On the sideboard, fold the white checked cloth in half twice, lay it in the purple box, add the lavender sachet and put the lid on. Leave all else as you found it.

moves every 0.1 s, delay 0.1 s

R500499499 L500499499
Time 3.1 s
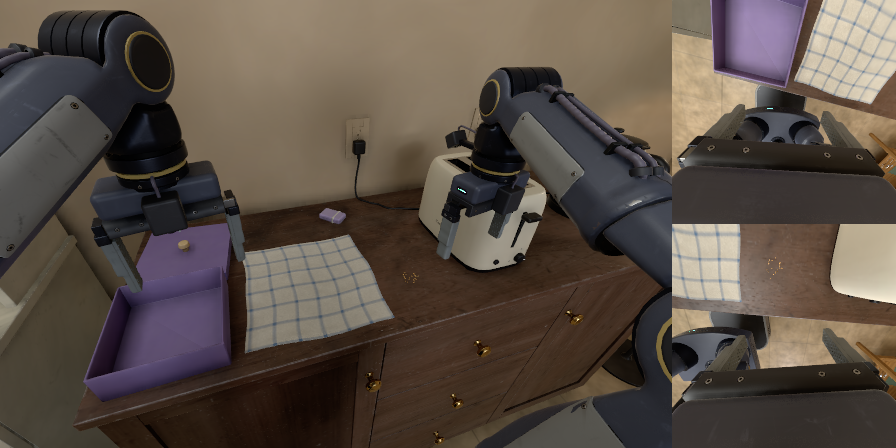C535 R557579347500600500588500547110e564540272 L455566316500600500588500547110e437540247 E473535

R500497499 L500497498
R500493498e500493500 L500493498e500493499
R499486498e500486499 L500486498e499485499
R499479498e500479499 L500479499e499479500
R499474499e500478501 L499474499e501478501
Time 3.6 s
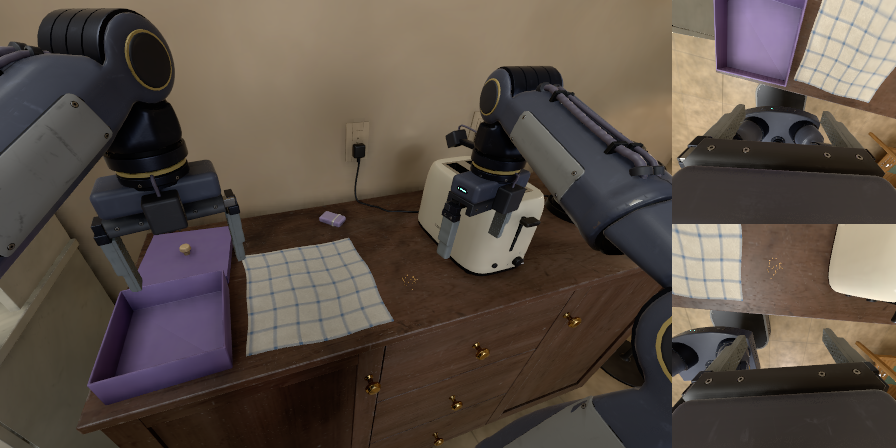C535 R557579347500600500588500547110e564541272 L455565316500600500588500547110e437541247 E473535

R500471499e500477502 L499471499e506477500
R500473499e500478501 L500474498e506477498
R500475498e500477500 L500476498e502477499
R499477498e500477499 L500478499e498478500
R499477498e500478500 L499477499e500478500
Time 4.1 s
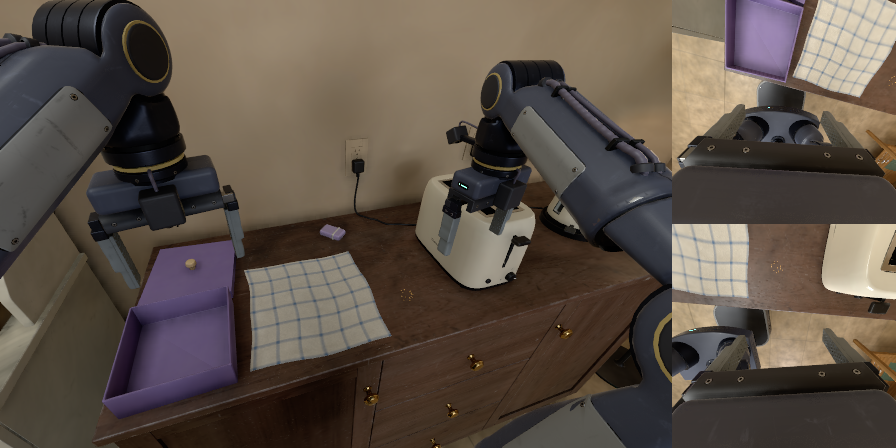C535 R557577347500600500588500547110e564541272 L455564316500600500588500547110e439541247 E473535

R500476499e500477500 L499476499e499477500
R500477499e500477500 L500476498e498477500
R500476499e500477500 L500476498e500477499
R499475498e500477500 L499476498e500477499
R500476498e499477500 L499476498e500477500
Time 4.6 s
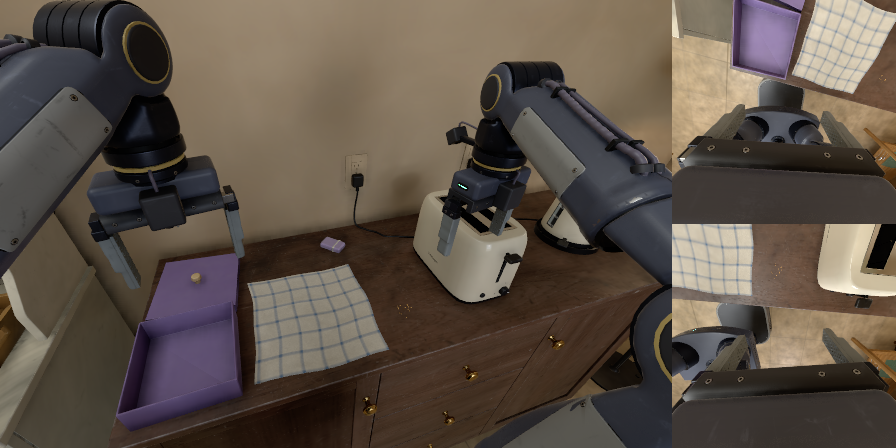C535 R557577347500600500588500547110e564541272 L455564316500600500588500547110e439541247 E473535

R500479498e499477499 L500479499e495478501
R500484498e500479498 L500485499e495479499
Re500487498 L499491499e497487498
R499497499
L500499498
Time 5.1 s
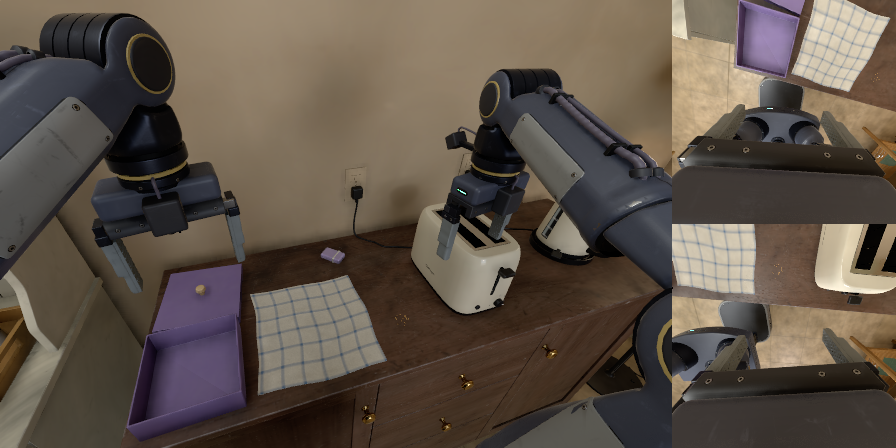C535 R557579347500600500588500547110e564540271 L455566316500600500588500547110e437540247 E473535

hold
hold
hold
B502500494
R500499498 B507499479
B512498461
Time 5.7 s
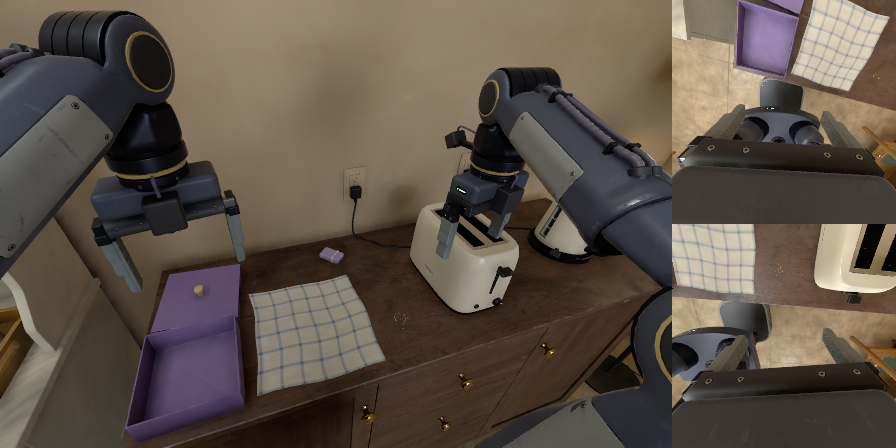C535 R557579347500600500588500547110e563540272 L455566316500600500588500547110e437540247 E473535

B516498451
B516498450
B513498459
B507499476
hold
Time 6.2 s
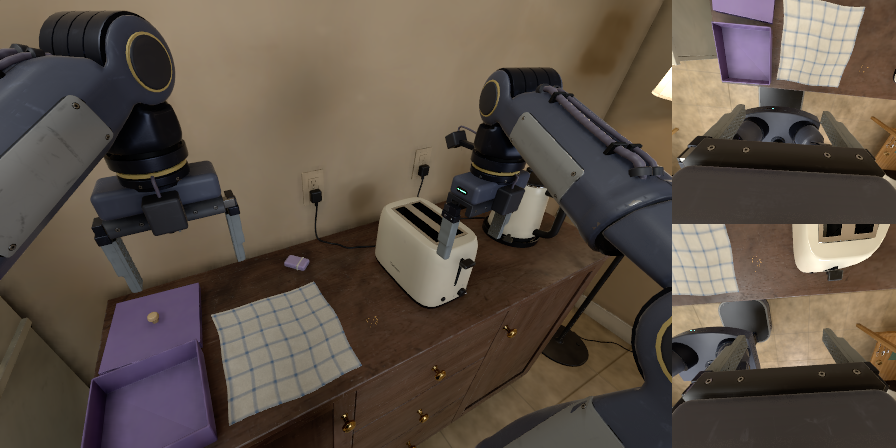C535 R557579347500600500588500547110e563540271 L455566316500600500588500547110e438540246 E473535

hold
hold
hold
hold
hold
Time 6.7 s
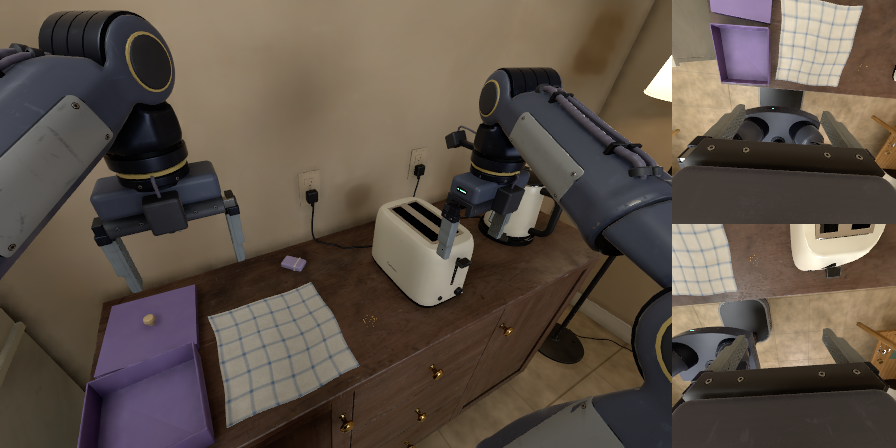C535 R557579347500600500588500547110e564540271 L455566316500600500588500547110e437540247 E473535

hold
E504501
E523505
E555511
E590517
E616522
E624524
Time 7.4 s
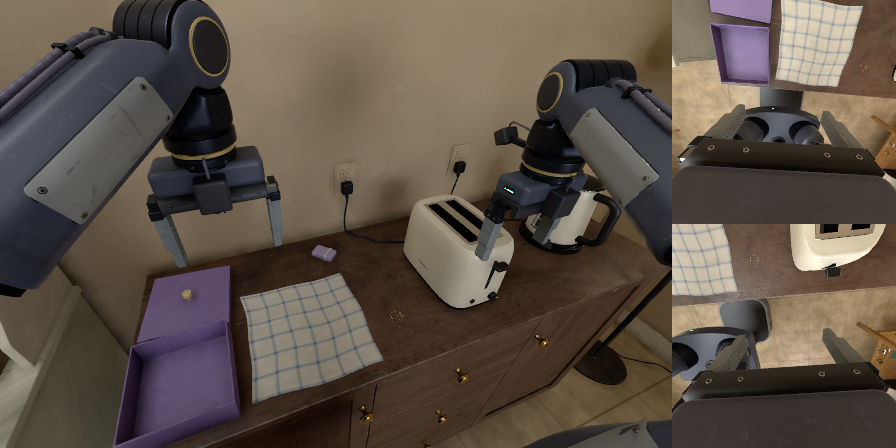C537 R577578336500600500595500531110e571539260 L472565323500600500595500531110e442539259 E483537

E614522
E587517
hold
hold
hold
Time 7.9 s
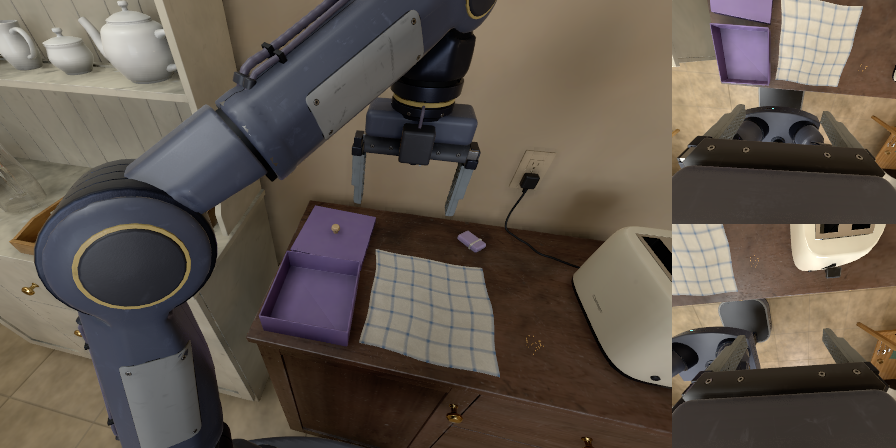C543 R623576283500600500598500478110e578537222 L525562326500600500598500478110e467537286 E514543

hold
hold
hold
hold
R494507508500493500495 L499510504500507500495
R489516518500486500485 L500522509500515500484
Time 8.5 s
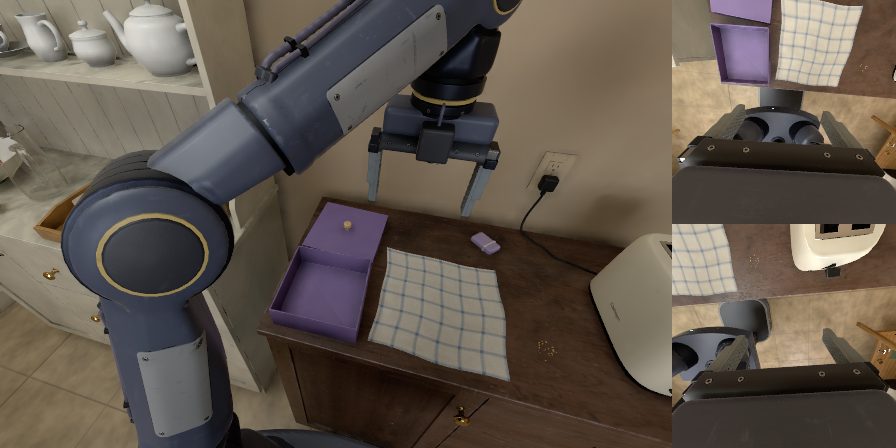C543 R624576280500600500597500476110e578537220 L528562326500600500597500474110e469537287 E515543

R484527530500478500500 L501535515500524500500
R481533537500472500478 L502543519500530500473
R477538542500468500500 L503551523500534500500
R477539543501468500490 L503553524500536499474
R476540544501467500500 L503553523500537499500
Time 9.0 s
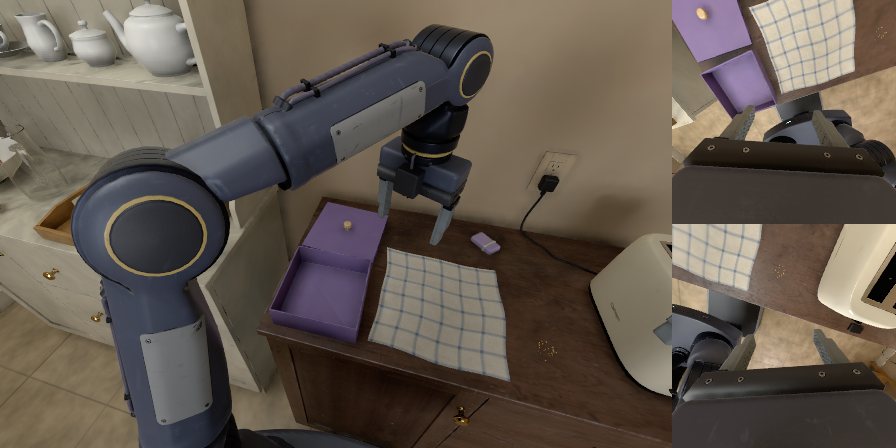C543 R615592298500600499598500522077e583537226 L530584336499600500573500431077e466538291 E515543

R477538543501467500489 L503551522500536499489
R477538542501467500500 L503552522501536500500
R477539543501467500490 L503553523501537500489
R477538542501468500500 L503552522500536499500
R478540543501467500490 L502553521500536499493
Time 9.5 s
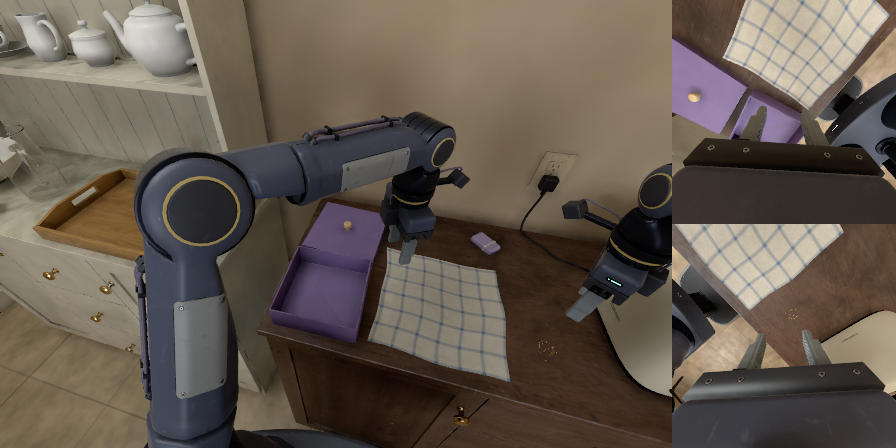C543 R603613321500600500568501573053e590539242 L531612348500600500515500401049e467543302 E515543

R481541537501468500500 L501548516500530499500
R483543531501469500500 L501544511501525500500
R488539521501481500500 L501537507501513500500
R492536514501492500500 L501534504500505500500
R495535508 L500533503
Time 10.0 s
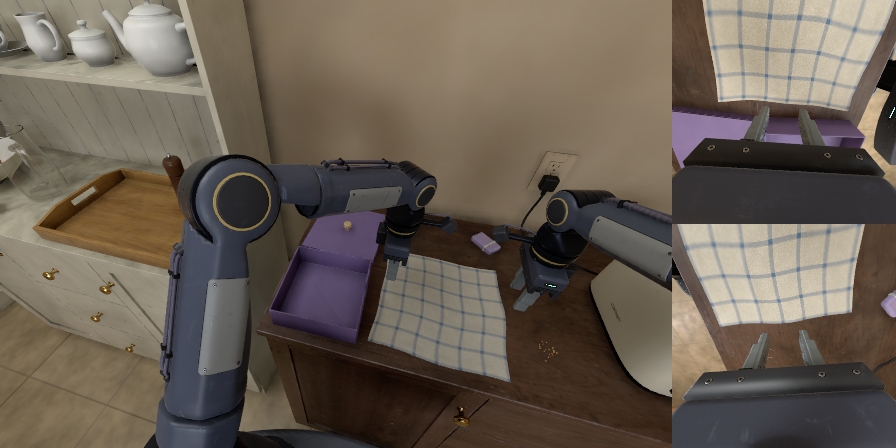C543 R594635337499600500527500596042e596546262 L532636354500600500473500404042e471551313 E515543

R497534505 L499532502
R499531502500500499500 L499529500
R499526500 L499523500
R499514499 L499513499
R499504499 L499504499
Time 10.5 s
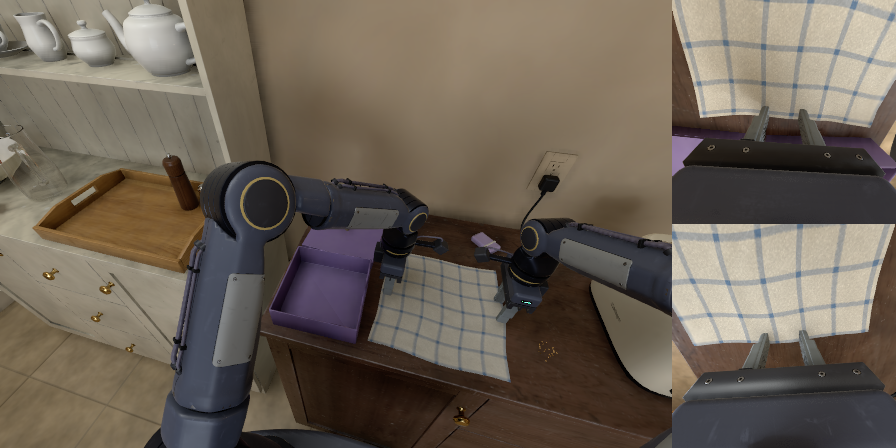C543 R593651339500600500527500596042e598552271 L532651355500600499473499404042e474556318 E515543

hold
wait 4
R500498499 L499498499
hold
hold
R499499499
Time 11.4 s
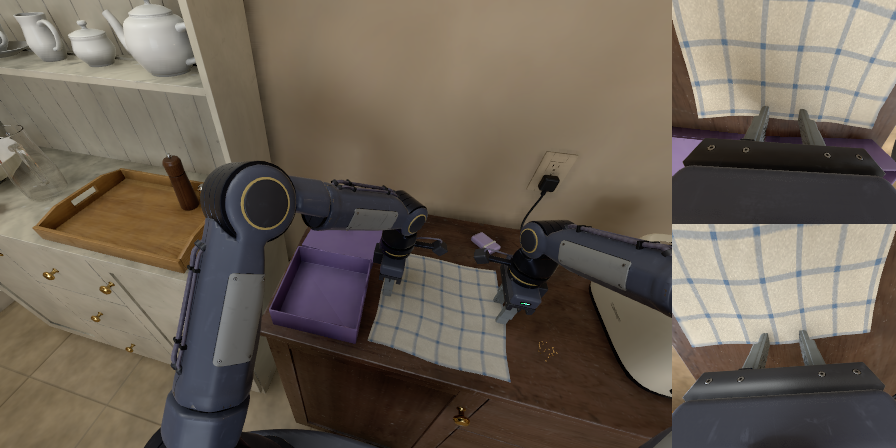C543 R593651339500600500527500596042e598552271 L532651355500600499473499404042e474556318 E515543

hold
R499501499 L499501499
R498503500 L499503500
R498505501 L499505500
R499506500 L499506500
R499506500 L499506499
R499504499 L499505499
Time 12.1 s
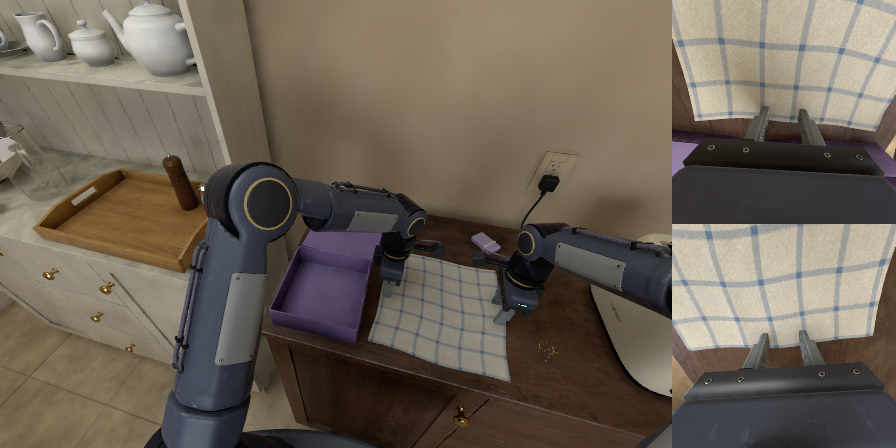C543 R593653339500600500527500596042e598553272 L532653356500600500473500404042e474557319 E515543

R499504499500500501497
R499504499500500501496 L499503499
R499503499500500500490 L499503499500500500490
L499502499500500500490
R499502499500500500490 L499502499500500500490
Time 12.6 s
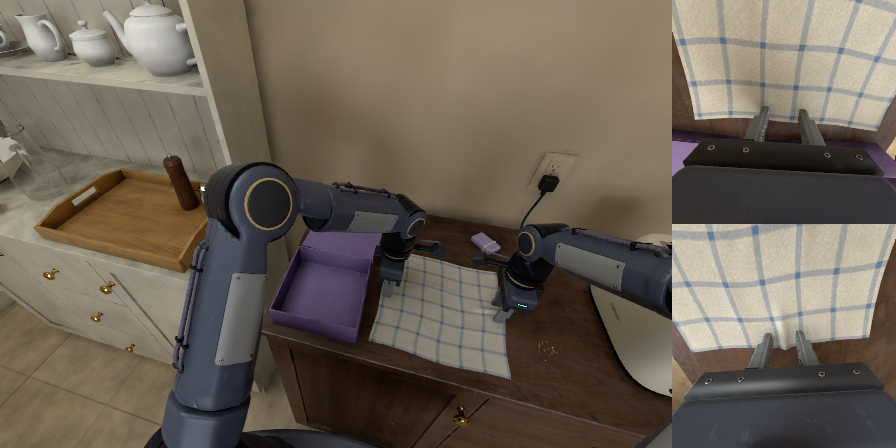C543 R593653339500600500527500596033e598553273 L532653356500600500473500404042e475557319 E515543

R499502499500500500490
R499502499500500500490 L499502499500500500490
L499502499500500500490
L499502499500500500490
L499502499500500500490
hold
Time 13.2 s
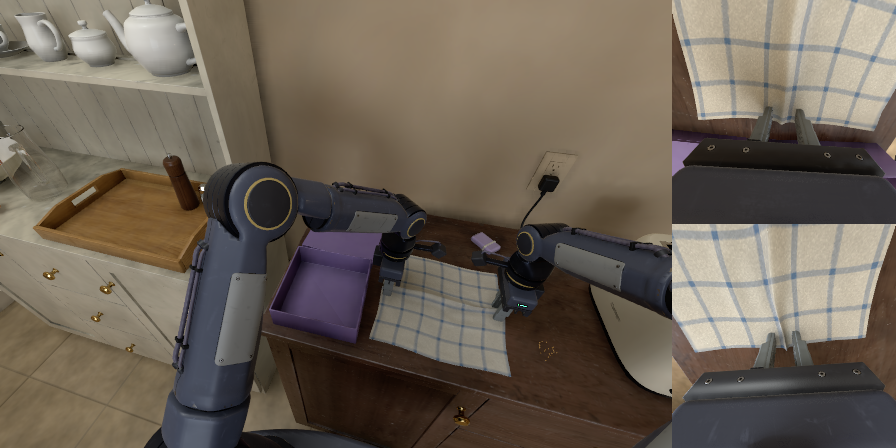C543 R593653339500600500527500596017e598553273 L532653356500600500473500404032e474557319 E515543

L499502499500500500490
hold
hold
hold
hold
hold
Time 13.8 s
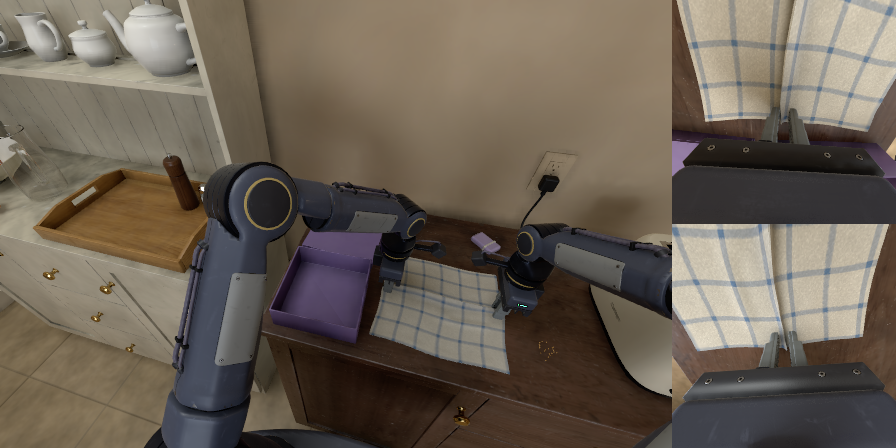C543 R593653339500600500527500596013e598553273 L533653356500600500473500404014e474557319 E515543

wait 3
R500502499500500501493 L499502499500500500493
R500501499500500501493 L499501499500500500493
R499501499500500500493 L499501499500500500493
hold
R499501499500500500494 L499501499500500500495
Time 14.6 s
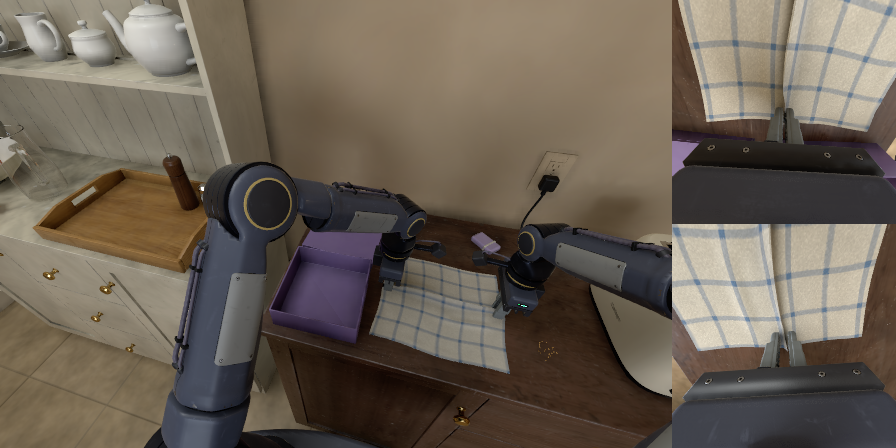C543 R593653339500600500527500596005e598553273 L532653356500600500473500404004e474556318 E515543

R500500499 L499500499
R500499499 L499499499
R500496499 L499496499
R500485501 L500485501
R500472503 L501471503
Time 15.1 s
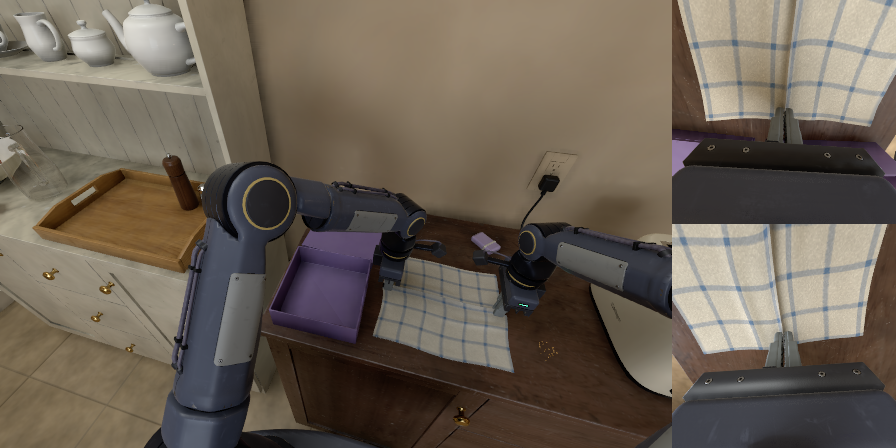C543 R593652339500600500527500596002e598552272 L532652355500600500473500404002e474556318 E515543

R500457505 L501457505
R501448507 L501448507
R502442510 L502443510
R502447509 L503446510
R501457506 L502457506
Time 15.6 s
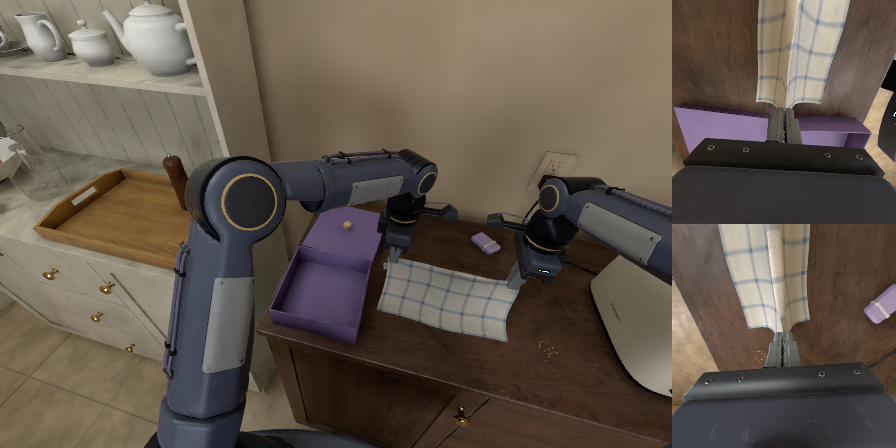C543 R594628343500600500527500596002e595548267 L534628360500600500473500404002e472552314 E515543

R499475498 L499475498
R494499484 L495499484
R491518471 L491518471
R489525463 L489526463
R488525461 L488525460
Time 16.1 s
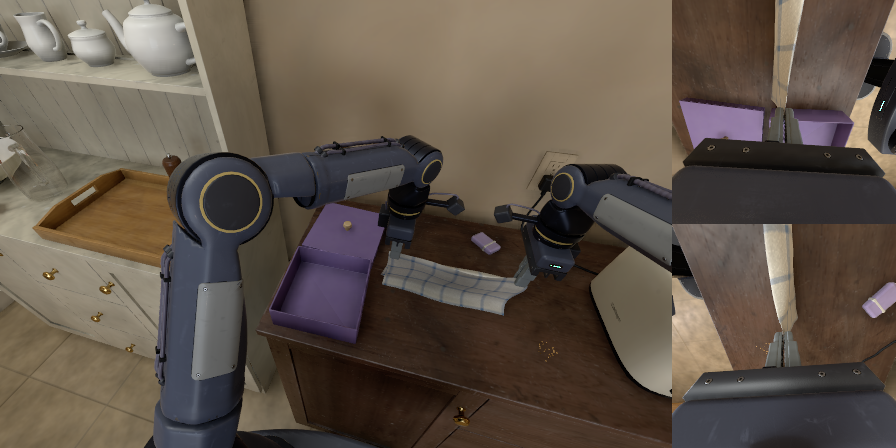C543 R592624336500600500527500596002e594545262 L532624353500600500473500404002e469549310 E515543

R489526463 L488525462
R489528465 L489528465
R490529468 L490529469
R492527472 L491528473
R493526476 L492526476
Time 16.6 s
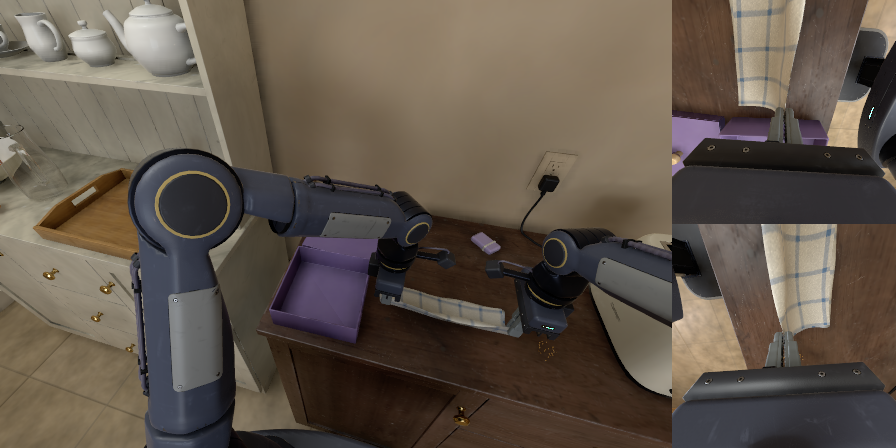C543 R587639318500600500527500596002e592541251 L527638335500600500473500404002e464544304 E515543

R493525478 L493526478
R493524480 L494524479
R494521483 L494521482
R496512489 L496512489
R498504495 L498504496
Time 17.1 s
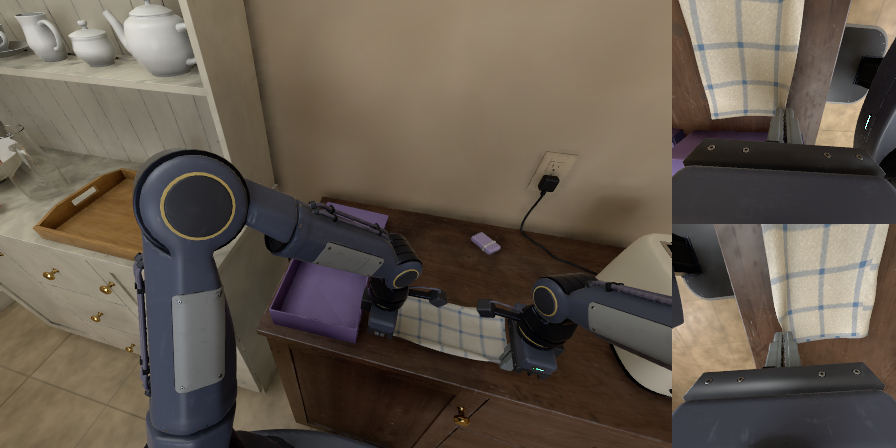C543 R584651308500600500527500596002e593541249 L524651325500600500473500404002e465544304 E515543

hold
hold
R500498500500500500524 L499499500500500500524
hold
R499498499 L500498499
R499498499 L500497499
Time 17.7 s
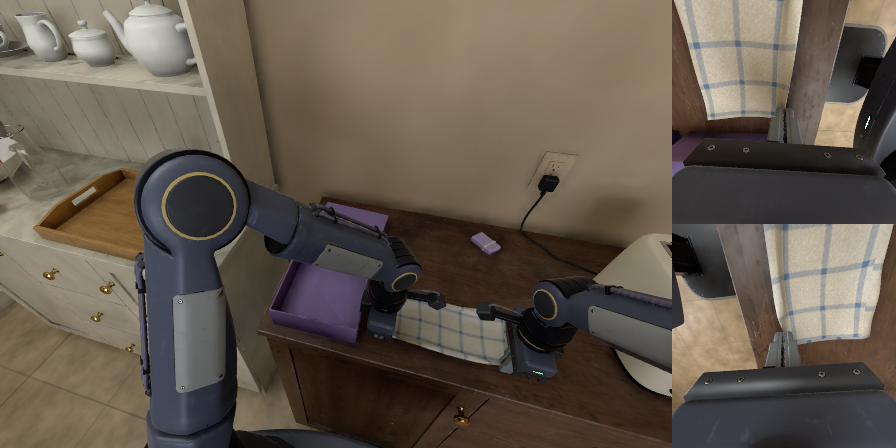C543 R584651308500600500527500596002e593541249 L524651325500600500473500404002e466544304 E515543

R499496499 L499496499
R499494500 L499494500
R498485499 L500485501
R496476499501501500500 L502475504500498500500
R489473500503510501500 L508469508499492501500
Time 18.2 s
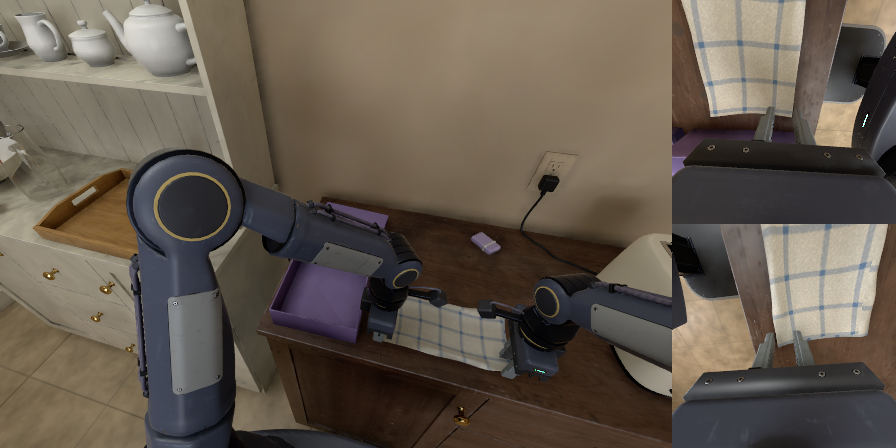C543 R584648308500600500527500596026e592540247 L524648325500600500473500404026e464543303 E515543

R483477501505520503506 L514470512499483502506
R481485502508529505500 L520480514498473503500
R481491503510535505510 L523491515498465504510
R479496504510538506500 L526498515497460505500
R478498504510538506514 L527500516498459505504
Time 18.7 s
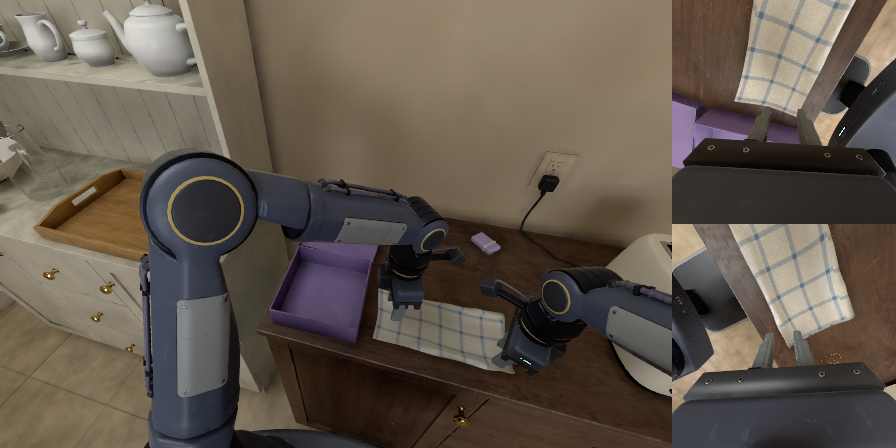C543 R577638309496599512561493579026e587538237 L532636331497600497509497400036e470544303 E515543

R478499503510537506500 L528501516498460505500
R478499503511537506504 L527501515498461504504
R479500503510536506500 L527501514498462504500
R481501504510535505503 L525501514498464504504
R483502504509533505500 L523503511498466504500
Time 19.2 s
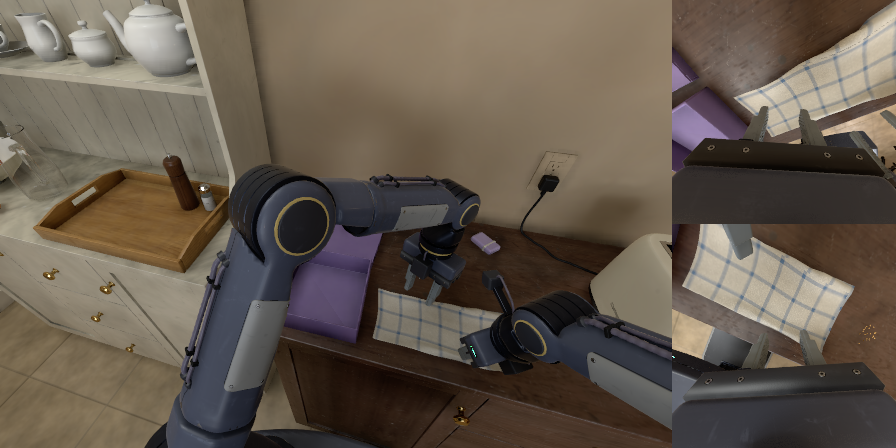C543 R566638311501595531597492522044e585537232 L546636340493599488573497432044e488552308 E515543

R485504504509533506500 L520506508498467504500
R485509506507526505500 L519513503499475503500
R483517509504514502500 L518521499500487501500
R483522512501505501500 L515526494
R488522511 L509525492
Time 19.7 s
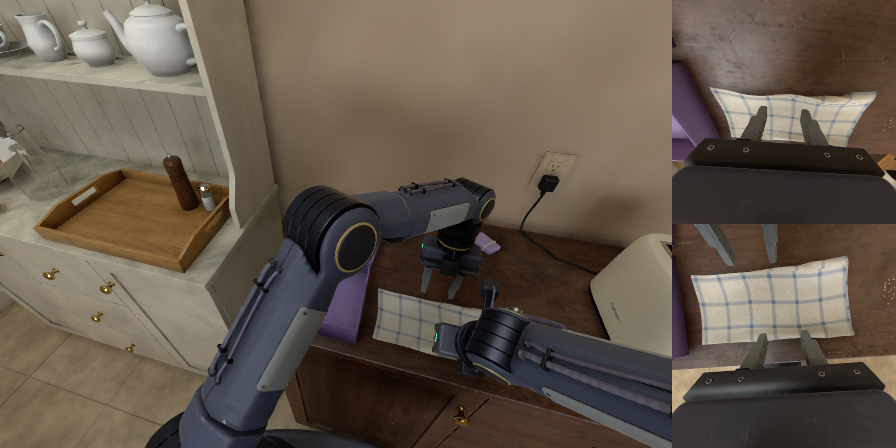C543 R557643314511591541597499475047e585537243 L558642343494598482596501473048e500562310 E515543

R493516507 L505518492
R497507503501500500500
hold
R499499499
hold
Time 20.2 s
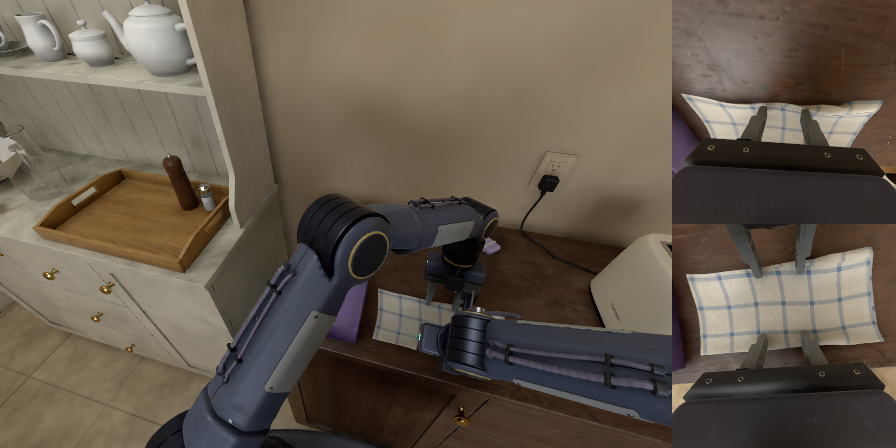C543 R554649318511591541597500474047e584539254 L561650341495598482596500474048e503564310 E515543

R499501498500498500500 L498502498500498500500
R500505496500496500500 L496506494500495500500
R501507495500495500500 L495509493500495500500
R501508497 L497509496
R500506500 L498508498
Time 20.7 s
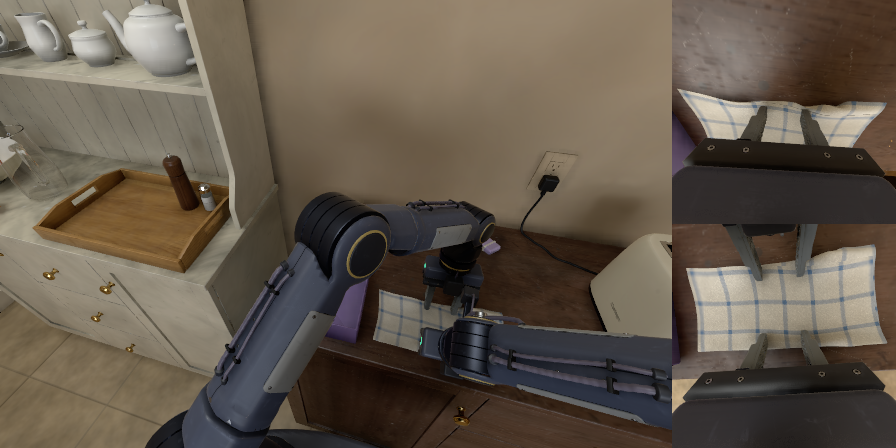C543 R555651316509591541598500478047e584539255 L560652339496598482598500478048e502563310 E515543

R499504501500500500466 L499507499500500500465
L499506499
L499505499499500500500
R500503500 L499504499
R500502499
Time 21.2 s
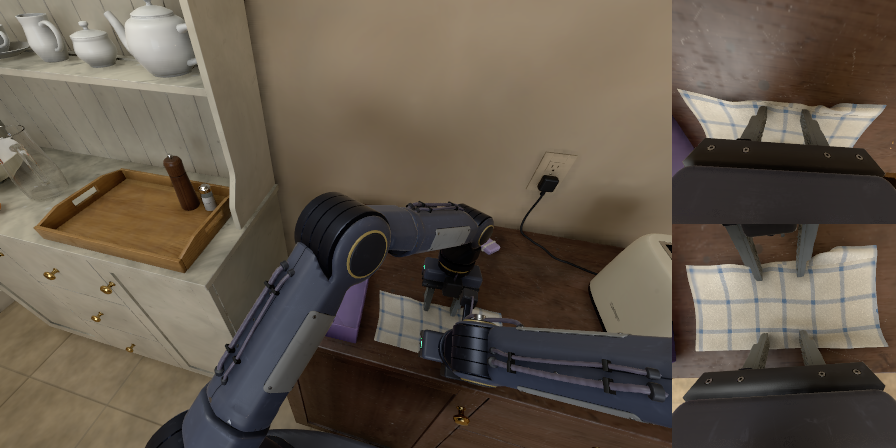C543 R555652317509590542598500479035e584539256 L560652340496598482598500479048e503563311 E515543

L499504499
R499502499500501500497 L499503499
L499503499
R499503499499500500500
hold
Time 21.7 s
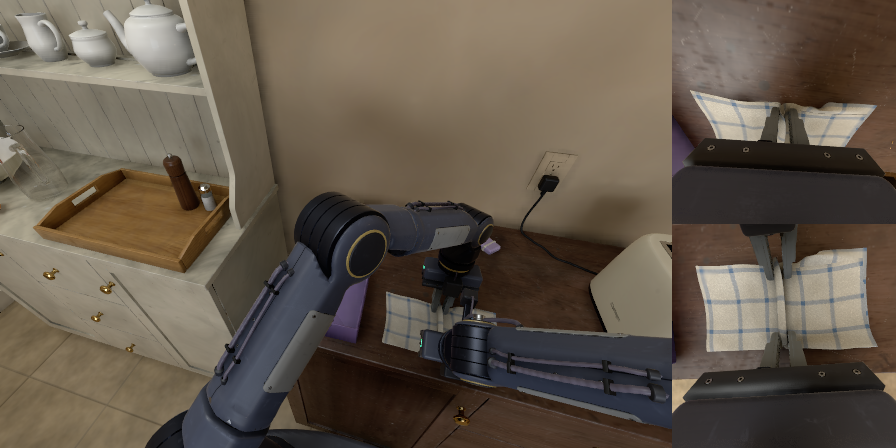C543 R555652317509590542598500479012e584539256 L560652340496598482598500479014e503563310 E515543

hold
R500502499500500500494 L499502499500500500493
R500502499500500500494 L499502499500500500493
L499502499500500500493
hold
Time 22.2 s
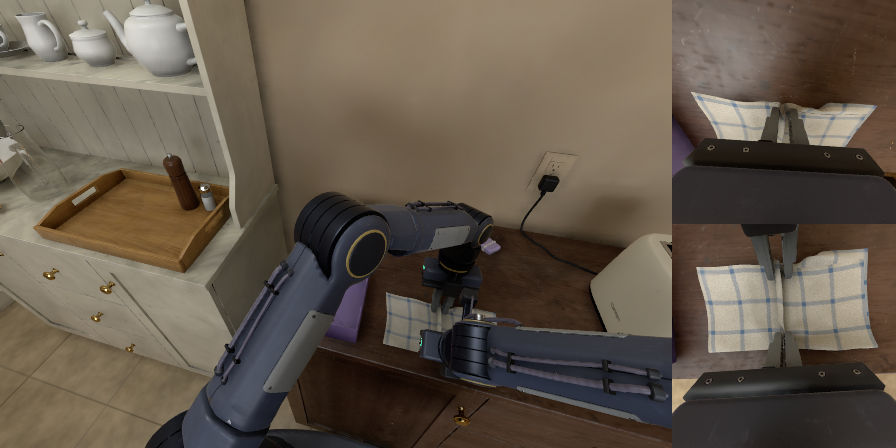C543 R555652317509590542598500479003e584539256 L560652340496598482598500479014e503563310 E515543

R500501498 L499501499
R500500499
R500499499 L499500499
R501496499 L500497499
R504485498 L504486498
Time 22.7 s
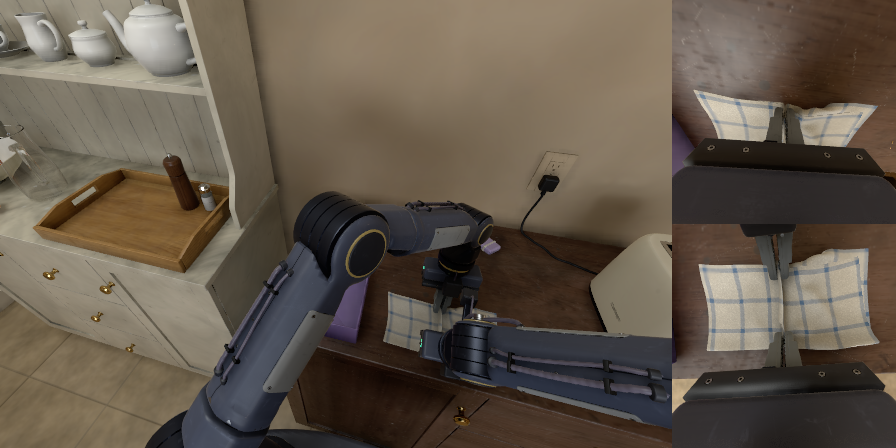C543 R555652317509590542598500479003e584539255 L560652339496598482598500479005e502563310 E515543

R508472498 L508473497
R514459496 L513459495
R517452496 L516451494
R518447496 L518447494
R516450496 L517451494
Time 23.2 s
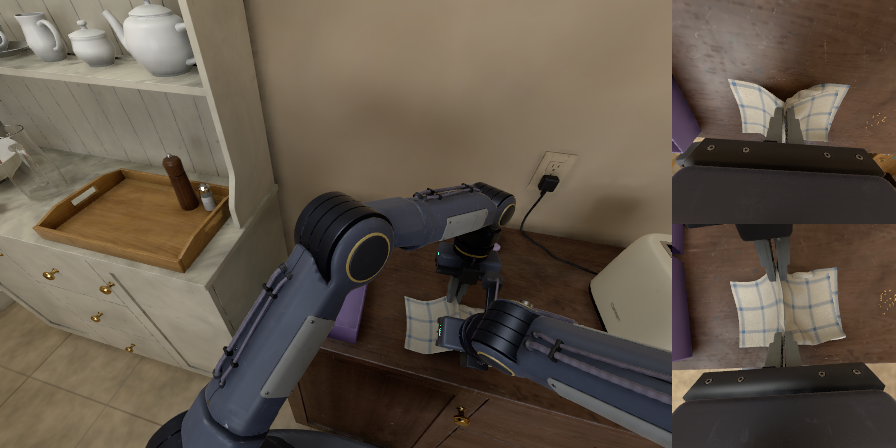C543 R560636316509590542598500479003e585537235 L565637338496598482598500479005e503561307 E515543

R509464497 L509465496
R498482500 L499482499
R481502504 L482502504
R467515508 L467515507
R459518509 L458518509
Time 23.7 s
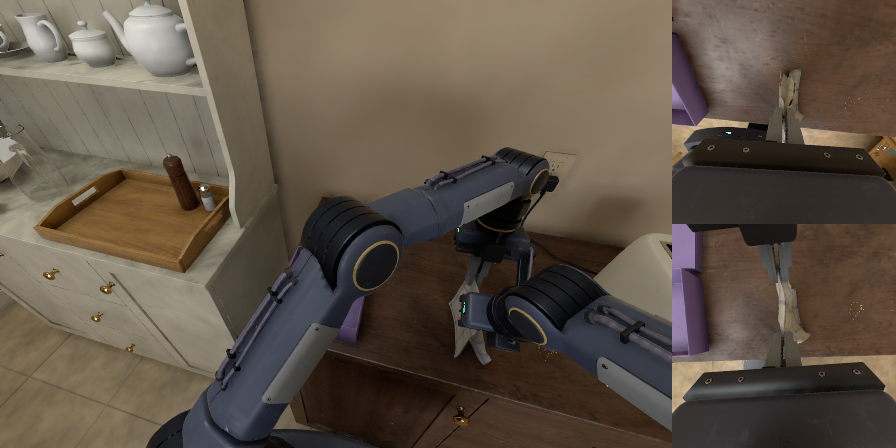C543 R562622316509590542598500479003e584538225 L567623338496598482598500479005e504560305 E515543

R457516509 L457516510
R458517509 L458516509
R459521509 L459520509
R462525508 L462524508
R463528507 L463527508
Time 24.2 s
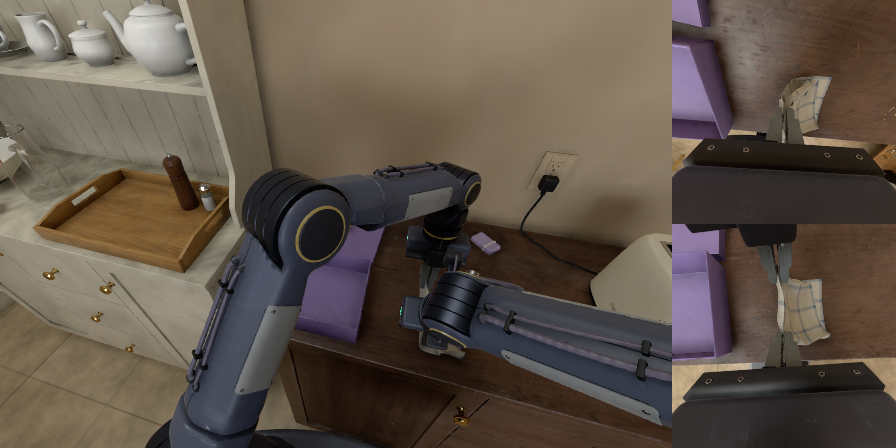C543 R541632320510591541598499479003e583537249 L546633342496598482598500479005e489552307 E515543

R466529507500500501500 L465529507
R469528507 L469529507
R475526505 L475525505
R481521503 L481520504
R490512501 L489512501
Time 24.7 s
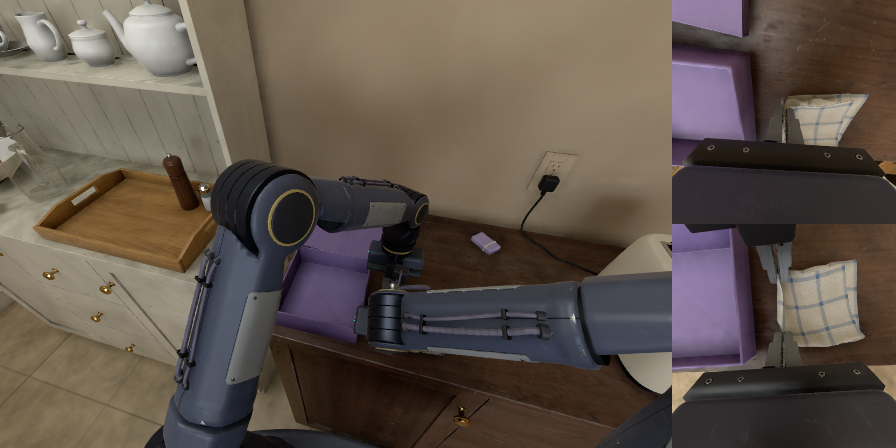C543 R525646324509591541598500479003e571541272 L529647346496598481598500479005e481551310 E515543

hold
hold
R500499499
hold
hold
L501500500
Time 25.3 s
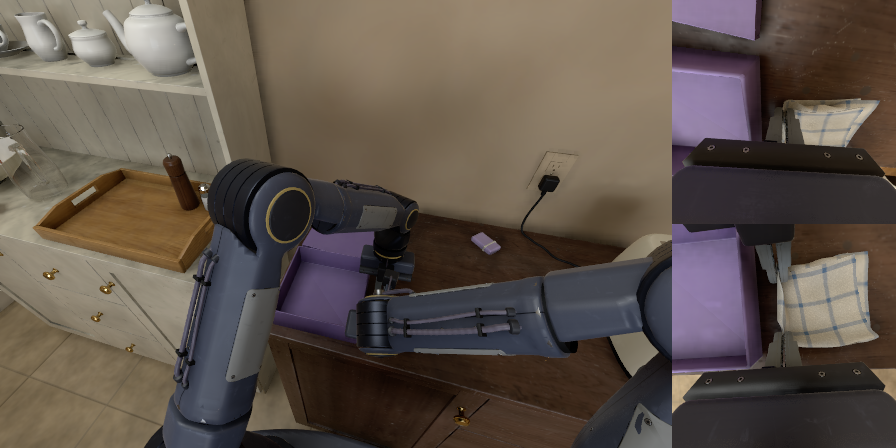C543 R522650324509591541598500479003e568543275 L527650346496598482598500479005e481552311 E515543

hold
hold
hold
R501485500 L501486500
R503470502 L503470502
R504455503 L504454502
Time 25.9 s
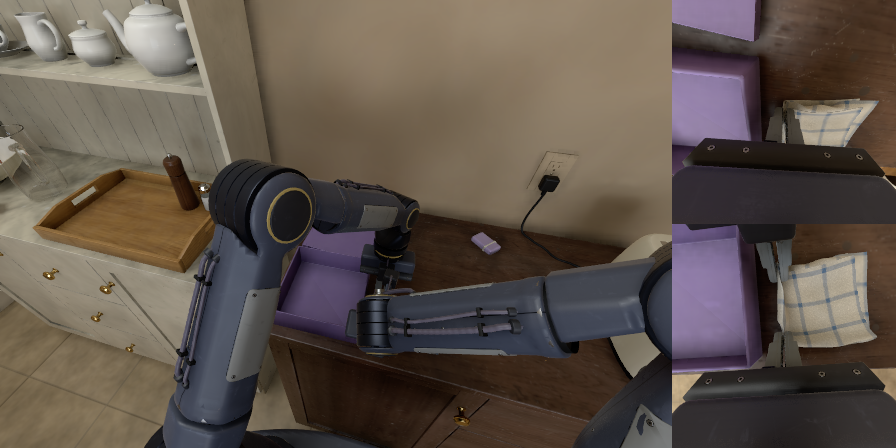C543 R522648324509591541598500479003e569542274 L527649346496598481598500479005e481551310 E515543

R503447505 L503447504500501500500
R496443507 L496443507
R486447511 L487447511
R473456515 L474455515
R464469517500501499500 L463470517
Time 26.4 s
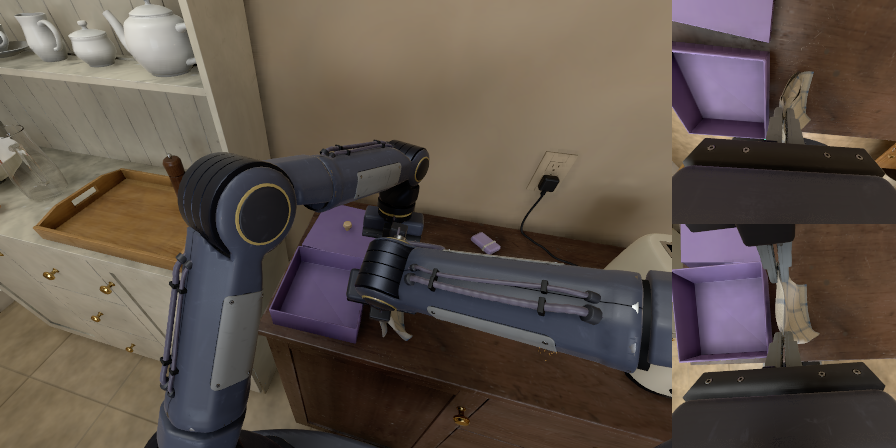C543 R521621328508591541598500479003e575538262 L526622350496598482598500478005e475546306 E515543

R457489517e473509534 L456489517
R454507515 L455507515
R457521513 L458520512
R463526510 L462525510
R467531507 L466530507
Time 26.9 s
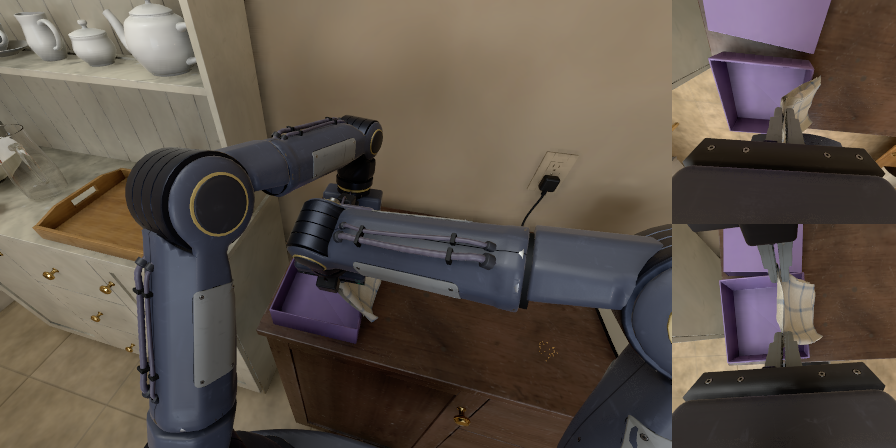C543 R500618336510591541598499478003e561543277 L505619358496598481598499478005e465545305 E515543

R470533507 L470532506
R474535506 L474534505
R478534504 L479534505
R482534503 L482534504
R486531502 L486531502
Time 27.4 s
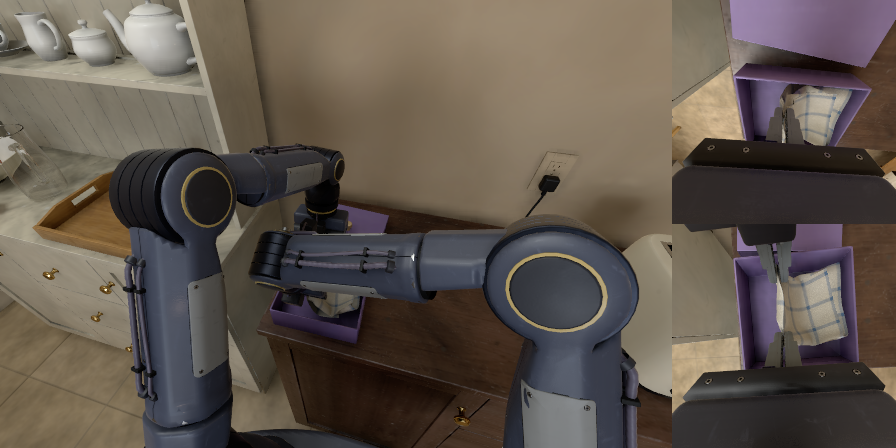C543 R485635340510591541598499478003e545550287 L490636361496598481598500478005e460547308 E515543

R490527501e487514513 L490527501
R492524501 L492524501
R496514501 L496514501
hold
hold
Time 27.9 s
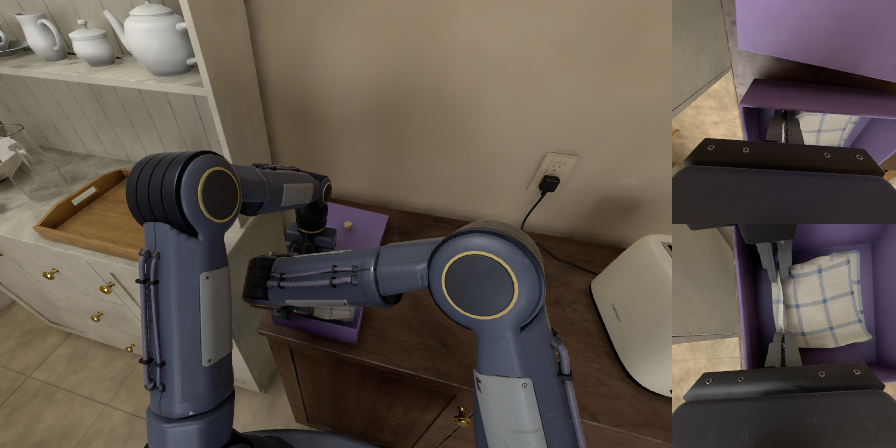C543 R480649341510591541598499478003e538557293 L485650363496598481598500478005e460550313 E515543

hold
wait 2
R501500499
R502500499
hold
hold
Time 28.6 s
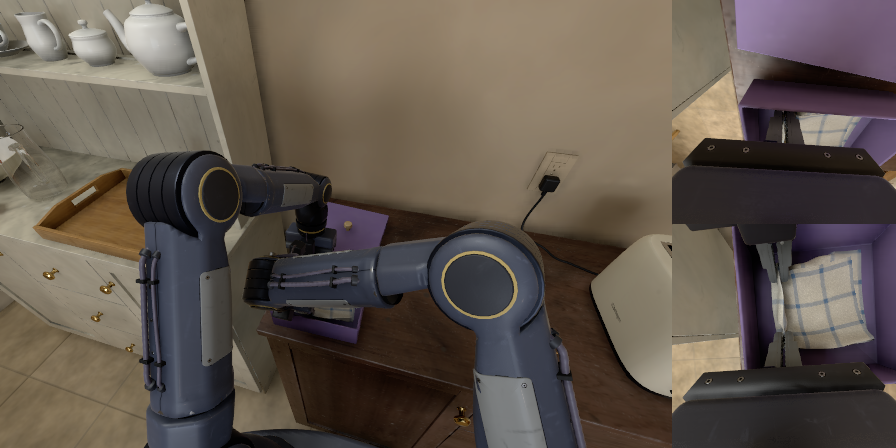C543 R480649341510591541598500478003e538557293 L485650363496598482598500478005e460550313 E515543

hold
R500499499500500500521 L501498499500500500520
R500498499
L501497499
R501497499
R501496499 L501496498
R501493499 L501494499
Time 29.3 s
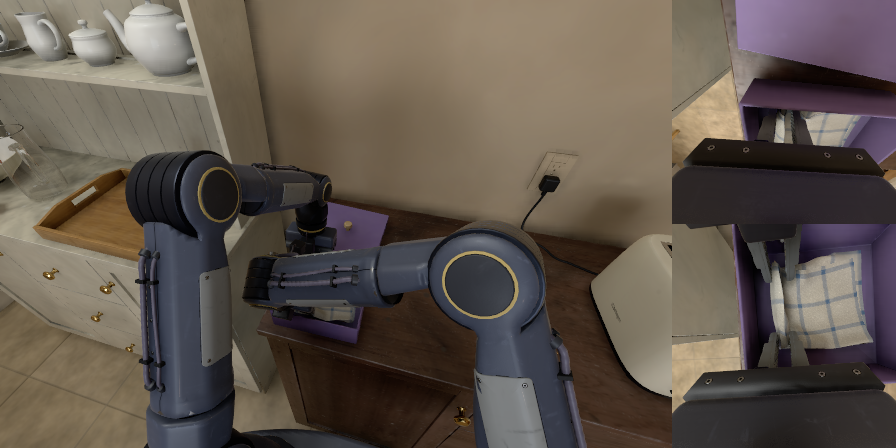C543 R480649341510591541598499478023e538557293 L485649363496598481598500478025e460550313 E515543

R501482499 L501485500
R502469499 L501475501
R512456497500498500500 L503462504
R527452495500496500500 L506454508500500500505
R546464493500494500500 L512455515502501500500
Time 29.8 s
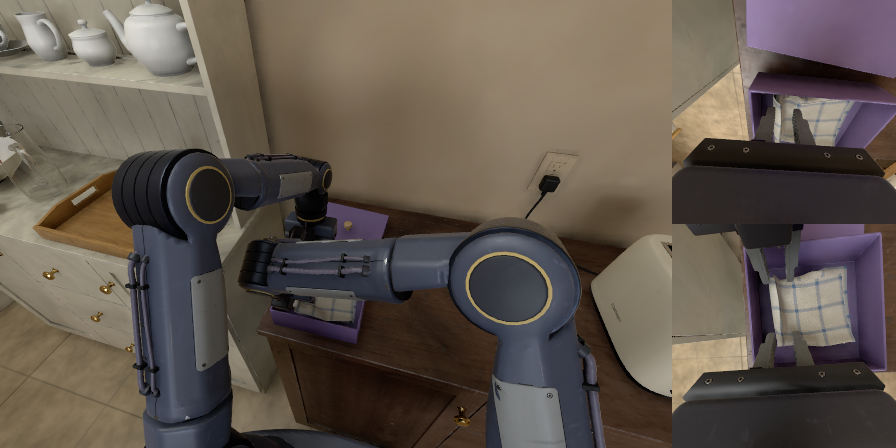C543 R482637341509591541598500479024e543552289 L485639364496598482598500478025e459548310 E515543

R560479490500491500500e559481474 L517458523504502499515
R567491490500490500500e561485470 L523467530506504498500
R567494492500490500500e556488465 L527475535508505498511
R568495496500489500500e551491462 L530481539509505498500
R567495502500489500510e544495463 L529486537508505498505
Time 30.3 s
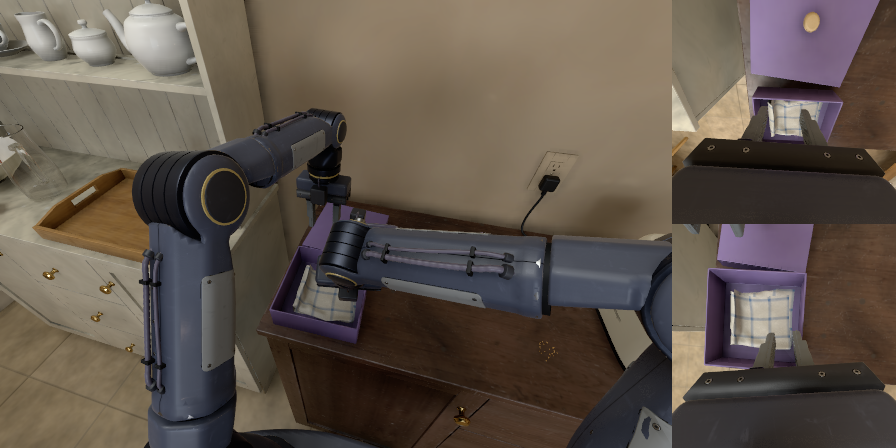C543 R511626338502590543600500494024e571542274 L494620377498599490596499474050e463550312 E515543

R568496510500489500500e538499468 L524490531506504498500
R566497516500490500520e531503475 L518492523505503498500
R563499523500490499500e526507486 L509495512
R562499528501489499529e525511496
R559499531501489499500
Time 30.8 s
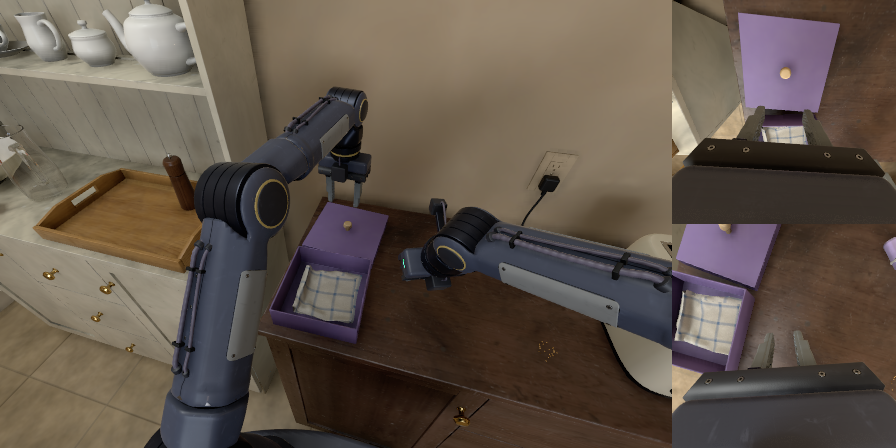C543 R545624345494590542599500513035e590542259 L505615392500600499595500468055e472558320 E515543

R561499532500490500513
R559500532500490500500
R560500533501490500510
R560500533501489499500
R558500532501489499510
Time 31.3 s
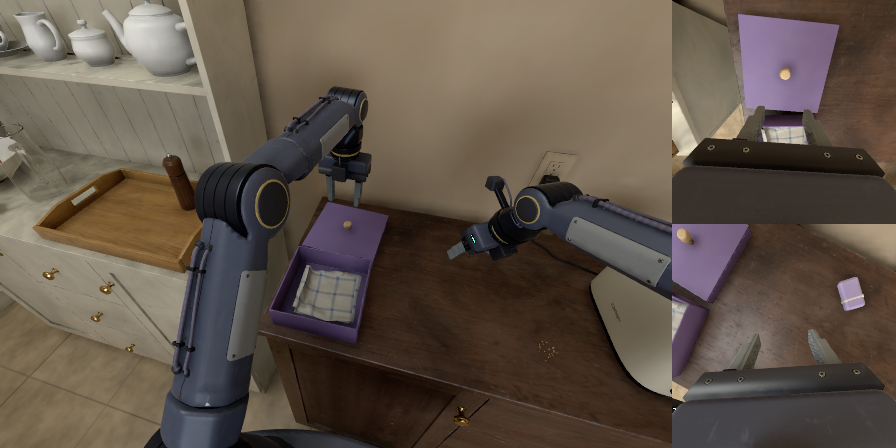C543 R576624362486590541595501532072e603552264 L504615392500600500595500468055e472558320 E515543

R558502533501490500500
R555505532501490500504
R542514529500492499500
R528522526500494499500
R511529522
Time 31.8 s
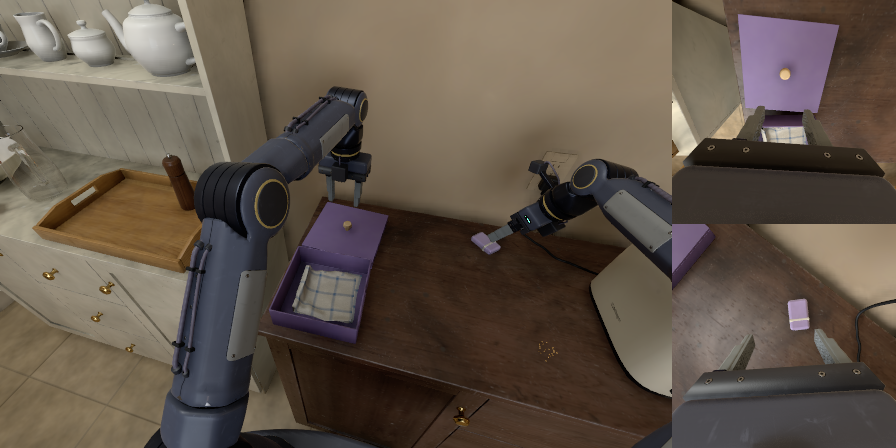C543 R604627379478590538587501548087e612570279 L504615392500600500595500468055e471558320 E515543

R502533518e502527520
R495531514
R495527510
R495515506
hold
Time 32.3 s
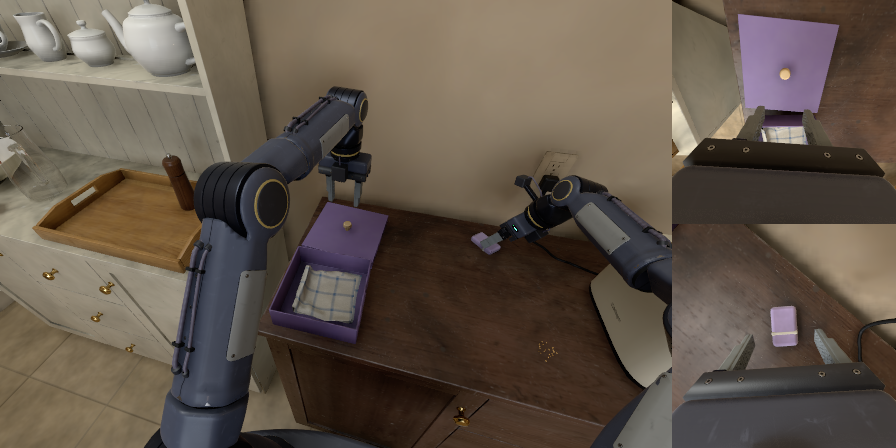C543 R606643388478590537586501551087e613582288 L504615391500600500595500468055e471558320 E515543

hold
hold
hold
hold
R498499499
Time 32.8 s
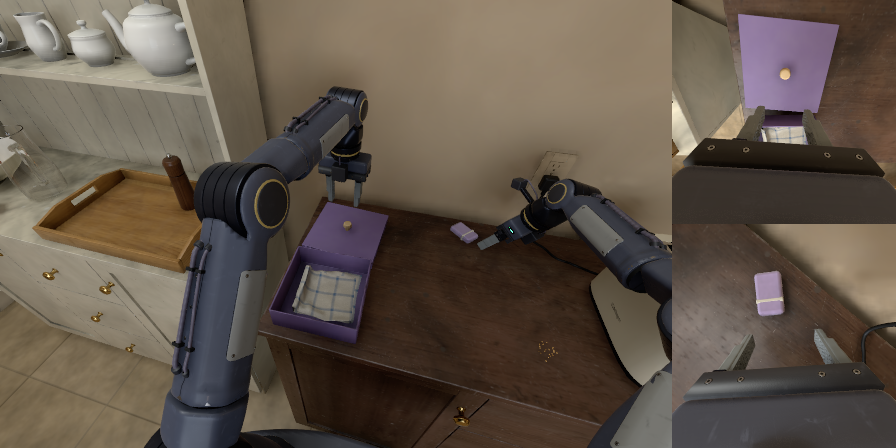C543 R606645389478590538586500550087e613583289 L504615391500600500595500468055e471558320 E515543

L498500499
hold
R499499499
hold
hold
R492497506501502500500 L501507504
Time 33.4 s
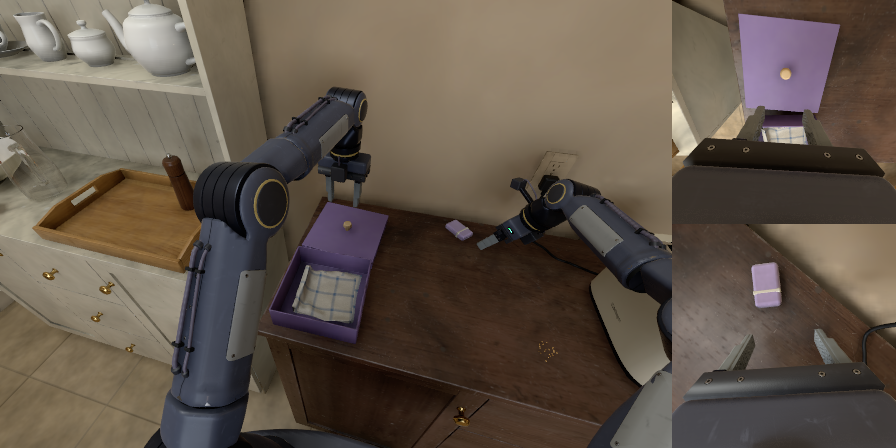C543 R605645389478590537586500550087e613582289 L504615391500600500595500468055e471557320 E515543

R484495513502505501500 L503517510
R477494519503507501500 L505528516
R476496520503507501500 L506533517
R475499521504508501500 L505535514
R476504521503508501500 L503533510
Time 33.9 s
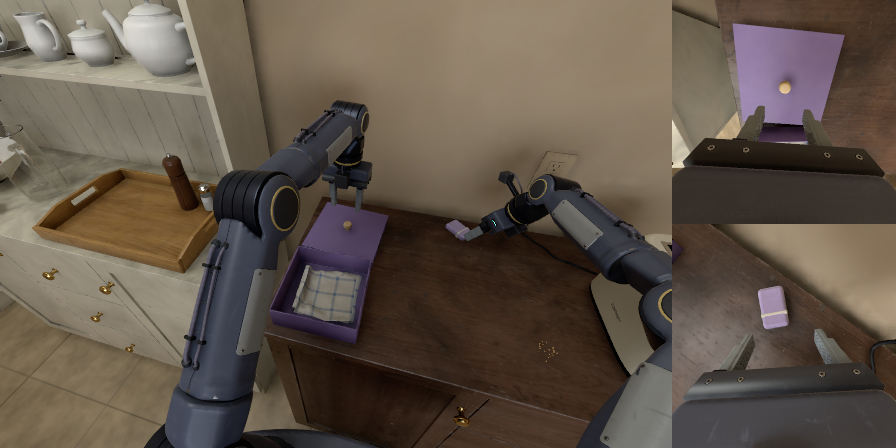C543 R598643396480588542590500543087e608582293 L506625397500600499595500468055e474565325 E515543

R481510517502505501500 L502526504
R487515514 L501521501
R494517511501501500500 L500511500
R495515509 L499504499
R497510505
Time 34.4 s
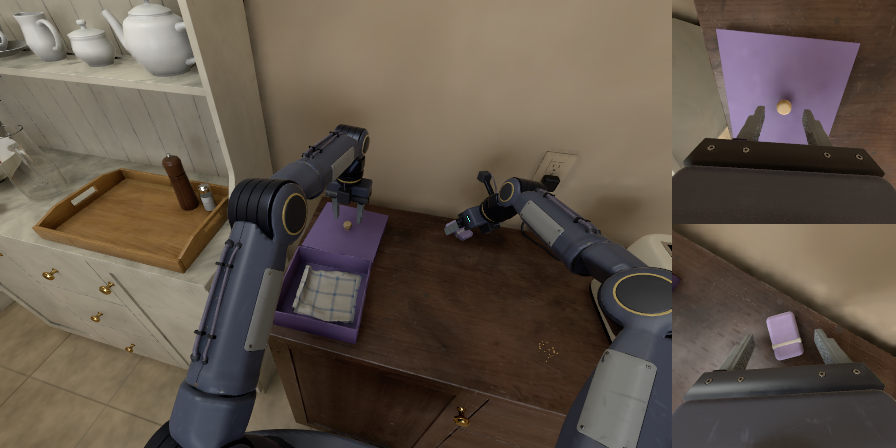C543 R589649405482587546593500536087e602586300 L507638400500600499595500468055e476570329 E515543

hold
hold
R500498498500500500460
R500499499500500500460
R499499499500500500460
R499499499
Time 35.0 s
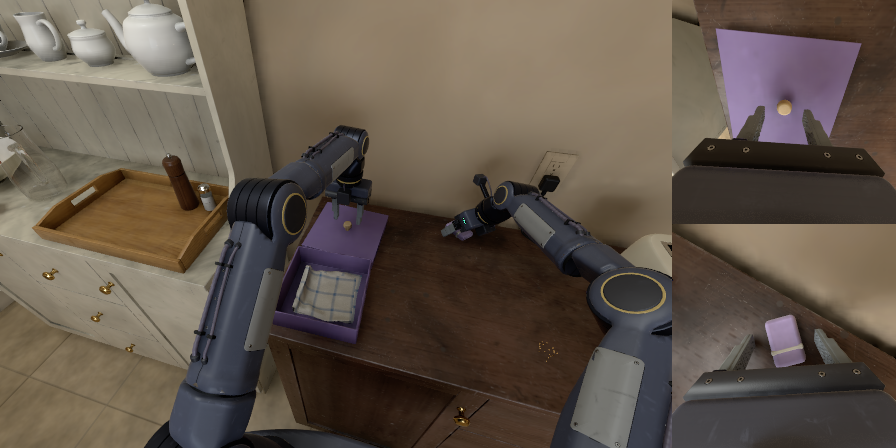C543 R589652406482587547593500536087e601587301 L507638400500600500595500468055e476570329 E515543

R499498499500500500460
R500499499500500500460
R499499499500500500460
R500499499501500500490
R500499499501500500490
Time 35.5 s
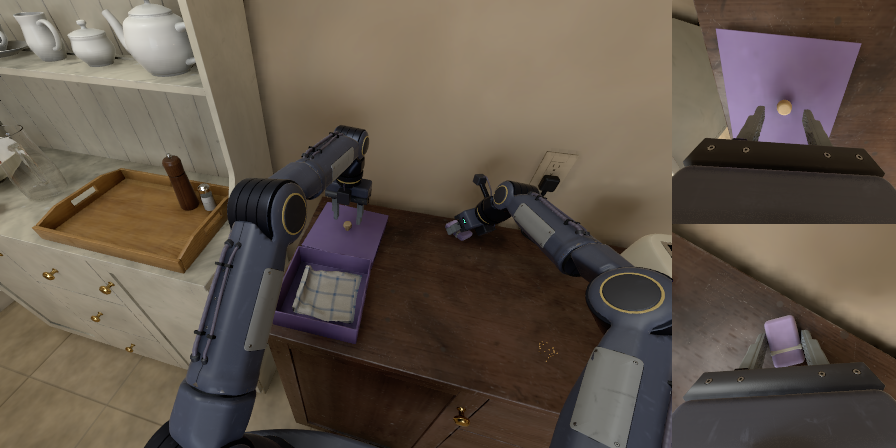C543 R589652406482587546593500536049e601588301 L507638400500600500595500468055e476570329 E515543

R500499499500500500490
R499499499500500500490
R499499499500500500490
hold
hold
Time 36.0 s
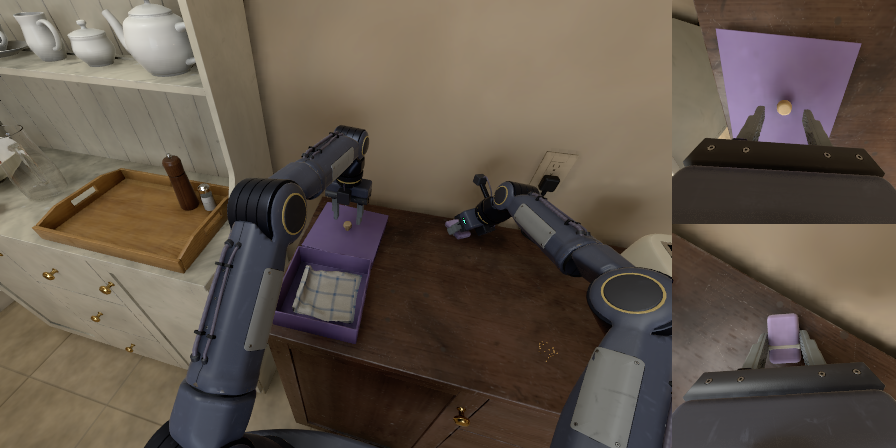C543 R589652406482587547593500536044e602587301 L507638400500600500595500468055e476570329 E515543

hold
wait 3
R497487493 L500509499
R494475487 L500518499
R487465475500501500500 L499522498
R479464465e505462471 L499518499501500500460
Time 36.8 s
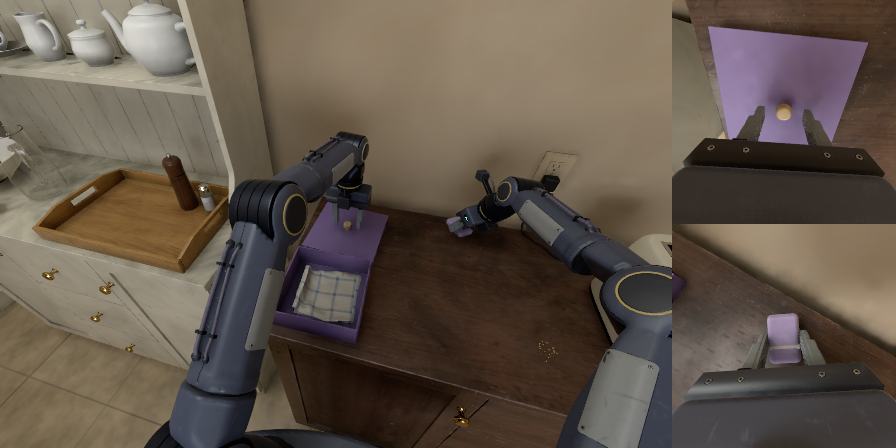C543 R587645403482586547594500535044e602583298 L507643400500600500595500468055e476570329 E515543

R471471457500501500500e503461467 L499510499501500500460
R464480453e499462467 L499503499500500500460
R461487451e494464468
R461489451499501500500e490467470
R460490450
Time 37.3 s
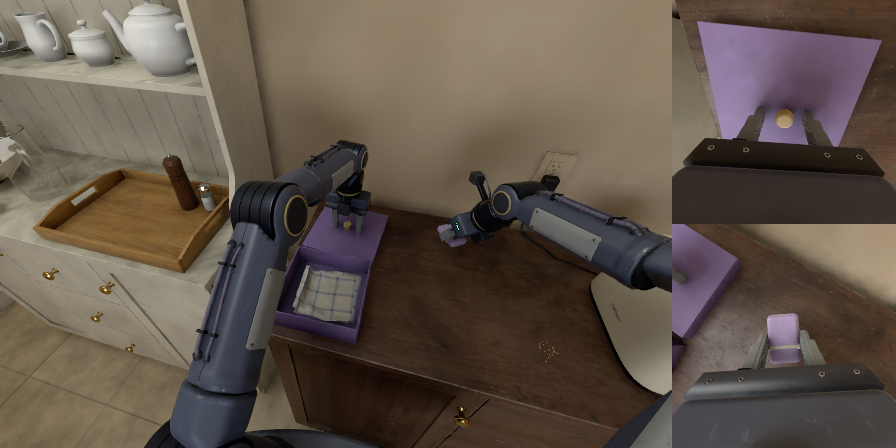C543 R571634380483586548594500534044e603562281 L507647400500600500595500468055e476572330 E515543

R459489452 L500499499501500500460
R458490454 L500499499501500500462
R454491456500501501500
R450492464
R446494471499501500500
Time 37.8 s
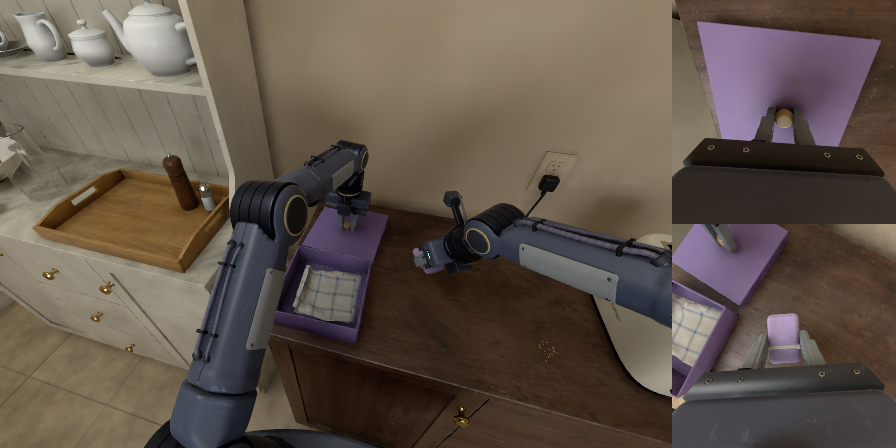C543 R550629356484586548595500532044e594547266 L507647401500600500595500468024e476571330 E515543

R442496480
R438497486500501500500
R437499493e472500525
R436501497e469503530
R439504500500501500500e465505530
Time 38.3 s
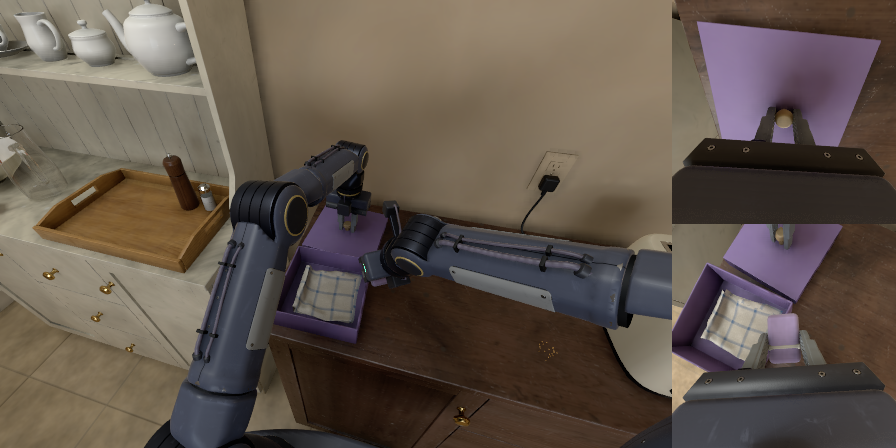C543 R519627348485587548595500530044e581543269 L508647401500600500595500468024e476571330 E515543

R443508500e462507527
R455516500e467508524
R471524500e474509521
R483531500e479510518
R490535500e481511517
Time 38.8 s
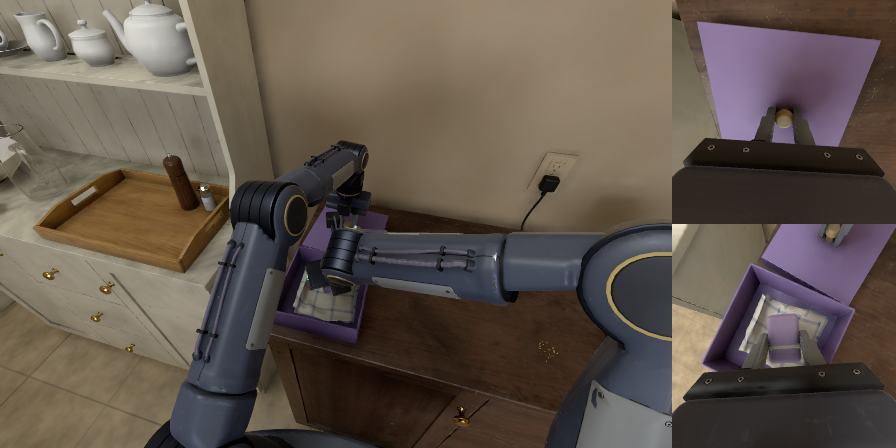C543 R496636348486587548596500529044e563546282 L508647401500600500595500468024e476571330 E515543

R494533500
R496527500
R498515499
hold
hold
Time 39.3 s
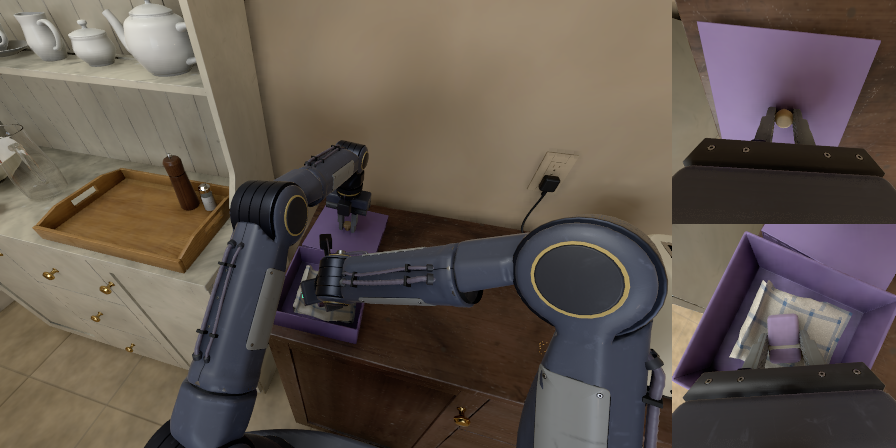C543 R493649348485587548596500530044e555550288 L508647400500600500595500468024e476571330 E515543

R500499499
hold
hold
hold
R501500499 L501499499
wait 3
R500498499500501500519
hold
R500498499
R500497499
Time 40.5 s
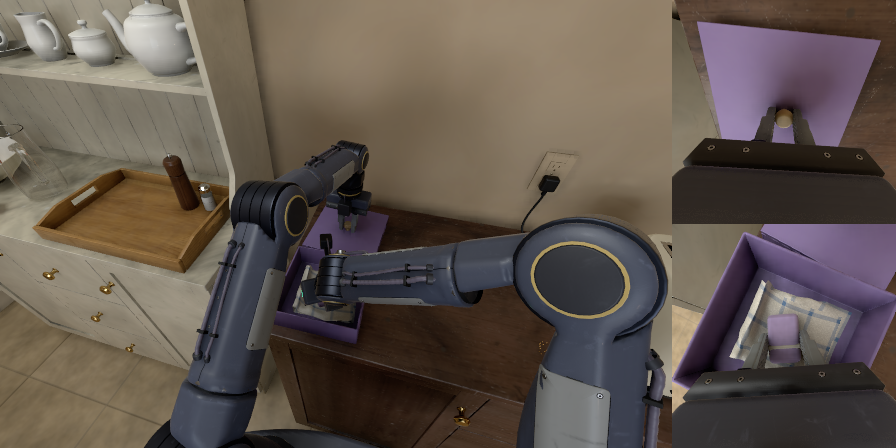C543 R493649348486587548596500529050e555550288 L508647401500600500595500468024e476571330 E515543

R500496499
R501494499
R502484495
R504471491
R510459486
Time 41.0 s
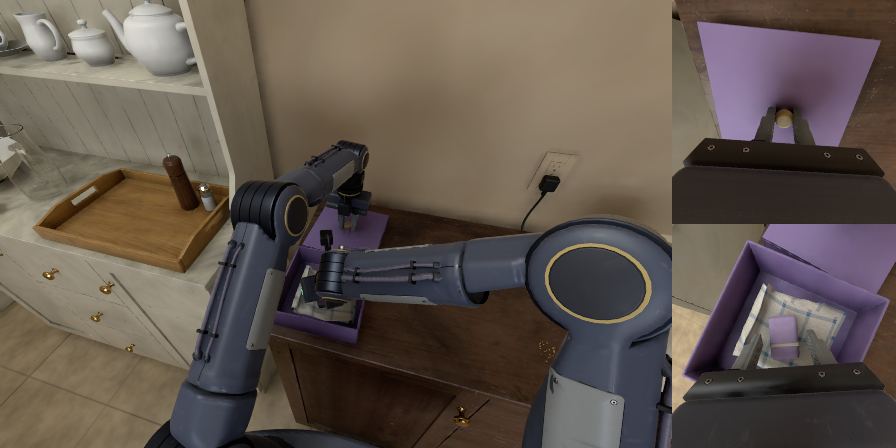C543 R494644347486587548596500529063e557549287 L508647400500600500595500468024e476571330 E515543

R519456483499500500500 L500496498
R534464481495503499500 L500485499
R547477480491506498500 L500470499
R554488481489508498500 L501456499
R557493483489508499500e531498477 L500449495
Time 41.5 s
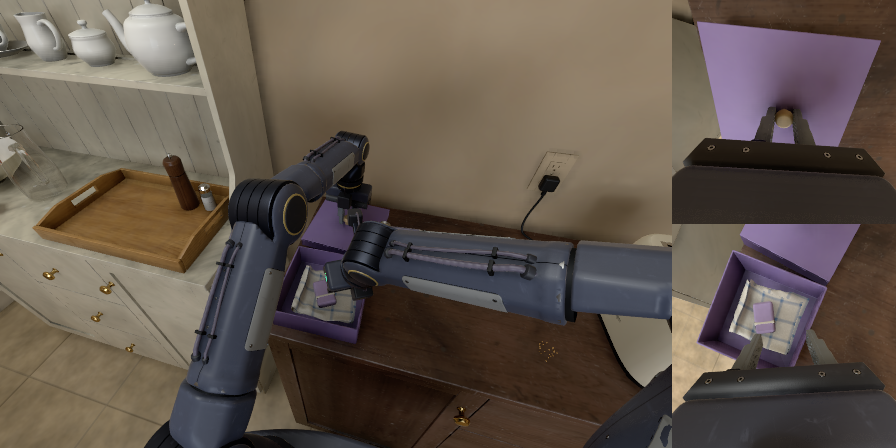C543 R510627339490590541597500524063e571542273 L508639401500600500595500468024e476570329 E515543

R558495483489508499500e529499476 L495457480500499500500
R557496483489508498500 L490471463500498500500
R558495482489508498500 L486485450500497500500
R555495483490508498500 L484495446500497500500
R546496486492506498500 L484501445499497500500
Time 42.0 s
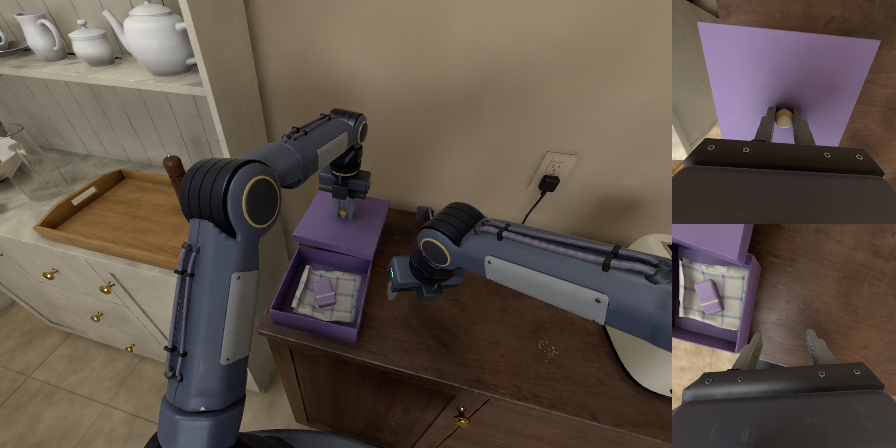C543 R539624331496597525600501509063e585540259 L504623385500600501596500471024e470554317 E515543

R534497490494505499500 L484501445499497500500
R519499494496503499500 L484501444499497500500
L485502446500497500500
L486504451
R500499500 L489507460499498500500
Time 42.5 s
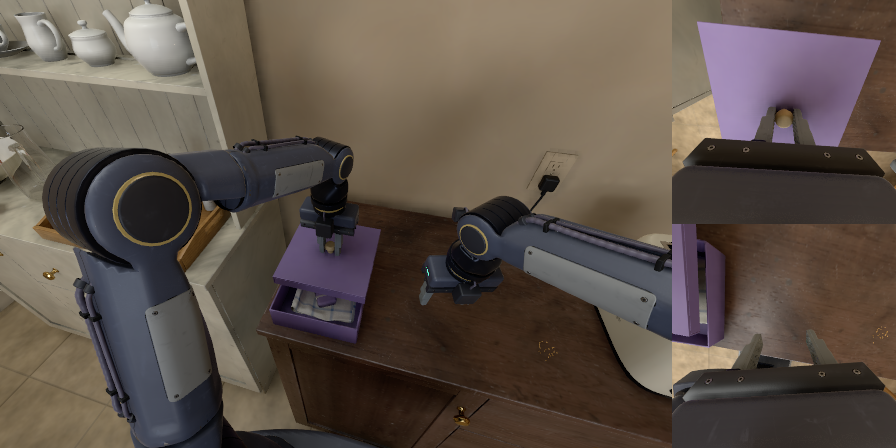C543 R551624328499598517600500504063e588540253 L496625357500600501597500476024e456540297 E515543

L493513474
L496516487
L499511496
L500504499
hold
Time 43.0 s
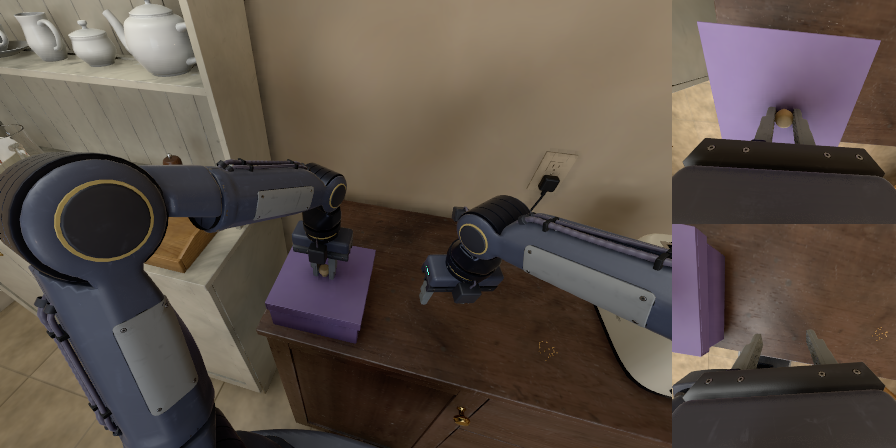C543 R552623328499598517600500504063e588540253 L494631348500600500597500477024e451538291 E515543

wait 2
L499500499
L499502499
L499504499
L499504499
L499504499
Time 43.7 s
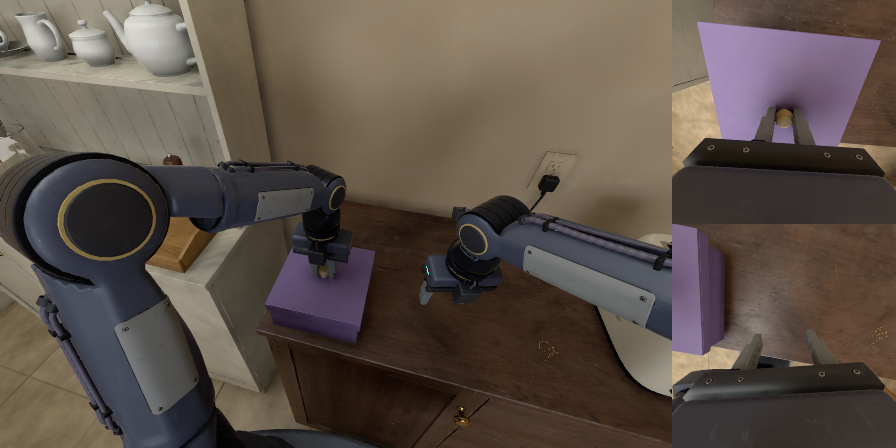C543 R552623328499598517600500504063e588540253 L494632348501600500597500477024e452538292 E515543

L500504499
L500504499
L500504499
L500504499
L500504499
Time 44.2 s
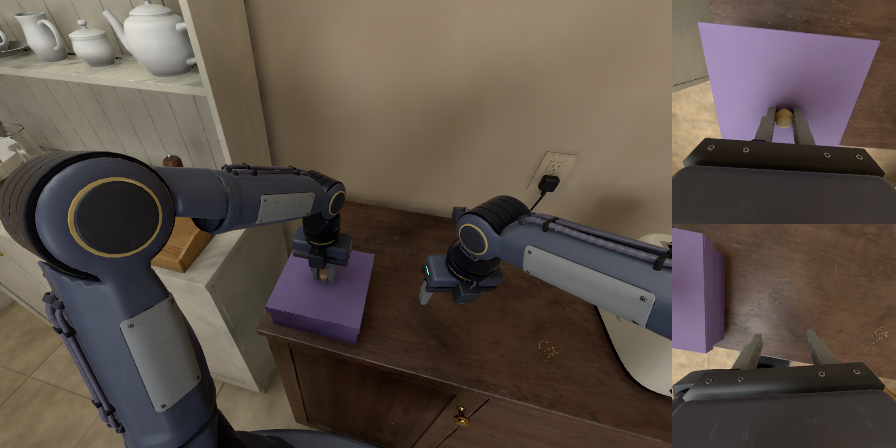C543 R552623328499598517600500504063e588540253 L494635348500600500597500477024e452538292 E515543

L500504499
L499504499
L499505499
L500504499
L500503499
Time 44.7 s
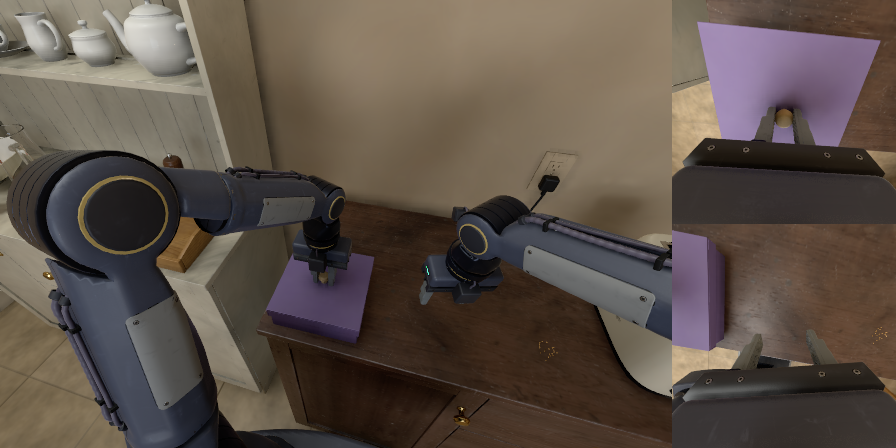C543 R552623328499598517600500504063e588540253 L494637348500600500597500477024e453539293 E515543

hold
L500499499
hold
hold
L500500499
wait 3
L500500499500500500526
hold
hold
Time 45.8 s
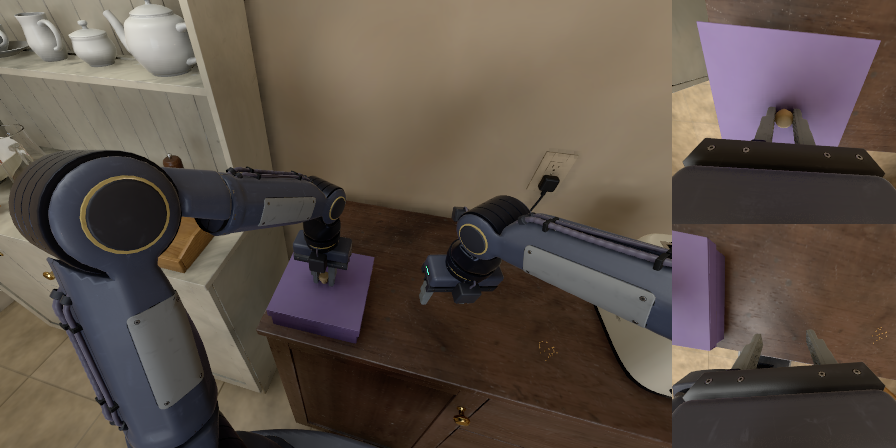C543 R552623328499598517600500504063e588540253 L494637348500600500597500477024e453539294 E515543

hold
hold
hold
L500496500
L500485500
L499472498
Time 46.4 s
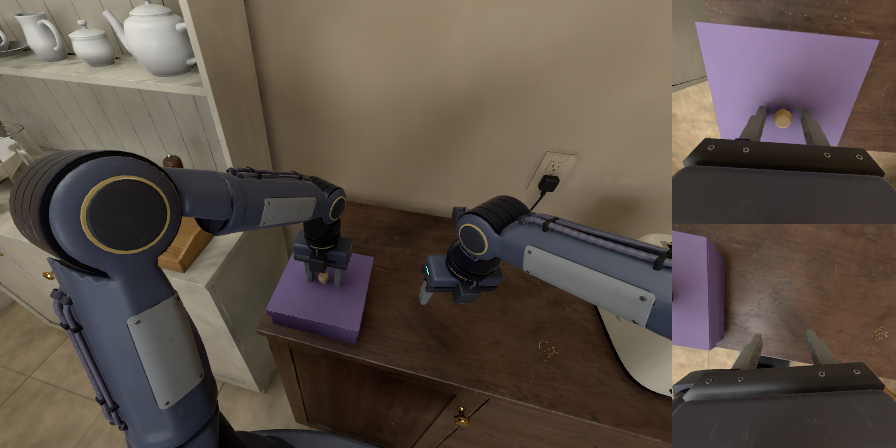C543 R552623328499598517600500504063e588540253 L494637348500600500597500477050e453539293 E515543

L496459495
L491452491
L483453485
L478461480
L480471481
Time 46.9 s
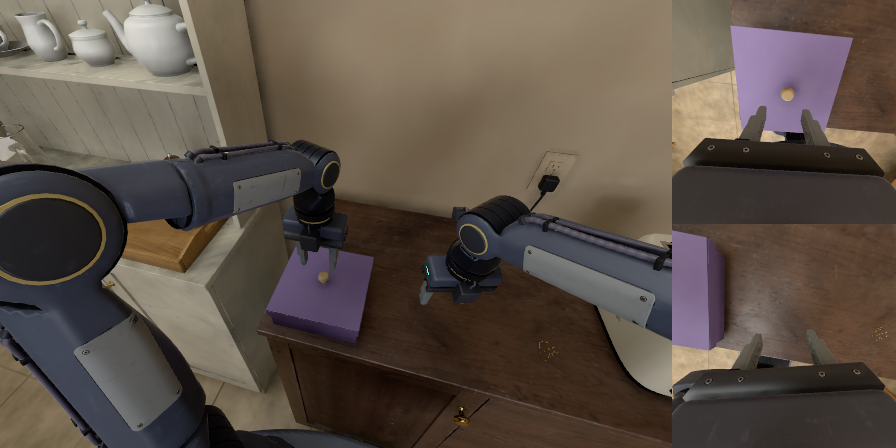C543 R552623328499598517600500504063e588540253 L490617344501600500597500477050e445536284 E515543

L485481485
L492492492
hold
hold
hold
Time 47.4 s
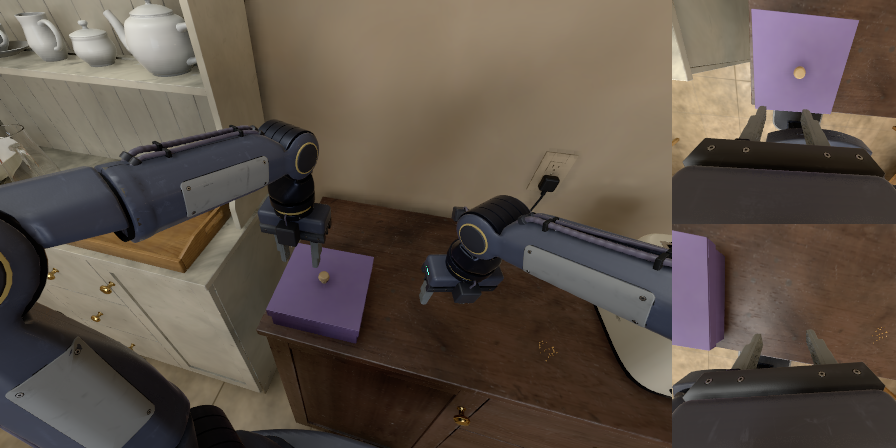C543 R552623328499598517600500504063e588540253 L484608339500600500597500477050e438536276 E515543

L500499499
hold
hold
hold
hold
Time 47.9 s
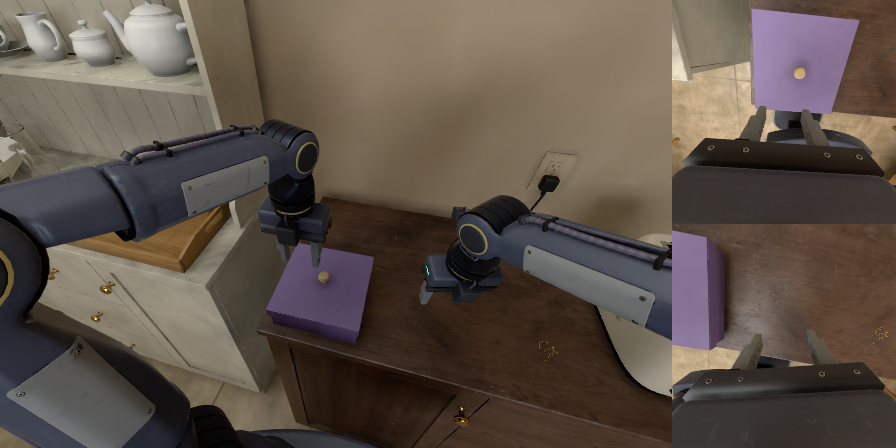C543 R552623328500598517600500504063e588540253 L484608339500600500597500477050e438536276 E515543

hold
hold
hold
hold
hold
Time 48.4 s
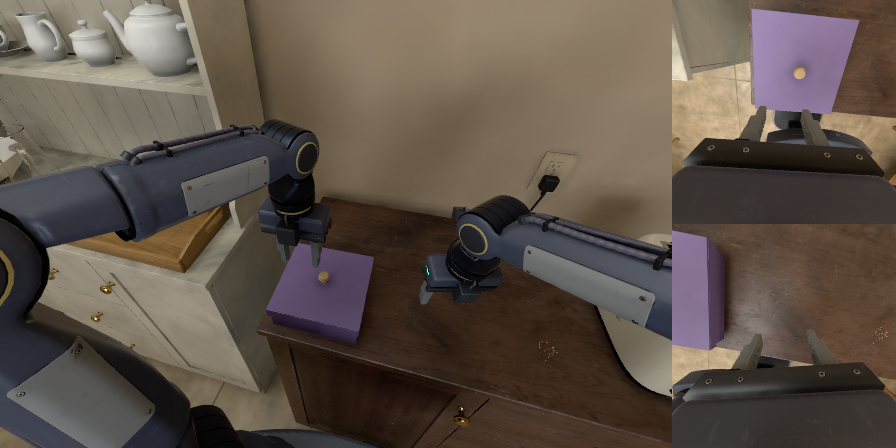C543 R552623328500598517600500504063e588540253 L484608339500600500597500477050e438536276 E515543

done
